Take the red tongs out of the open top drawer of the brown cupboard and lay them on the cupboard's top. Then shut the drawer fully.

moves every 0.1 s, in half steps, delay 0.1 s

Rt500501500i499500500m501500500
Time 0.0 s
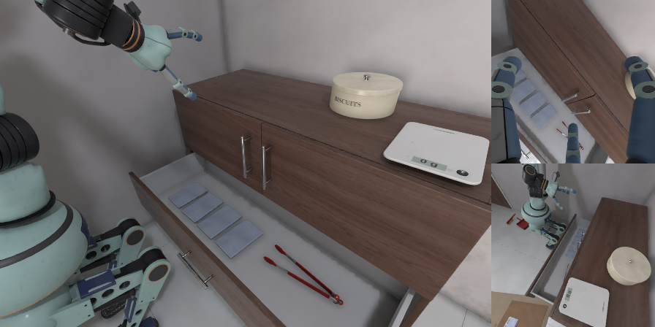C534 R459534409533555577593494465142t500418647i571541647m429541647e363467386

R506510498496498499500t500512500i490494500m510494500
R514526493490494497500
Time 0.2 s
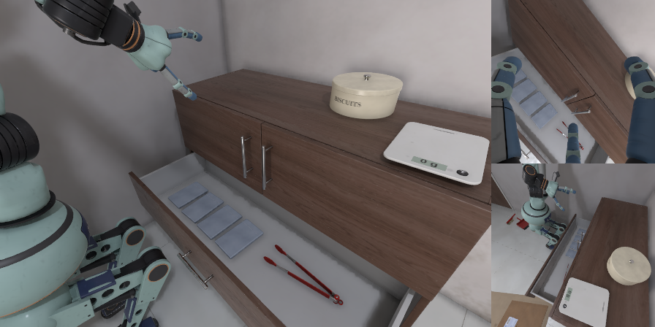C534 R460534409532555577593494465142t500419647i570540647m430540647e363467386

R528550483483490495500t500510499i491495499m509495499
R539572478476488494500t500507499i491495499m509495499
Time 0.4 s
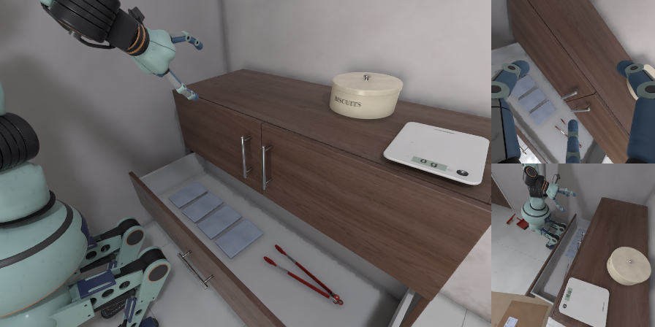C534 R462538408531558575594491468125t500429647i561535647m439535647e365467386

R546586475469484492500t500506500i490495500m510495500
R549594472467482491500t500505500i490494500m510494500
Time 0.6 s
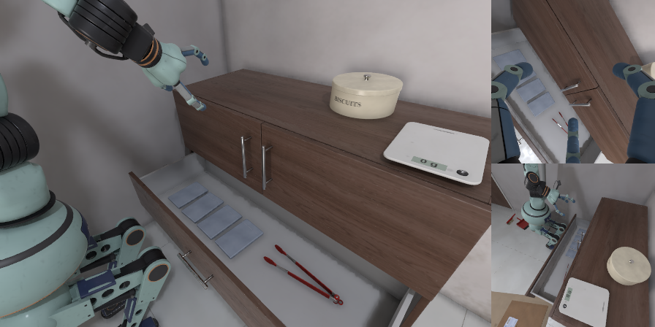C534 R466546405529565571596486474114t500434646i556532646m444532646e372467384

R551596471465482491500t500506500i489494500m511494500
R551596471465482491500t500507500i490494500m510494500
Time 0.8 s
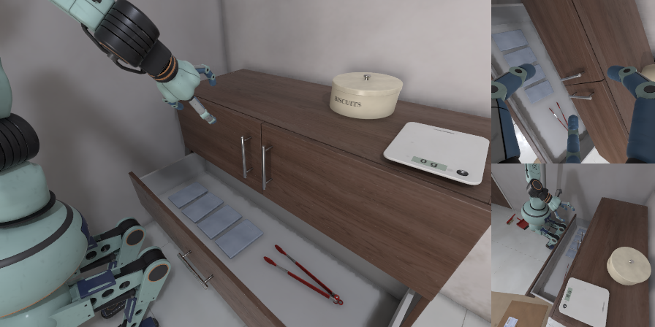C534 R472557401526572564597480483103t500437647i550529647m451529647e381468382

R551596471463482492500t500508500i490494500m510494500
R551598471463482492500t500509500i490494500m510494500
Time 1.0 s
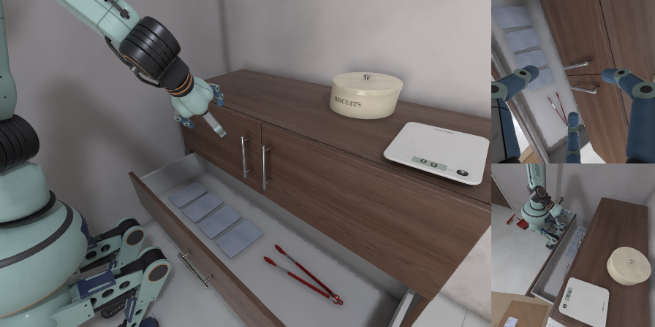C534 R477568398523579556597476493090t500442646i543525647m457525647e389471381

R552596473461482493500t500509500i490494500m510494500
R552596473461482493500t500509500i490494500m510494500
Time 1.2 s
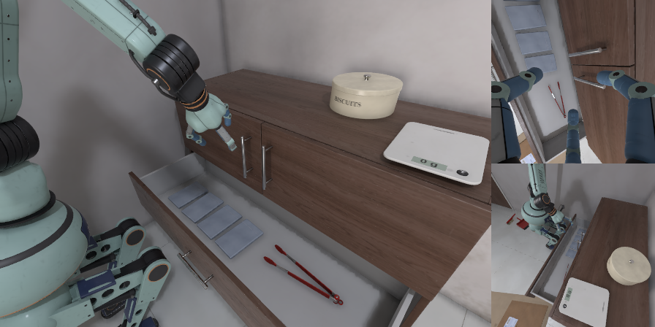C534 R483579394522586546596474504076t500448646i537522647m463522647e398474380

R552598473459482493500t500512500i490494500m510494500
R549598472459484493500t500512500i490494500m510494500
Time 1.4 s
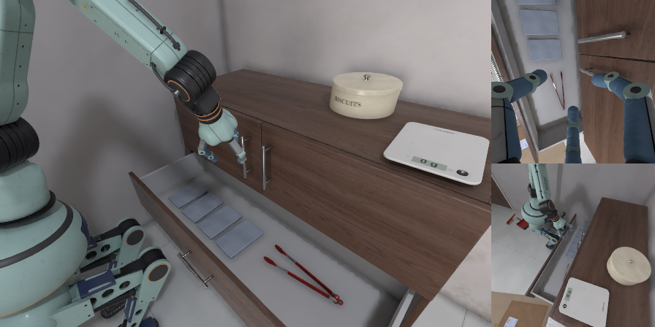C534 R488590391520592535595473515063t500454647i531518647m469518647e406478380

R550598473459484492500t500512500i496497500m504497500
R550596473458484490500t500512500i496498500m504498500
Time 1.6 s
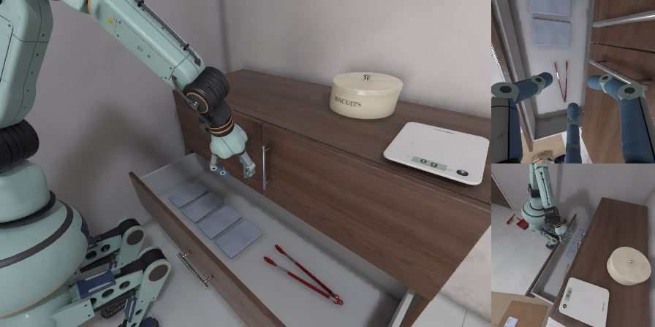C534 R494600387520595522594475525049t500462647i525515647m475515647e414483381

R550598473459484487500t500501499i497499499m503499499
R552598473463484486500t500506498i487493496m513493496
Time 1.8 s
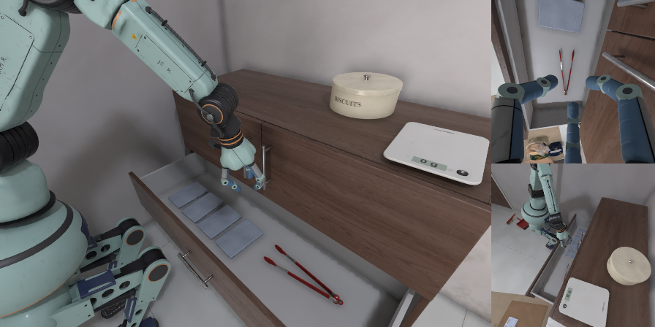C534 R499611383522597508591476535042t500469647i524514647m476514647e421489383

R549598472467484484500t500504500i499499500m501499500
R549600472470482483500t500503501i502501501
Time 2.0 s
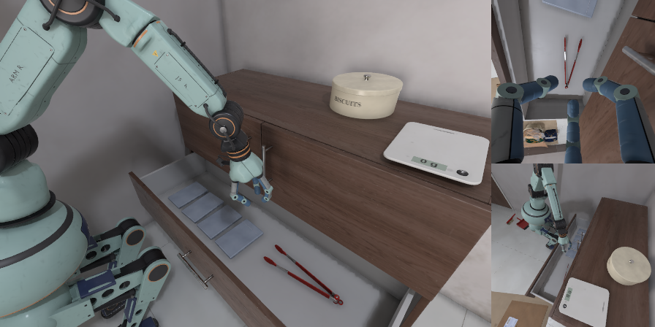C534 R505622380526596497587478544032t500470645i518511645m482511645e428496384

R549598472472480487500t500502501
R549598472474480492500t500505498i493496497m507496497
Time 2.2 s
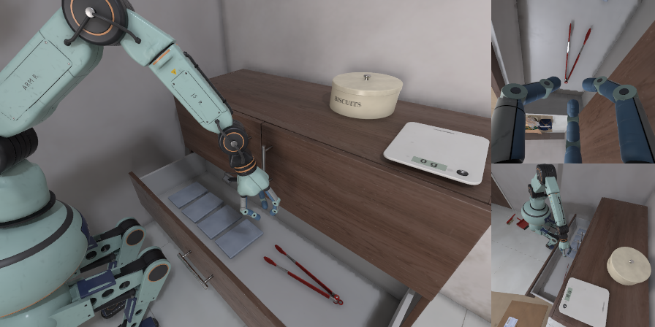C534 R510633376532594489582479552035t500472646i521512646m479512646e434505386

R551598471475480496500t500513494i482490491m518490491
R552600468476480494500t500500501i502501501m498501501
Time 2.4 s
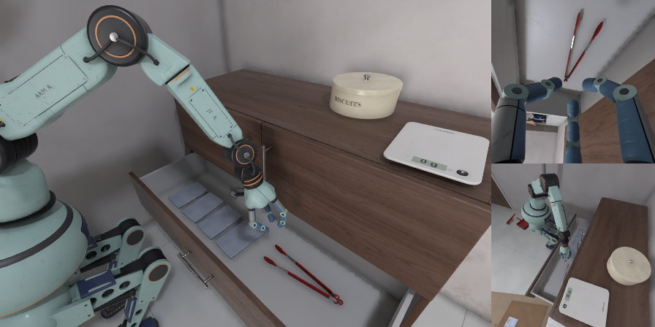C534 R516644373534592483578483561027t500476645i517510645m483510645e440514386

R550598469474480492500
R549594472471482491500
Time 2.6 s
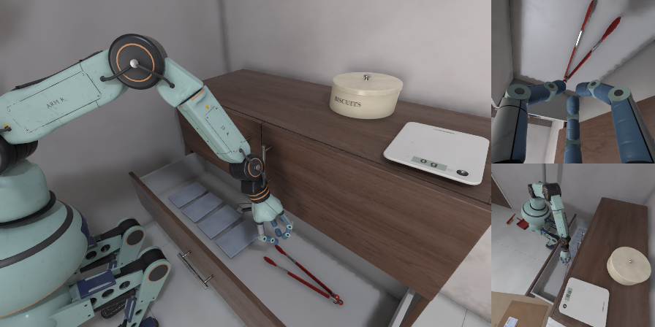C534 R521655370537590477572488568021t500478645i514508644m485508644e446526386

R546586475473484491500
R541574477475486490500
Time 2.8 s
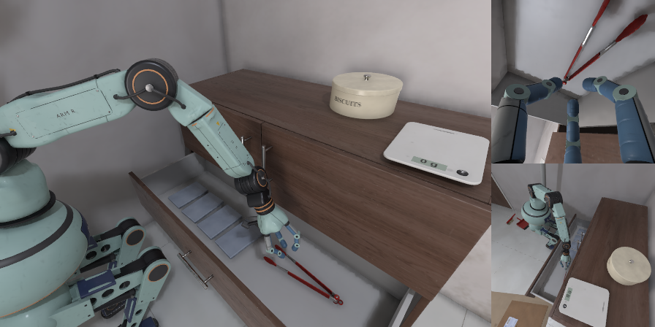C534 R526665366540587470567494574034t500474647i521512646m479512646e449537386

R532554482480490490500m499501500
R525538487484492491500
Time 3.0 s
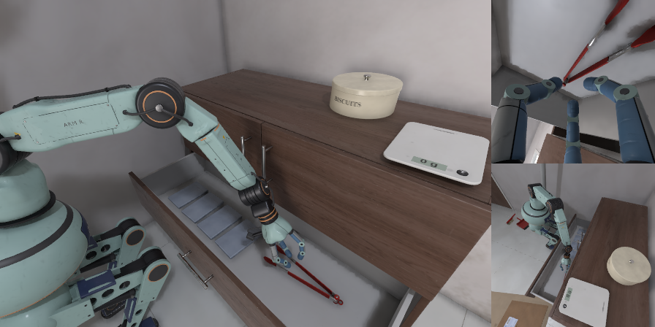C534 R530672364544583465563499577035t500474647i522512647m478512647e451548386

R516522492491496493500
R507508495496498495500
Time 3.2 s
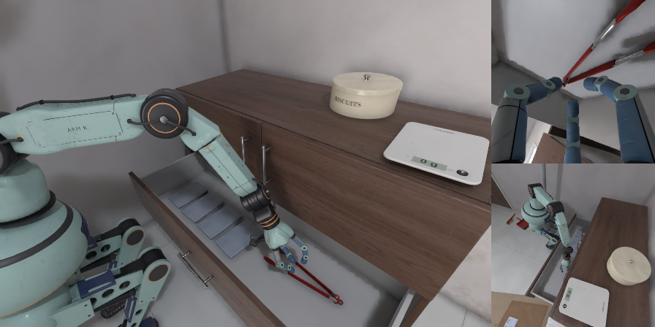C534 R532676363547580462561501579035t500474647i522513647m478513647e452555386

hold
R500500500
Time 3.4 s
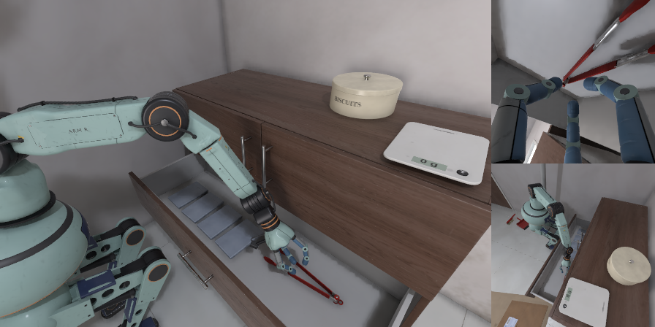C534 R533676362548579462561501579035t500474647i522513647m478513647e452556386

hold
R506510500
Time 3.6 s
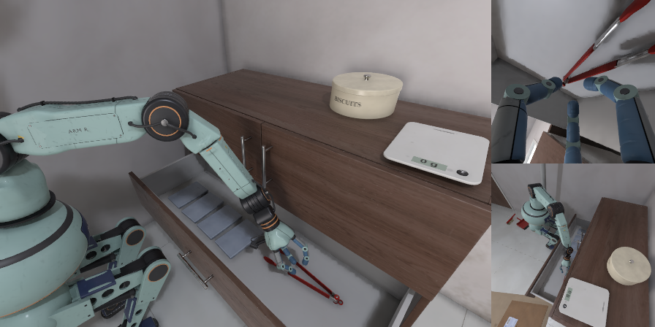C534 R533676362549579462561501579035t500474647i522513647m478513647e452556386

R513524500
R515544499500498500500
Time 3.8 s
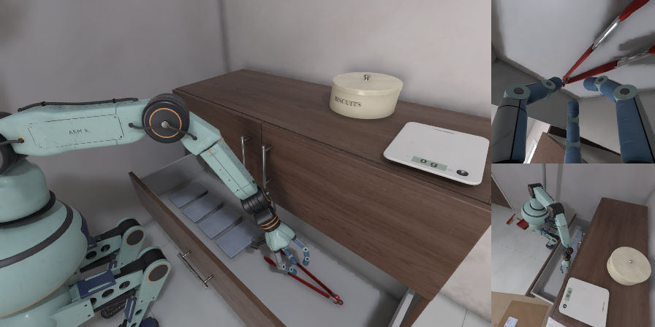C534 R534678362549579462561501579035t500474647i522513647m478513647e452558386

R515556499
R509554497
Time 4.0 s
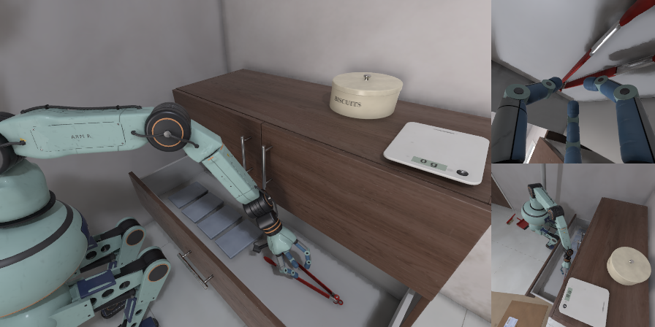C534 R535683362549579462560501580035t500474647i522513647m478513647e452563386

R504542499
R502526499
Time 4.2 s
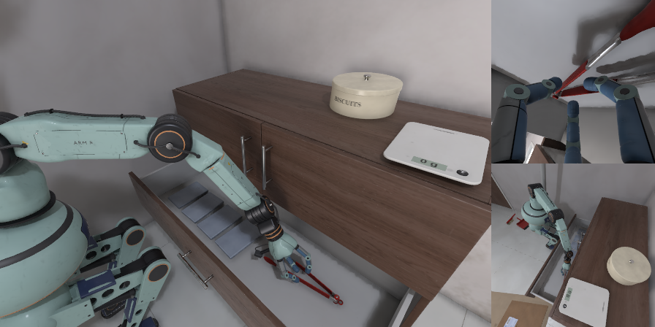C534 R536689362549579462560501580035t500474647i522513647m478513647e451570385

hold
hold
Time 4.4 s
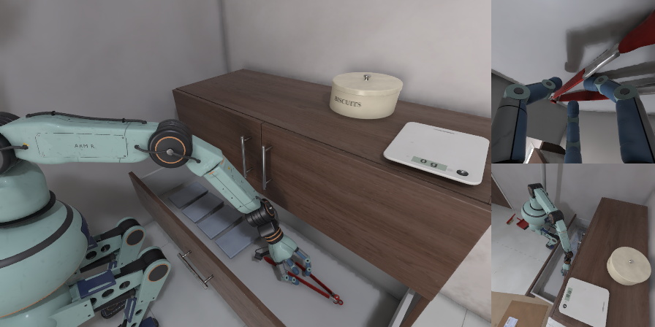C534 R536691362549579462560501580035t500474647i522513647m478513647e451574384

hold
hold
R500502500
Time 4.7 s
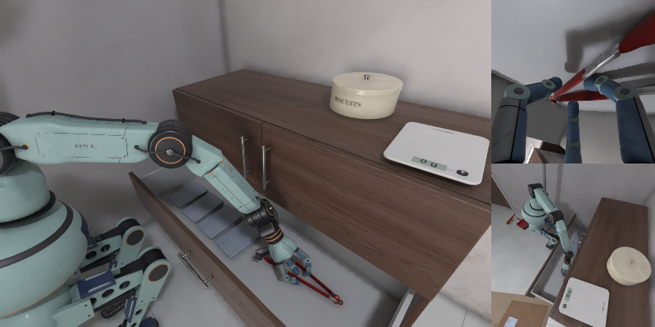C534 R536691362549579462560501580035t500474647i522513647m478513647e451574384

R500508500
R500512500
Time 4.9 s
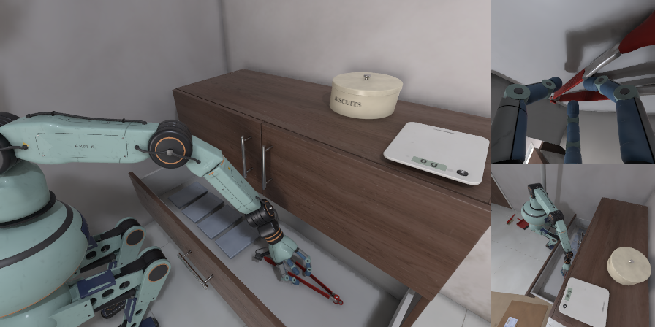C534 R536691362549579462560501580035t500474647i522513647m478513647e451574384

R500512500
R500498500i503501501
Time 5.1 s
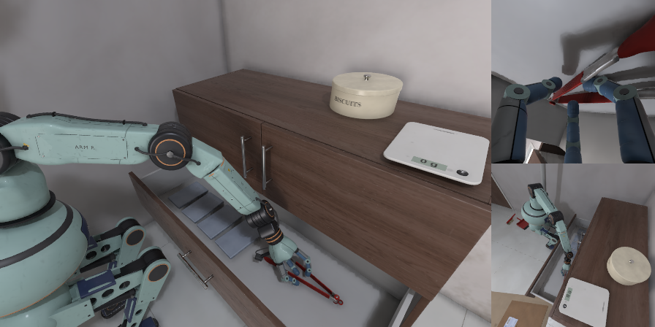C534 R536692362549579463560501580034t500474647i519512646m478513647e451575384

hold
Ri504501501
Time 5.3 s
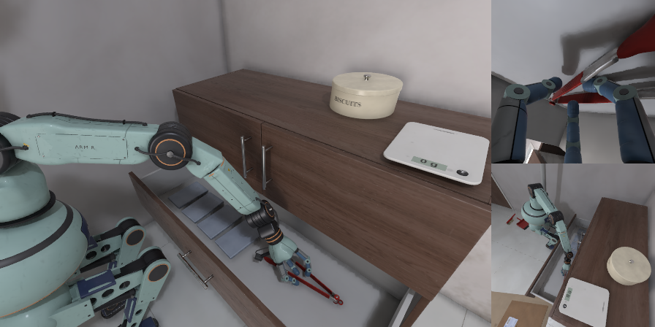C534 R536692362549579463560501580035t500474647i521512646m478513647e451575384

Ri501500500
Ri501500500
hold
Rt500506500i497498500m504497500
R499502498
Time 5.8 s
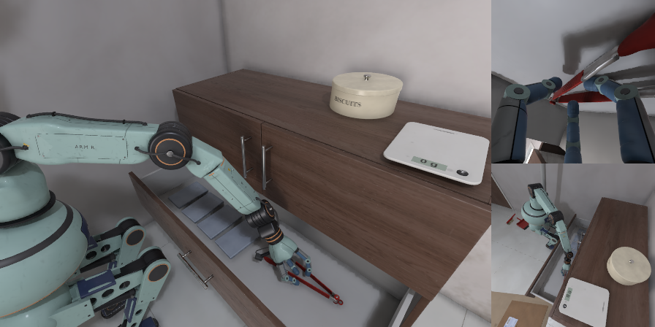C534 R536692362549579462560501580035t500474647i522513646m478513647e451575384

Rt500506500i496498500m504497500
R499502498t500506500i496498500m505498500
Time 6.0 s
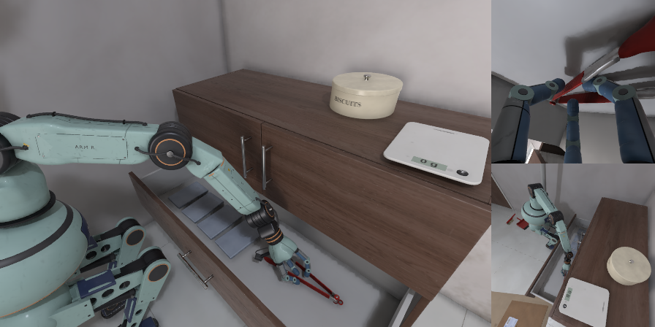C534 R536692362549579462560501580028t500479647i519511646m481511647e451575384

R497504499t500506500i496498500m505498500
Rt500506500i496498500m505498500
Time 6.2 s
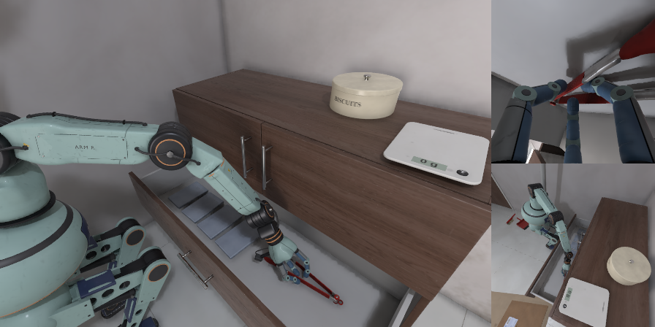C534 R536692362549579462560501580022t500483647i517510646m483510647e451575384

R499502498t500506500i496497500m505497500
R499502498t500501500i496497500m504497500
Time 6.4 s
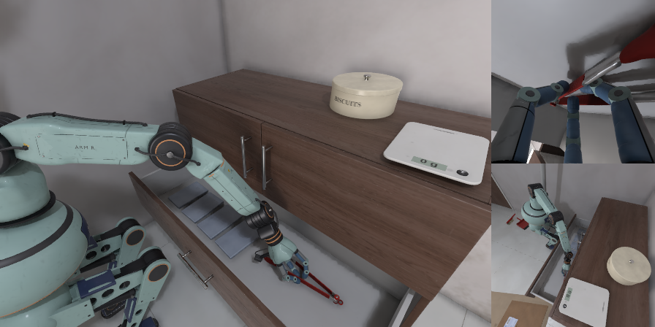C534 R536693362549579462560501580016t500486647i515509646m486508647e451576384

Ri496497500m505497500
R500504500i496498500m505497500
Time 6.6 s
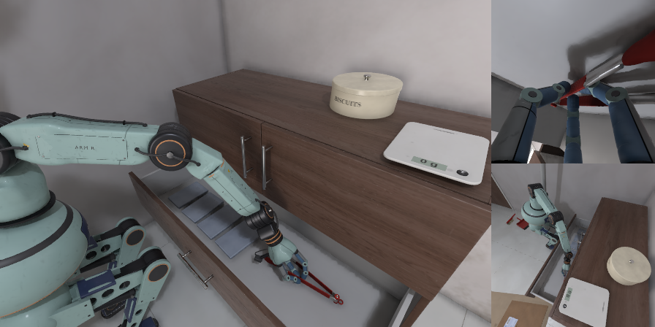C534 R536693361549579462560501580011t500487647i513507647m489507647e451576384

Ri496498500m505497499
R499502498i496498500m501499499
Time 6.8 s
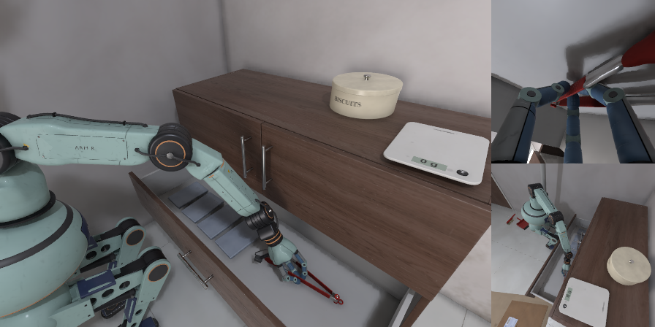C534 R536693361549579462560501580008t500487647i510506647m491506647e451576384

Ri496497500
Ri495497500
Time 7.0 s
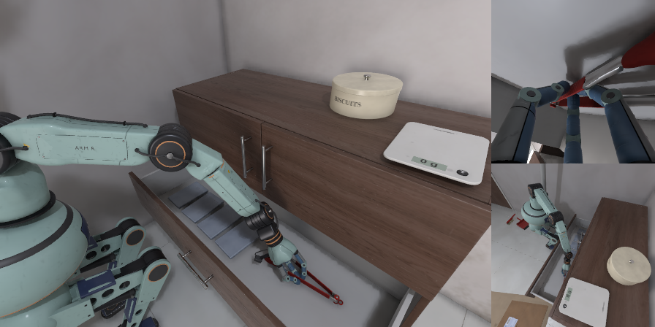C534 R536693361549579462560501580006t500486647i508505647m492505647e451576384

Rt500504498i496497497m503498498
Rt500514493i485491489m516491490
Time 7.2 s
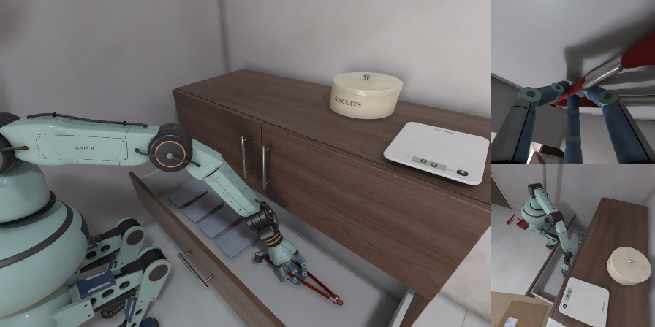C534 R536693361549579462560501580005t500486647i507504648m492505646e451576384

Rt500523487i475485478m526485480
Rt500525483i471483473m529483474
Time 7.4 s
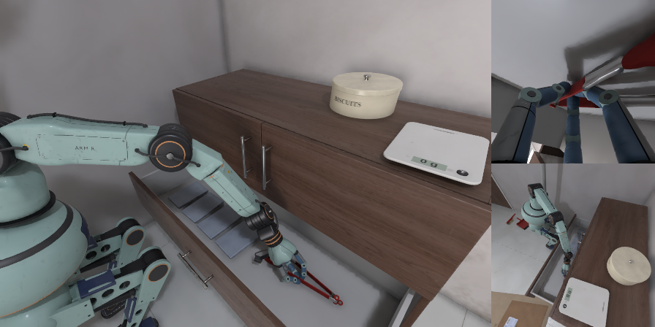C534 R536693361549579462560501580001t500489646i505504646m494504645e451576384

Rt500524484i472483474m528483475
R500496500
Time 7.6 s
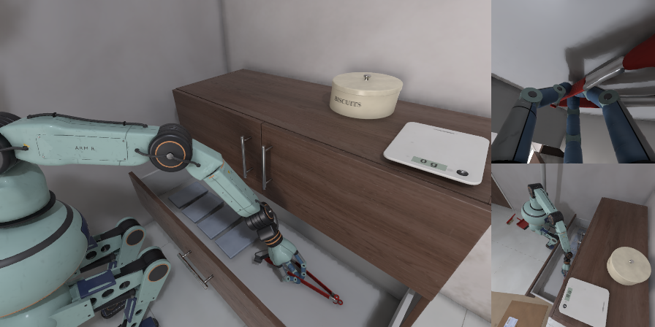C534 R536693361549579462560501580000t500490646i505504645m495504645e451576384

R500488500
R500478500
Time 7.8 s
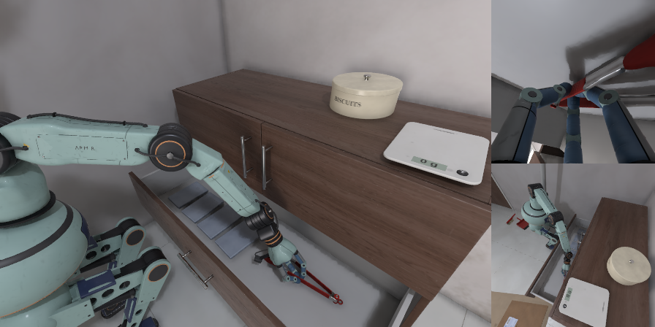C534 R536693361549579462560501580000t500490645i505504645m495504645e451576384

R500468500
R500462500
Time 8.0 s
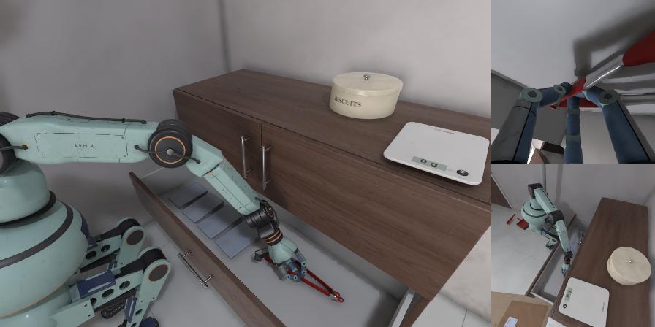C534 R536690361549579462560501580000t500490645i505504645m495504645e451574384

R501464502
R500474500
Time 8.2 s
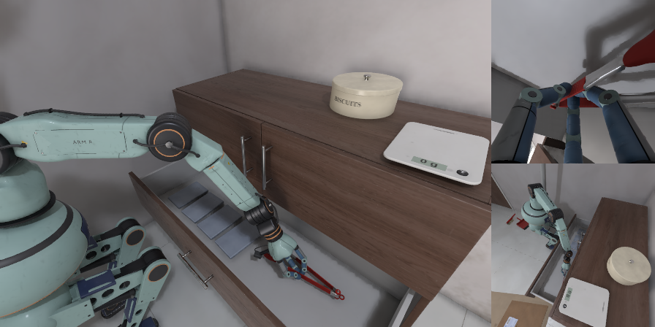C534 R536686361549579462560501580000t500490645i505504645m495504645e452569384

hold
hold
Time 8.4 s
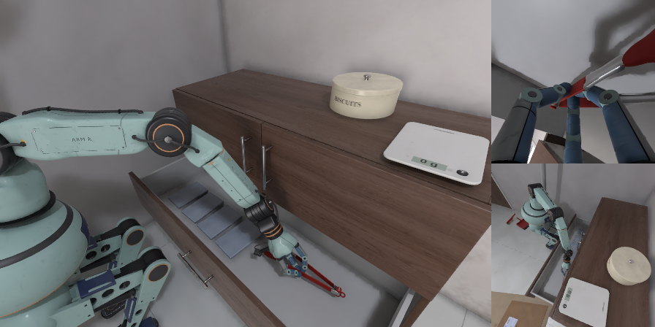C534 R536684361549579462560501580000t500490645i505504645m495504645e452566385

hold
hold
R491478505
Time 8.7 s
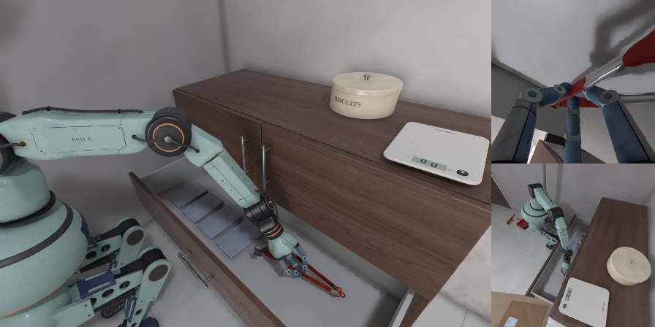C534 R536684361549579462560501580000t500490645i505504645m495504645e452566385

R483452511501500502500
R474426516
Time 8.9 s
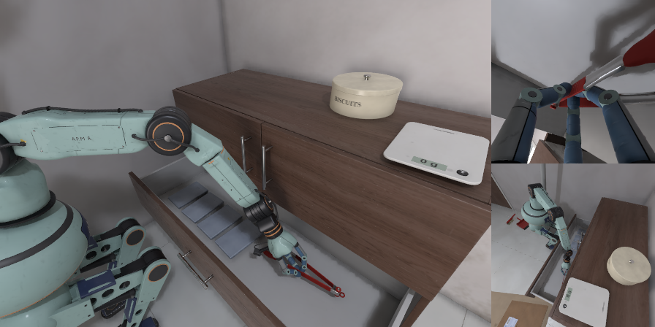C534 R535682361549579462560501580000t500490645i505504645m495504645e452563385

R466412519501500504500
R462402518
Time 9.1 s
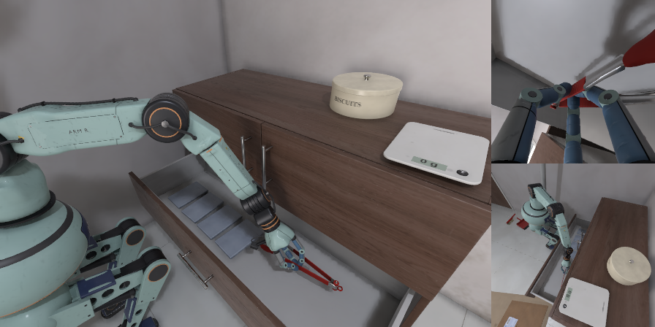C534 R532675363549579463560501580000t500490645i505503645m495504645e452554387

R461396516501498504500
R461396516500492506500
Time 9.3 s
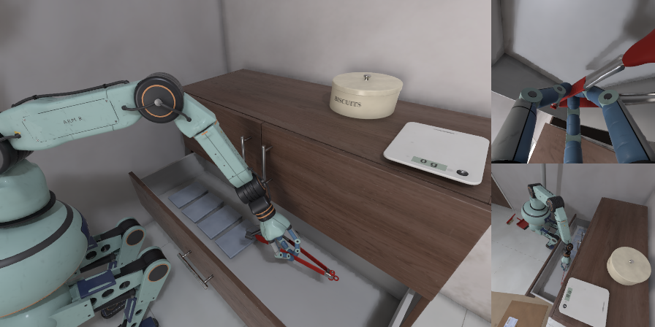C534 R528664365548580463560501580000t500490645i505503645m495504645e450542389

R461396514501486508500
R460396512503484508500
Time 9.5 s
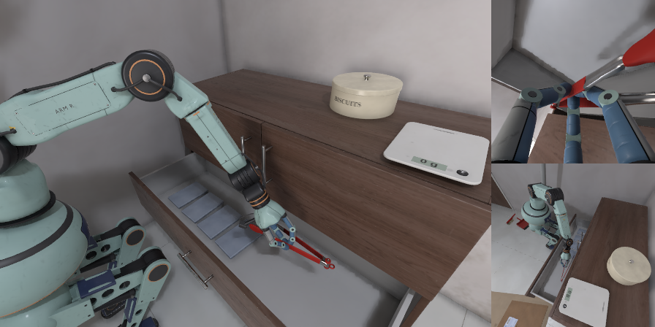C534 R524653367548581465557502582000t500490645i505503645m495504645e447530390

R459396511503482508500
R459398511500482506500
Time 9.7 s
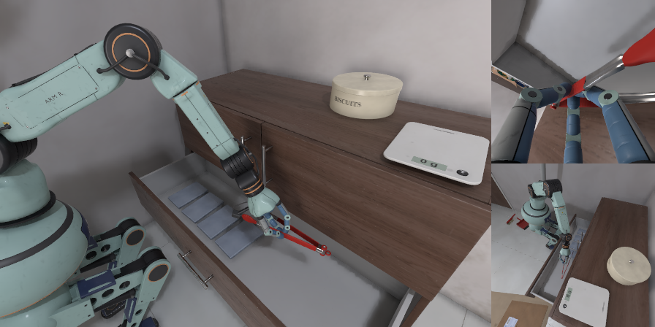C534 R520642369548582469552502585000t500490645i505503645m495504645e442519389

R459396511499482504500
R459398511499484503500
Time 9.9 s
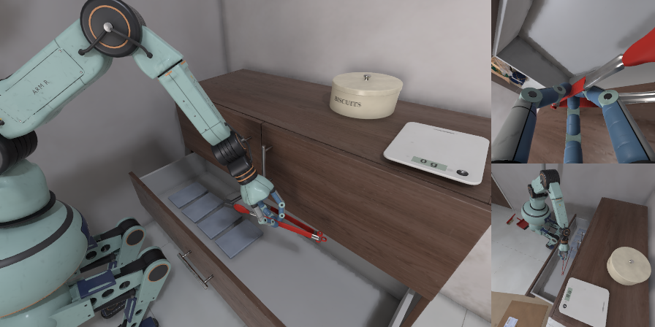C534 R516631370548583472546503589000t500490645i505503645m495504645e436508389

R459396511496484501500
R460398512496484499500
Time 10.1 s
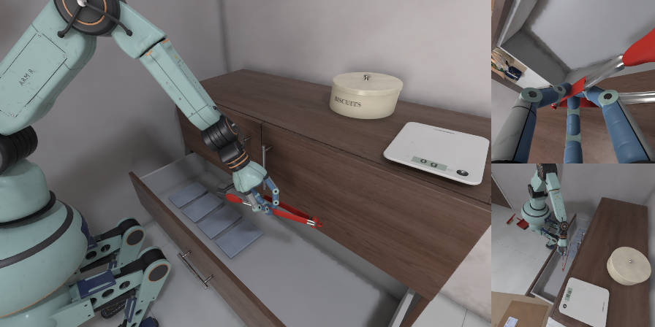C534 R511620372549583475540504592000t500490645i505503645m495504645e428498388

R461396514496484499500
R462398518497482497500
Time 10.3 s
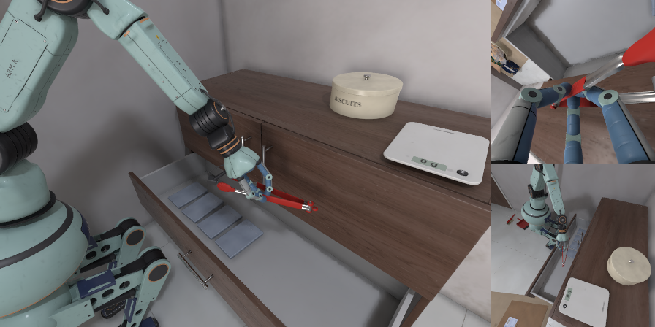C534 R507609373551583477534505594000t500490645i505503645m495504645e420490388

R464398524499482496500
R469400532498480494500
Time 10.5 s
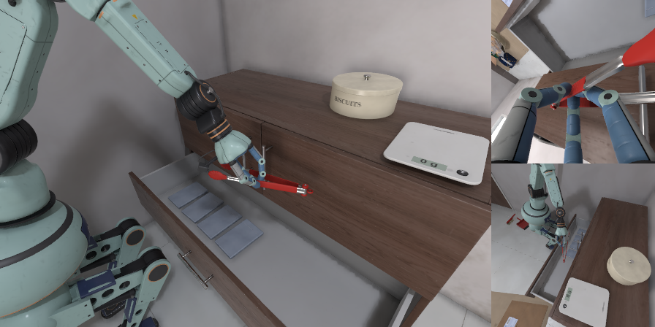C534 R503598375553582479528506596000t500490645i505503645m495504645e411483387

R475402543499480492500
R481408554503478490500
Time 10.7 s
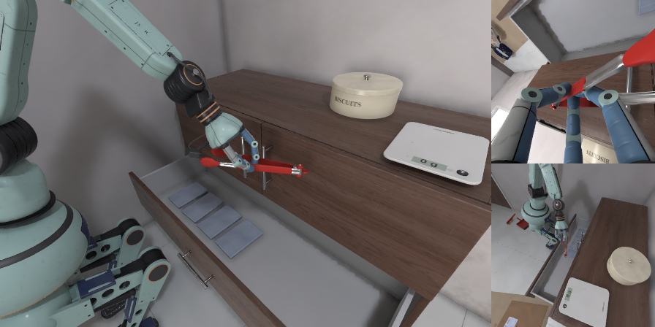C534 R499587379557581482521506598000t500490645i505503645m495504645e401477387

R488414566504478492500
R498424577502478495500
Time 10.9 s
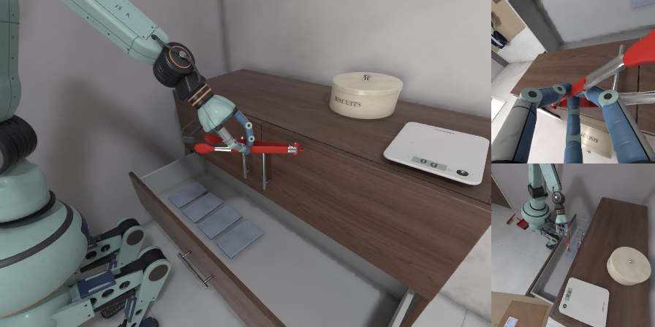C534 R497577385561579488514505599000t500490645i505503645m495504645e393473386

R506438587503480497500
R515452595503480501500
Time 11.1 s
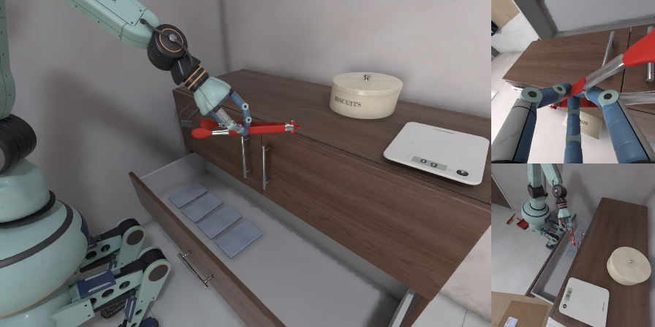C534 R497568393563577493506504600000t500490645i505503645m495504645e387471385

R524462602501480504500
R530478602502480506500
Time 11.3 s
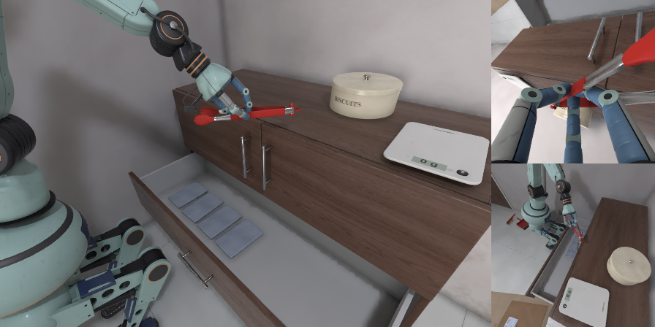C534 R499562403563577498498504600000t500490645i505503645m495504645e386471386

R535486602504478505500
R537494602505478502500
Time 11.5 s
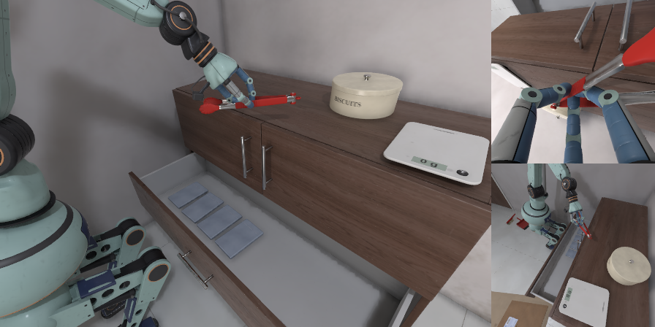C534 R502560415562579503491503600000t500490645i505503645m495504645e390472388

R539500601503478501500
R541502602503478501500
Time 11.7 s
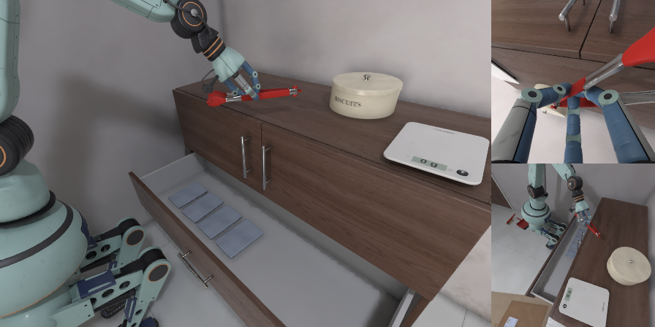C534 R506559426560579509483502599000t500490645i505503645m495504645e395475391

R541502602503480501500
R541504602503480501500
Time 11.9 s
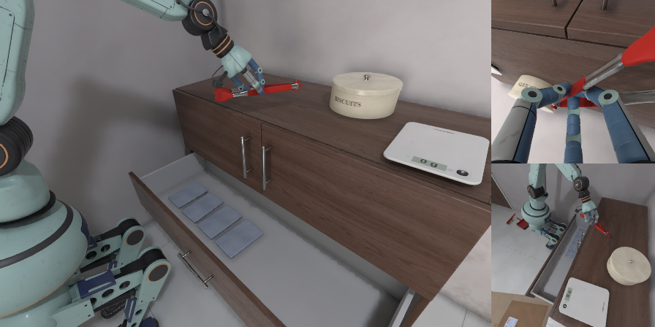C534 R511559437558580514475501597000t500490645i505503645m495504645e401479394

R541506602502482499500
R540512600502486499500
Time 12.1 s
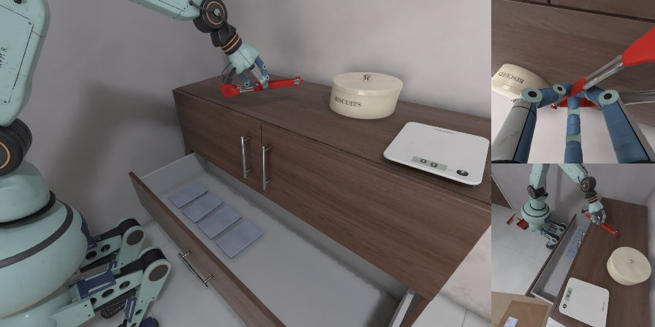C534 R515560448556580518468501595000t500490645i505503645m495504645e406484399

R538520595503490501500
R532536578
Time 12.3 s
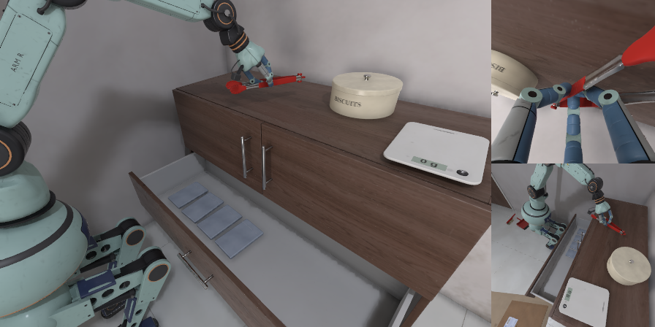C534 R520561459555581521463501593000t500490645i505503645m495504645e412490404

R525550557504498499500
R513550531
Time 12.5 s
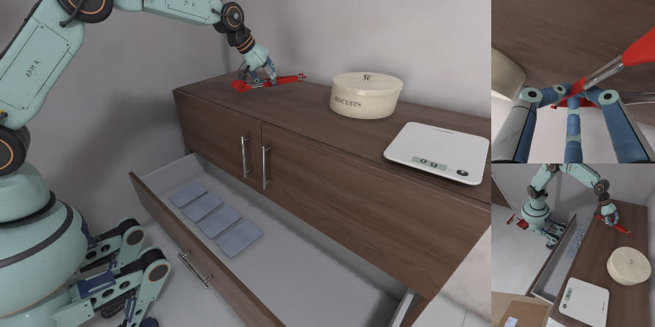C534 R524564468554581523461500592000t500490645i505503645m495504645e418497408

R506540511502500499500
R501522502
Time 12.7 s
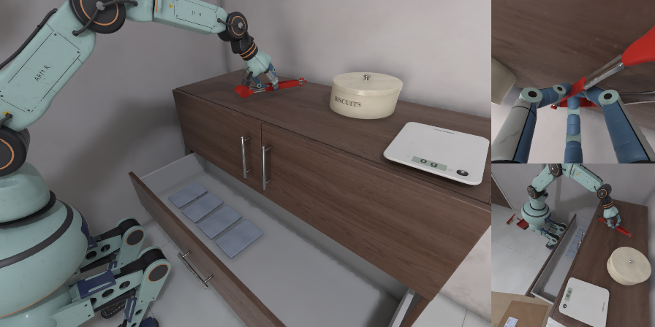C534 R525570472554581524461499592000t500490645i505503645m495504645e420502411

hold
hold
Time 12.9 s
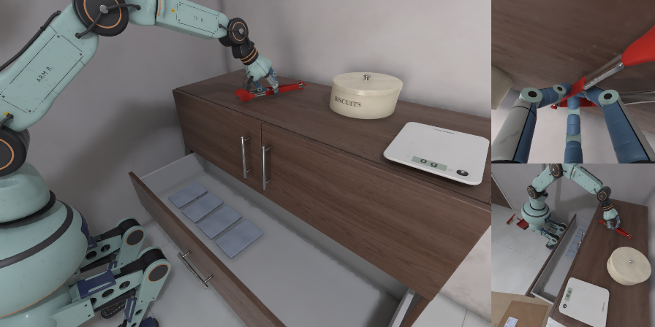C534 R526573473554581524461499592000t500490645i505503645m495504645e421503411

hold
R501502497
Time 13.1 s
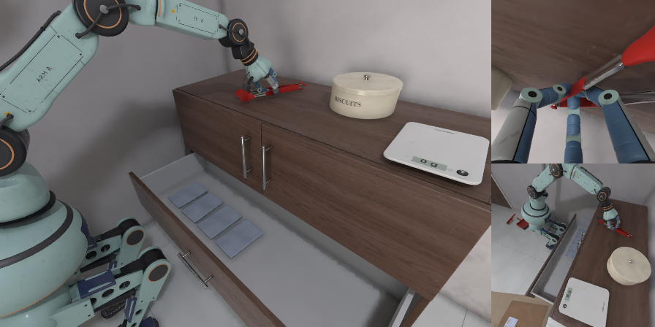C534 R525573473554580524461499592000t500490645i505503645m495504645e421503411

R499508498
R500512500
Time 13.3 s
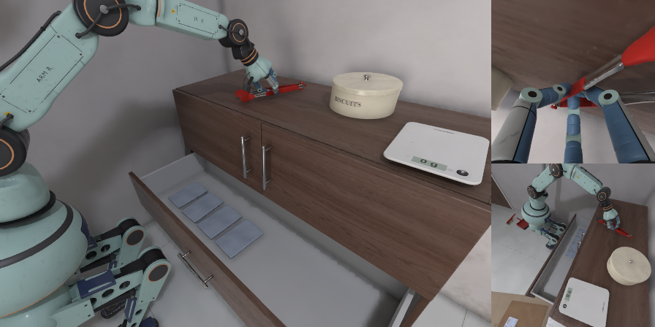C534 R526573472554580524461499592000t500490645i505503645m495504645e421503411

R500512500
R500510500
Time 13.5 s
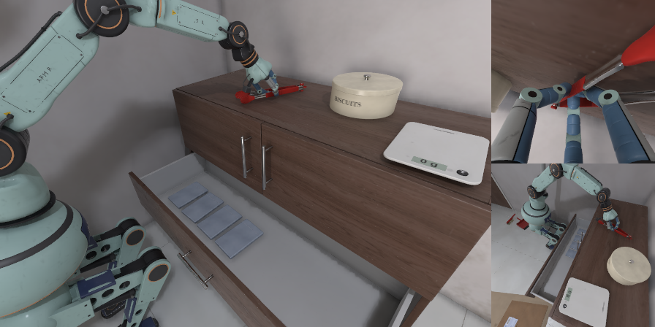C534 R526575472554580524461499592000t500490645i505503645m495504645e421503412

R500510500
R500510500
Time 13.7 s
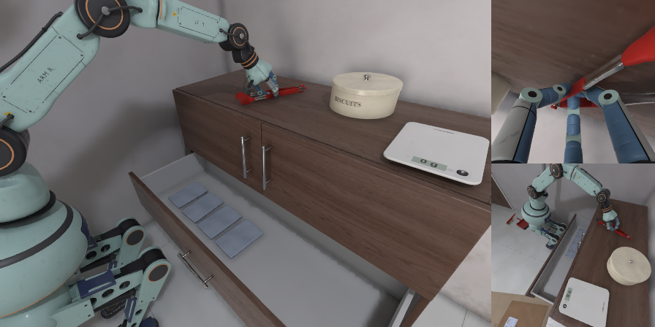C534 R526576472554580524461499592000t500490646i505503645m495504645e421503412

R500500500
hold
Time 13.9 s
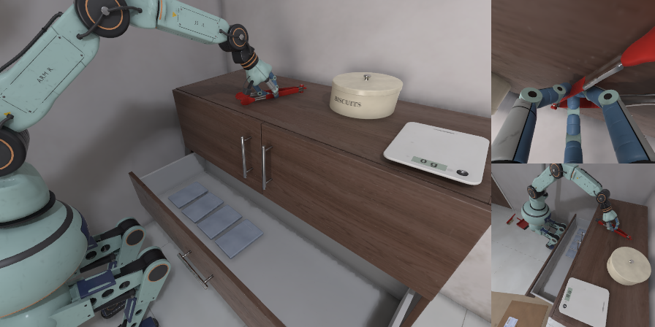C534 R526576472555580525461499592000t500490645i505503645m495504645e421503412

hold
hold
hold
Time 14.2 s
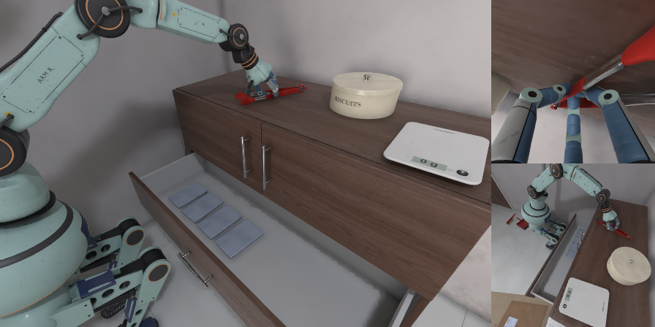C534 R526576472554580524461499592000t500490645i505503645m495504645e421503412

hold
R500498500t500520488i475485479m524485480
R500496500t500509496i489493493m511493493
R500494500t500499500i501500500m499500500
R500492500t500497500i502501500m498501500
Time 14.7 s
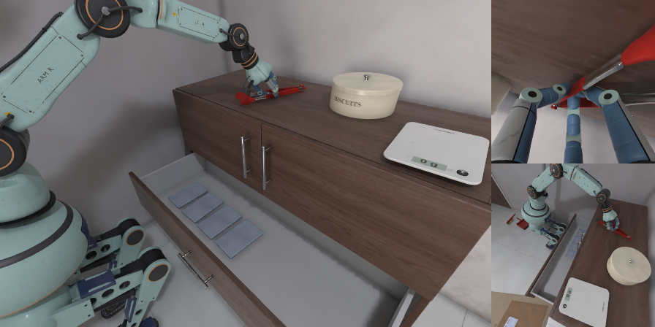C534 R526576472554580524461499592000t500489646i505504646m495504645e421503412

R500490500t500496499i503502499m496502499
R500484500t500486500i513508500m487507501
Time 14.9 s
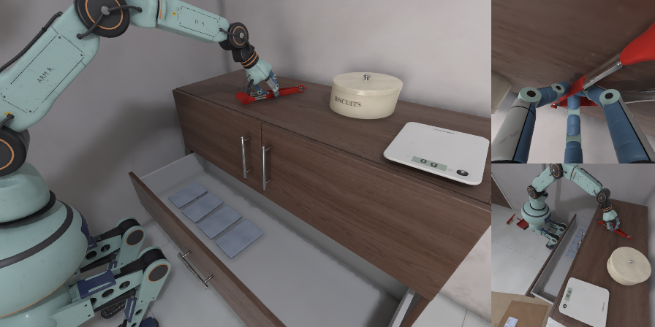C534 R526575472554580524461499592004t500487646i507505646m493505646e421503412

R499462498t500484500i514508501m486507501
R495440491t500492500
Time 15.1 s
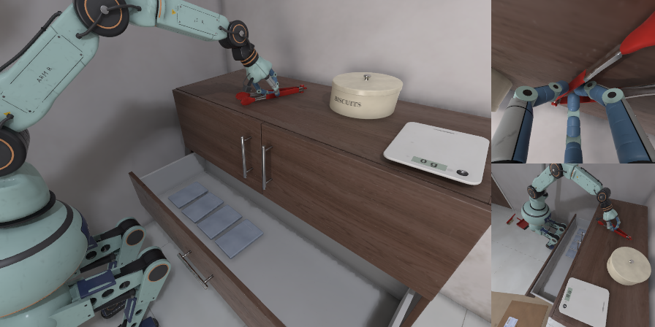C534 R526573472554580524461499592013t500482646i511507646m490507645e421503411

R478436463495496498500t500499500
R462448431490490495500i503501500m497502501
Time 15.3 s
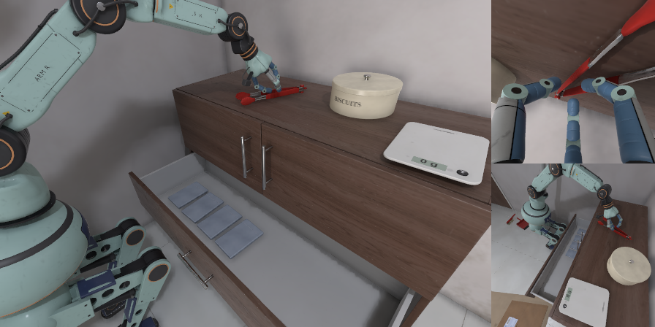C534 R525567472554580524461499592033t500472646i520512647m481511646e419500410

R450470408487488494500
R444492397485488495500
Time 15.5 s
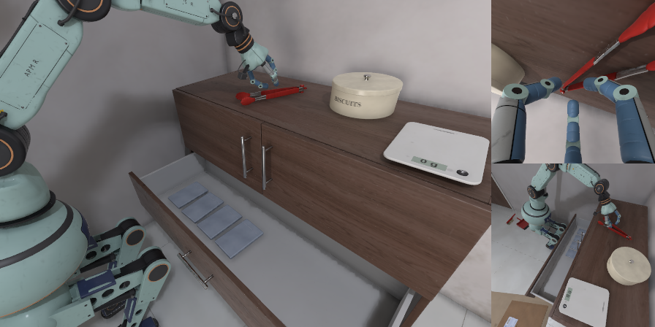C534 R521561465555580523457503590035t500474646i522513647m479512646e414493406

R440504392483488493500
R439508390480488492500
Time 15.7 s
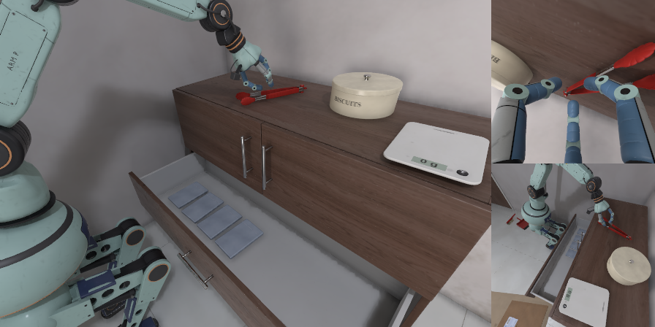C534 R515560454556580522453508588036t500474646i522513647m478513647e407484400

R443516391480490492500
R446526392480490492500
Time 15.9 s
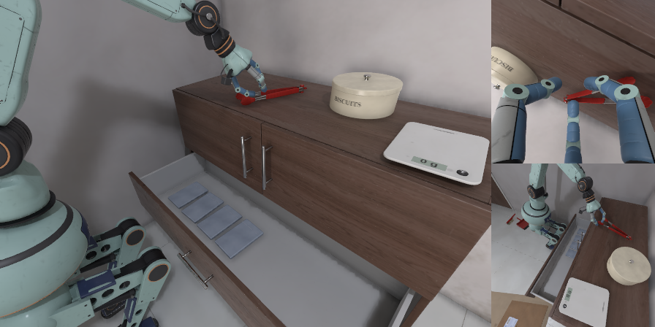C534 R508561442558579519450516585036t500474646i523513647m478513647e400478395

R449536395478490493500
R454546396478490493500
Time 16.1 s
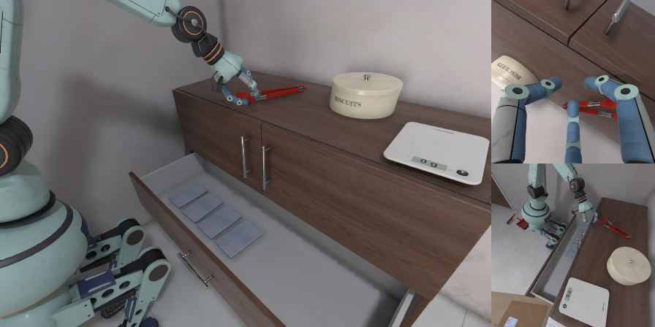C534 R502563430560579516447523582036t500474646i523513647m478513647e393474390

R457556399480490492500
R460562400483490493500
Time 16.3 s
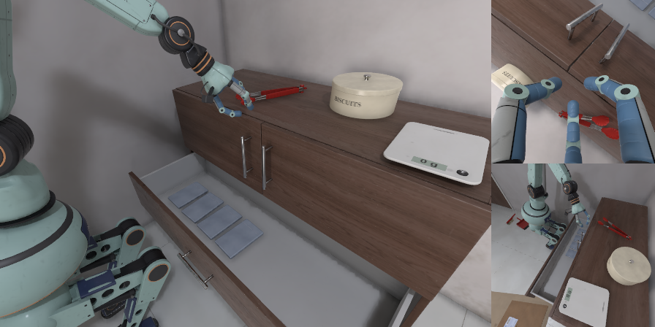C534 R496568419561578512445531577036t500474646i523513647m478513647e389472388

R463566405485488495500
R467570403485486495500
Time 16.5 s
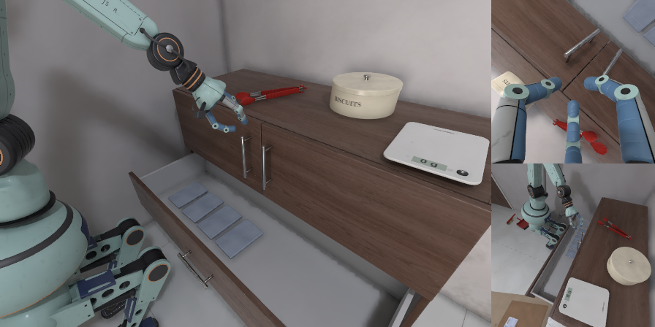C534 R492575408563577510443538573036t500474646i523513647m478513647e387471386

R470574405486484497500
R473578408489482500500
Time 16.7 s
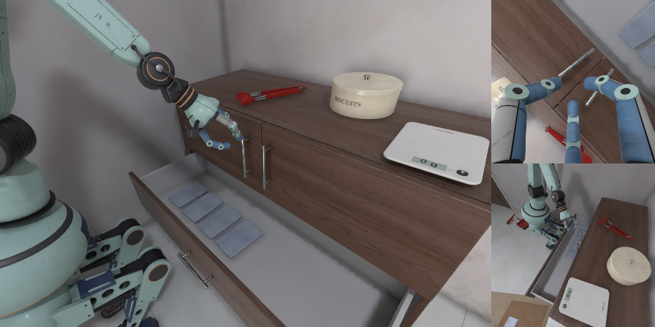C534 R488583398564576510440543567036t500474646i523513647m478513647e389471386

R474580411490482502500
R472582412490482502500
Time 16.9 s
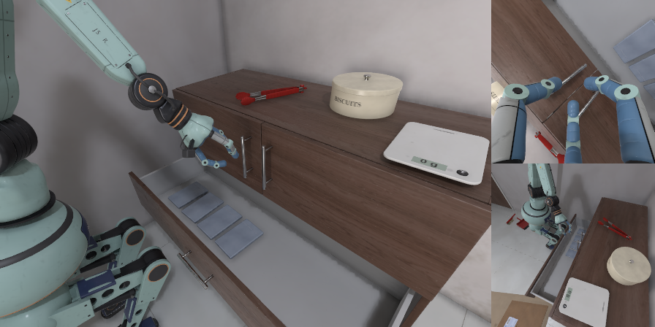C534 R485591388564576511435546561036t500474646i523513647m478513647e394473385

R473582414489482500500
R472584412489482500500
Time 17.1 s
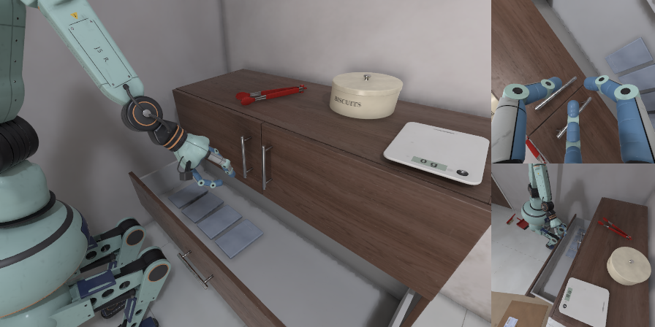C534 R481600379562577513431547555036t500474646i523513647m478513647e401476382

R474582411489484498500
R475582413488484496500
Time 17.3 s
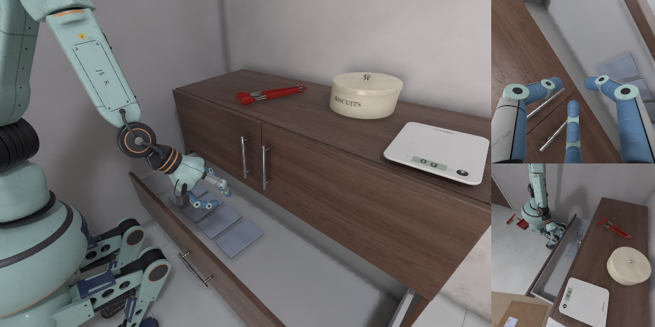C534 R478609369561578514427549548036t500474646i523513647m478513647e411481378

R474584416488484496500
R475588418486486497500
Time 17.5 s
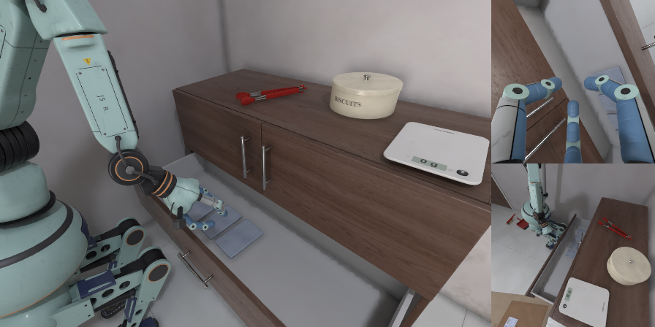C534 R475618360562577515425552541036t500474646i523513647m478513647e420487371

R477594423485486495500
R480600433487486494500
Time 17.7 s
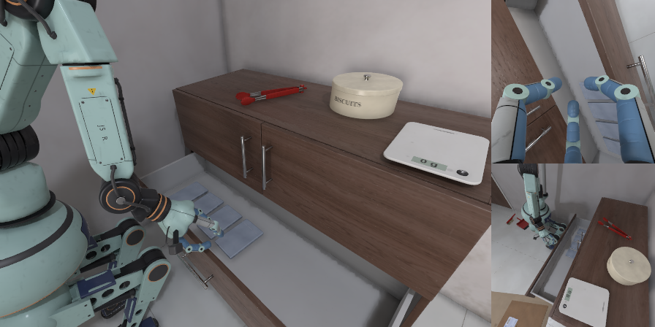C534 R472628351562577515423555534036t500474646i523513647m478513647e429495362

R483604447490490495500
R488606460493494498500
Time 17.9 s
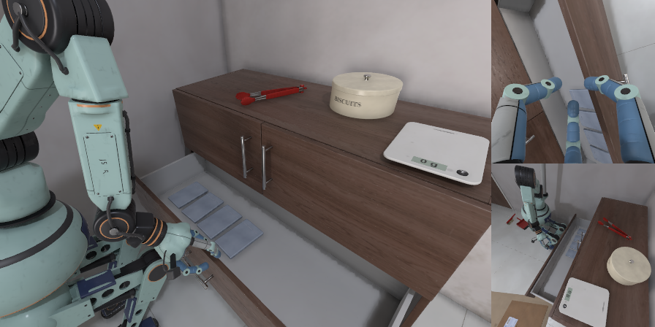C534 R470639344562577515423558526036t500474646i523513647m478513647e436506353

R494596477
R498580490
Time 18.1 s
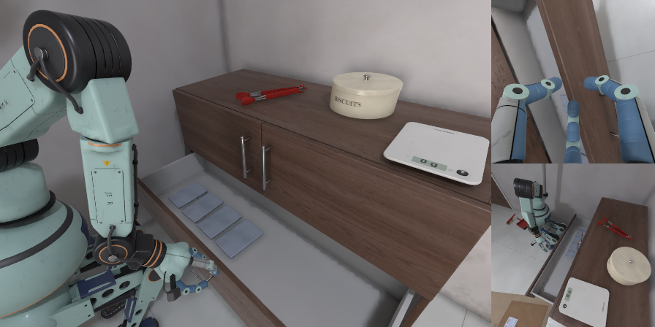C534 R469650339563577514423559523036t500474646i523513647m478513647e442518346

R499560498
R500542500
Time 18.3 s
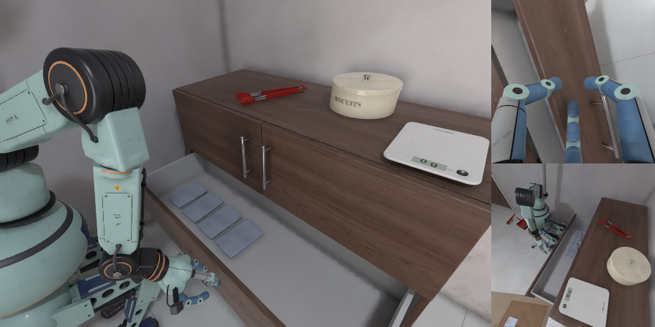C534 R468659338562577514422559522036t500474646i523513647m478513647e445527344

R501520502
R501506502
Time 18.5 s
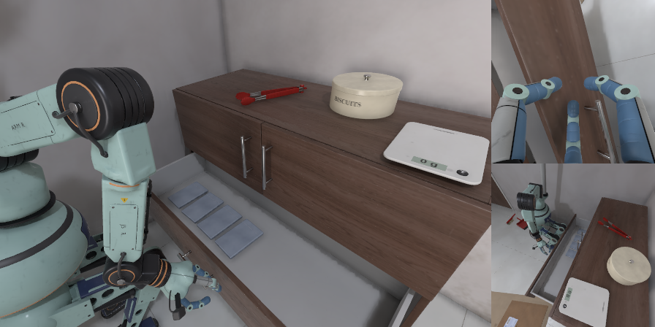C534 R468664338562577514422559523036t500474646i523513647m478513647e447532343

hold
hold
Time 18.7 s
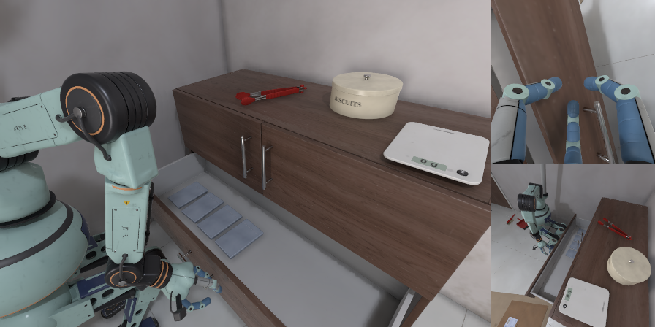C534 R468665338563577514422559523036t500474646i523513647m478513647e447533343

R513500512
R526500525
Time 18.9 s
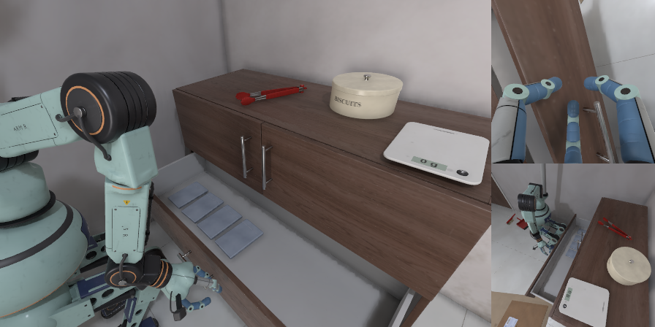C534 R469665338562577514422559523036t500474646i523513647m478513647e447533343

R532500529
R532500531
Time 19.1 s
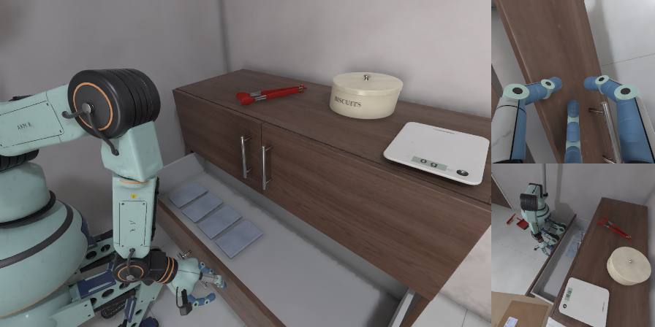C534 R472665341562577514422559523036t500474646i523513647m478513647e448533347

R540500541
R556500556m496498501
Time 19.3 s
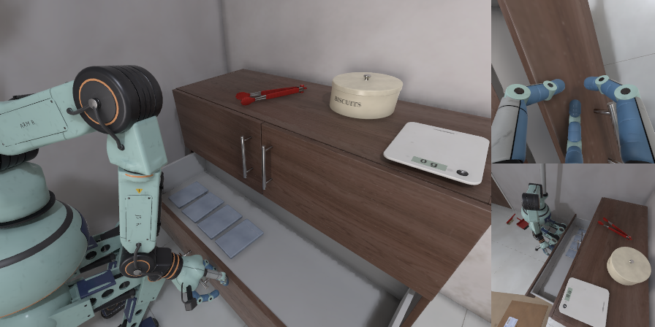C534 R475665343562577513423559524031t500480644i523513647m482515646e448532350

R569502568499496498500t500492504m495498501
R573500572t500491504m494498501
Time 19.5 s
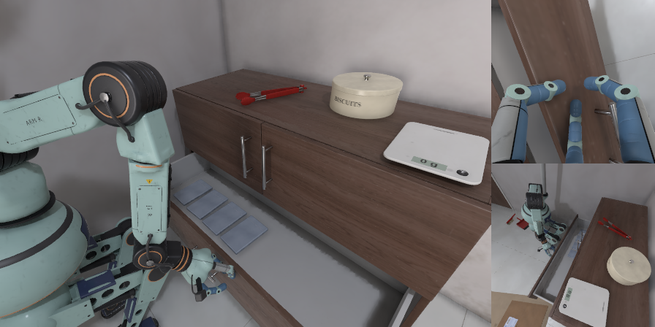C534 R481665349562577513423559524031t500480644i523513647m482515646e449532356

R573500573t500490505m493497501
R573500573t500489505m493497501
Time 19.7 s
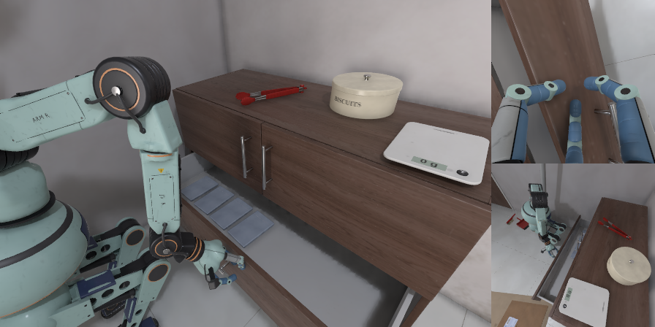C534 R488665356563577513423559523031t500480644i523513647m482515646e450532362

R575500571t500488505m492497502
R576502570t500487505m492497502
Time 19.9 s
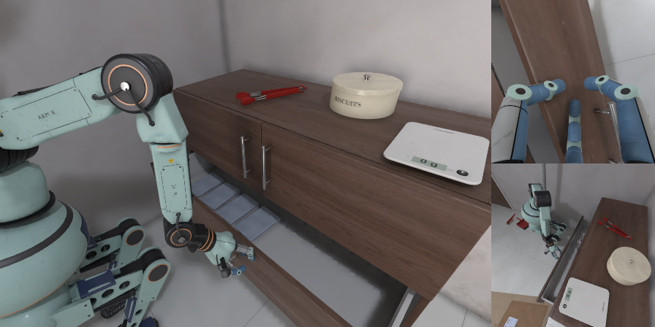C534 R495665362563577513423559523032t500479645i523513647m481514646e450532369

R577500572t500487504m491497502
R577500572t500486504
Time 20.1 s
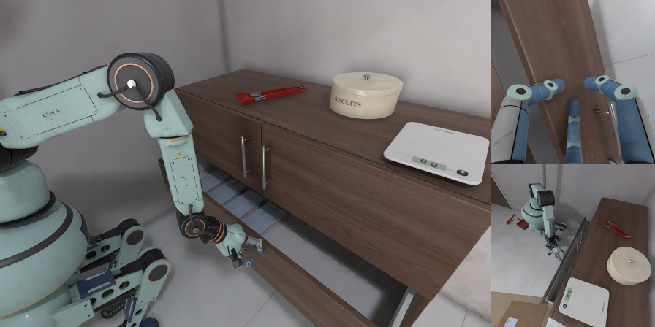C534 R502665369562577513422559523032t500478646i523513647m480513646e450532374

R574500569t500485504m490497502
R573500565501498497500t500485504m490498502
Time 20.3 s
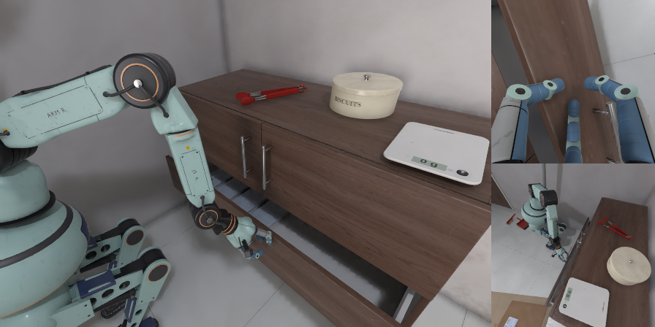C534 R509665376562577513422559523033t500477646i523513647m480512646e449533378

R566498559t500485504
R560498555t500485504m490499502
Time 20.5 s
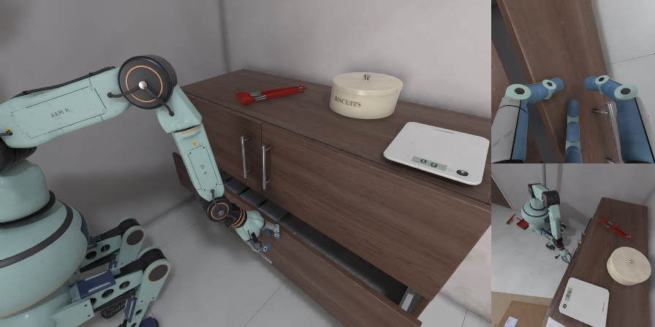C534 R515665382562577514422559522033t500476646i523513647m479512646e449535382

R550498546
R543498537t500485503m490500502
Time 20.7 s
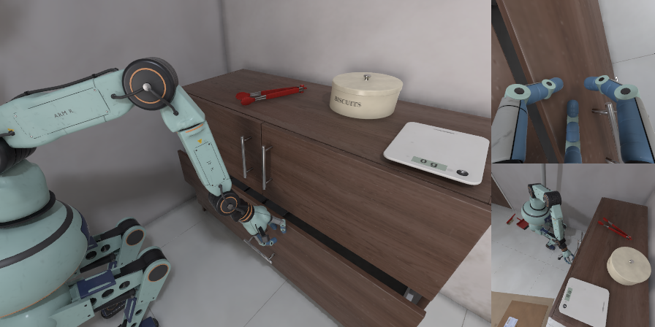C534 R521665387562577514422559523034t500475647i523513647m479511646e449536385

R534498528
R525496523
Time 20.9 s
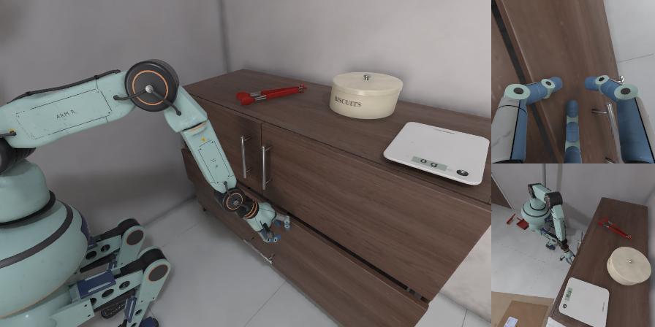C534 R524665389562577514422559523036t500474647i523513647m478511646e449538386

R518496515m491502502
hold
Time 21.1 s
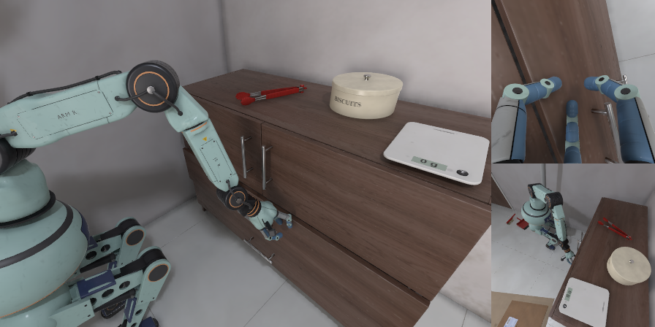C534 R525665391562577514422559523036t500473647i523513647m478511646e449539387

hold
R511496507t500488503m491503503
R514496510
R517496513
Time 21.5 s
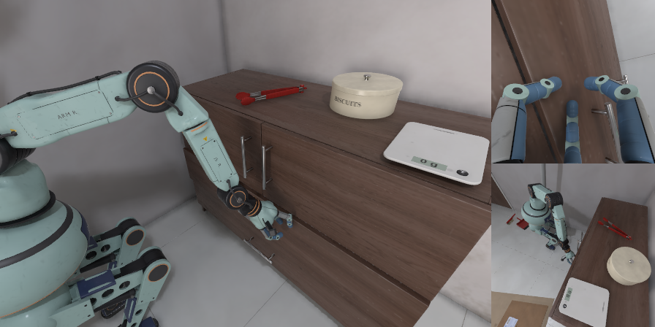C534 R525665391562577514422559523036t500473647i523513647m478511646e449539387

R521496516t500489503
R519498517m491502502
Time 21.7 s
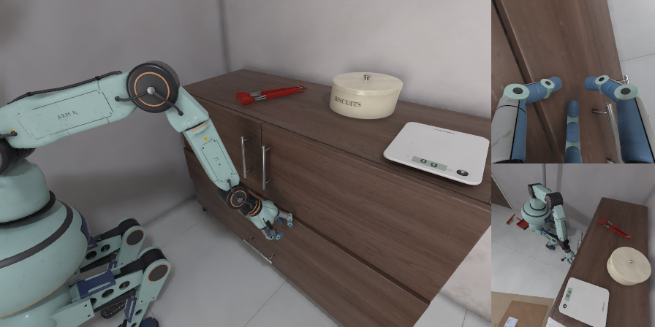C534 R526665391562577514422559523036t500474647i523513647m478513647e449539387

R518498515t500489502
R518498515m491502502
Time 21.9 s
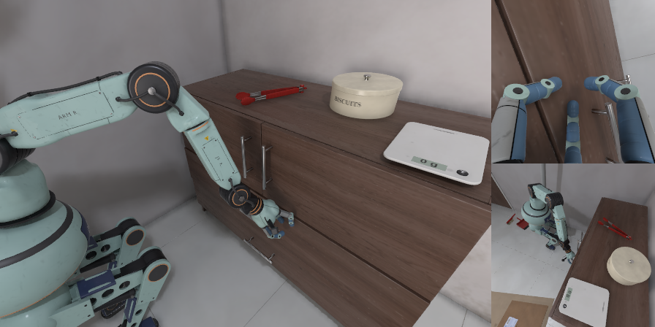C534 R527665392562577514422559523036t500474647i523513647m477513647e449539388

R518498515
R519498517t500490503
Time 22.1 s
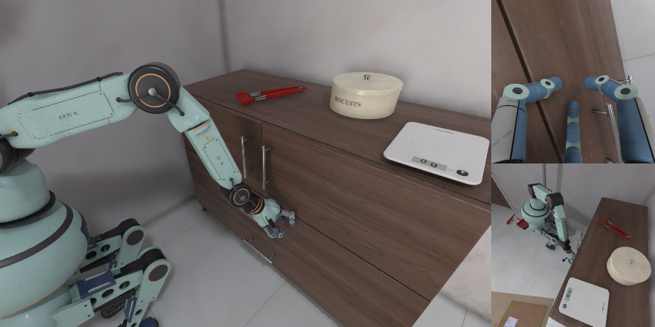C534 R528665393562577514422559523037t500474646i523513647m477513647e449540388

R519498518
R523498522
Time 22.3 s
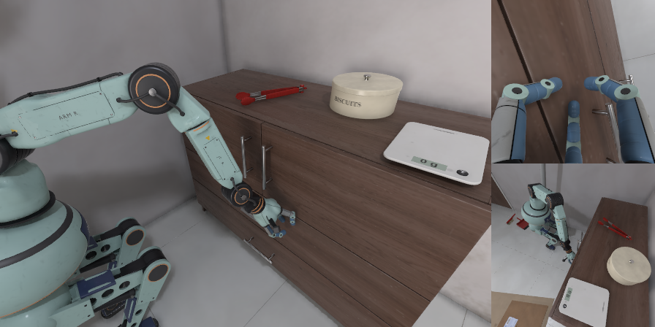C534 R528665393562577514422559523036t500475646i523513647m478515647e450540388

R500500500500498500500m490499502
hold
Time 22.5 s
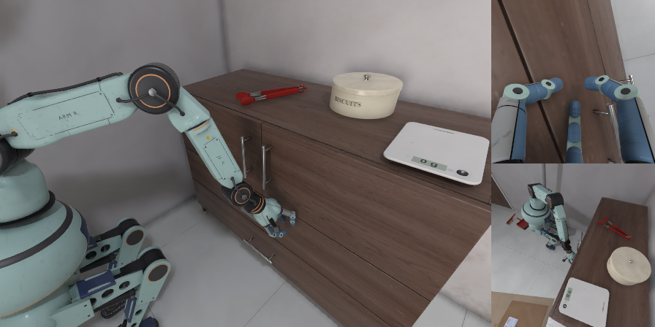C534 R529665393562577513423559524036t500476645i523513647m478516647e450540388

Rm491498501
R504500505499498498500t500494502
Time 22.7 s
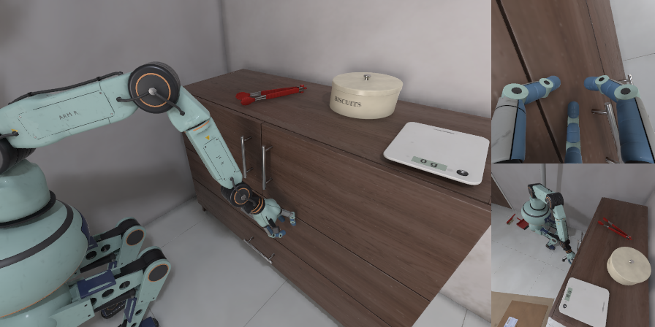C534 R528665393562577514422558524040t500471647i523513647m475515648e449539388

Rm494498500
R506500504t500496501m495498500
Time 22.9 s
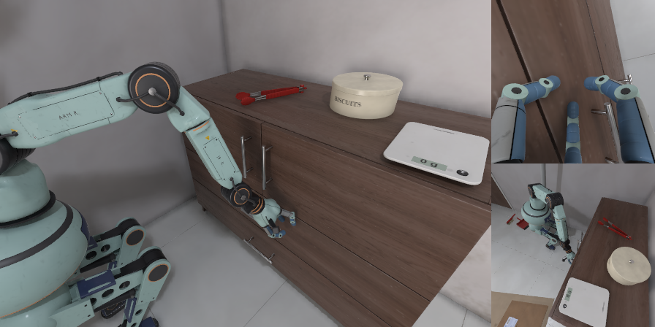C534 R528665393562577514422559523041t500471648i523513647m474514647e449540388

R496492495501498497500t500482500i511506500m484505500
R480482480t500467498i521512500m471512498
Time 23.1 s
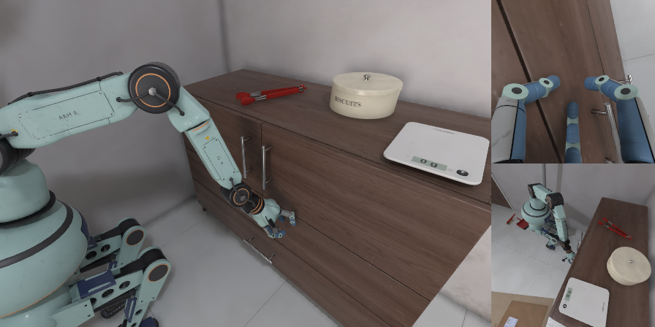C534 R528665393563577513423559523041t500471648i523513647m474514647e449540388

R463472462t500456495i529517500m460521495
R449466448t500465496i532519499m468521496
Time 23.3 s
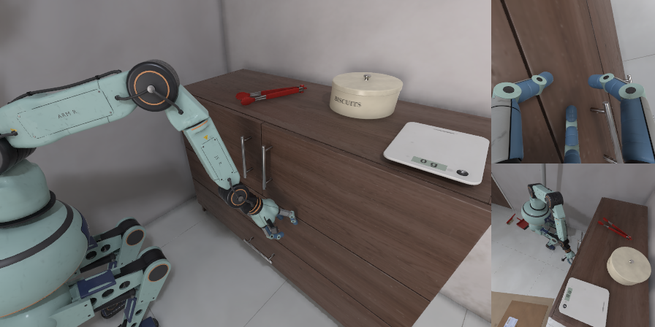C534 R526663391563576514423560523069t500453648i532518647m461518647e449537387

R443464442t500478499i528517499m480516499
R442464440t500493502i519511499m492508501
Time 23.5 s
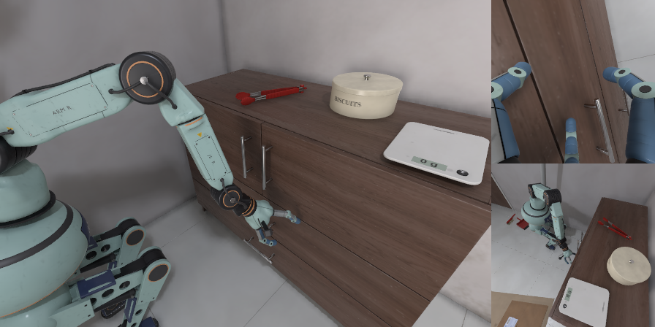C534 R520659386563576514423560523122t500426645i552530648m436533645e448532384

R447468447m499503502
R454472455t500500501
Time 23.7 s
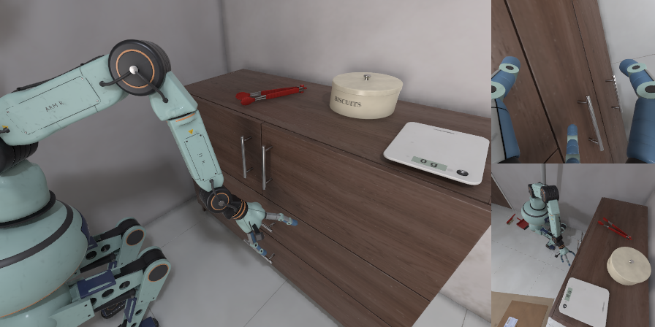C534 R514655379563576514423560523142t500417645i568539647m428541645e447526381

R466478465t500500501
R476484475
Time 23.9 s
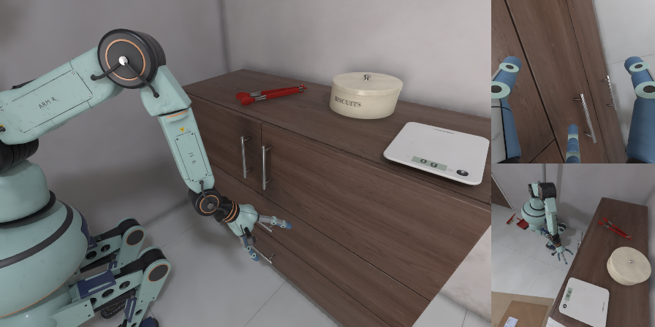C534 R508652375563576514423560523142t500418646i571541647m428541646e446522378

R484492485t500501500
hold
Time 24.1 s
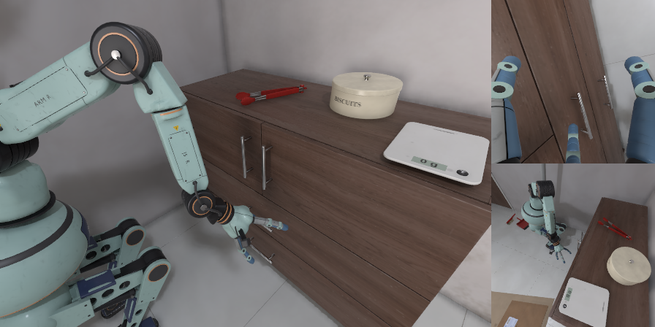C534 R506650372563576514423560523142t500418647i571541647m429541646e445520377

R499500498
hold
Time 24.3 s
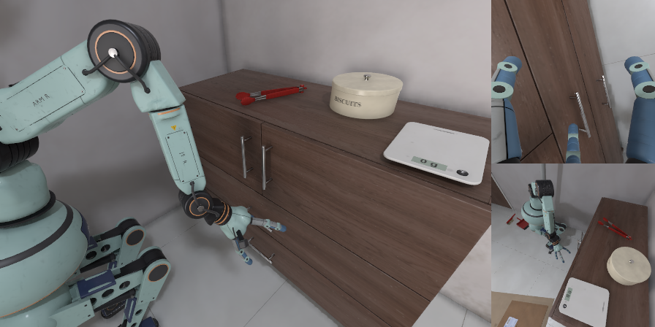C534 R505650371563576514423560523142t500418647i571541647m429541646e445519376

hold
hold
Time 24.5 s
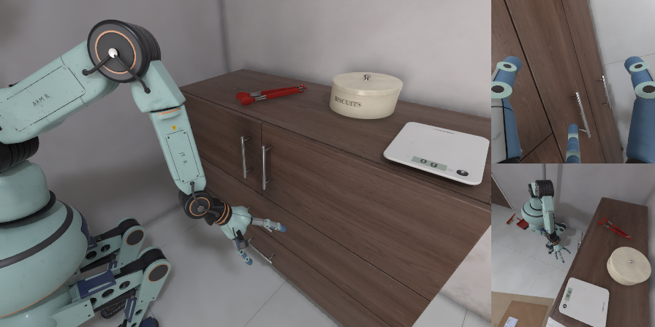C534 R505650371563576514423560523142t500418647i571541647m429541646e445519376

hold
hold
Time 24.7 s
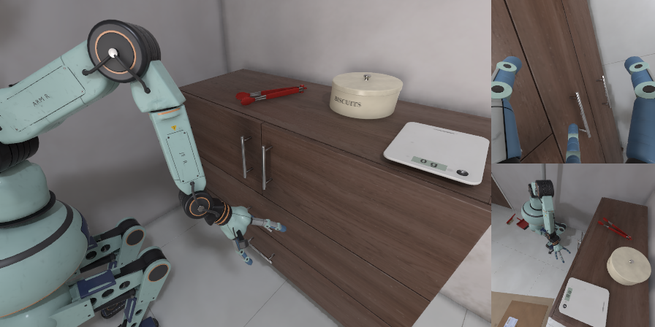C534 R505650371563576514423560523142t500418647i571541647m429541646e445519376

hold
hold
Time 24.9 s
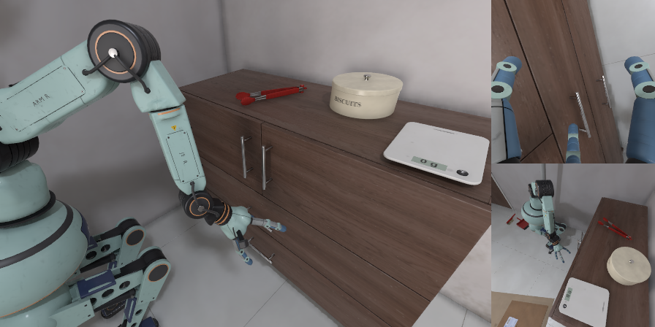C534 R505650371563576514423560523142t500418647i571541647m429541646e445519376

hold
hold
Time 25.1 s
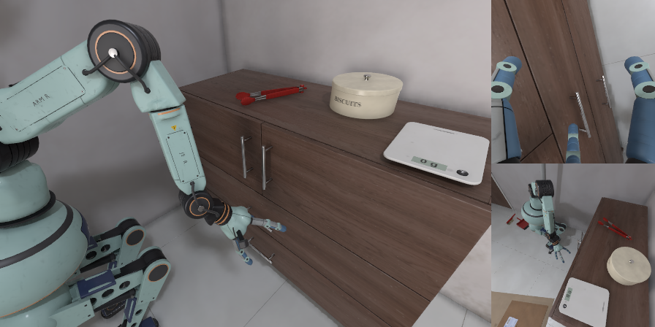C534 R505650371563576514423560523142t500418647i571541647m429541646e445519376

done
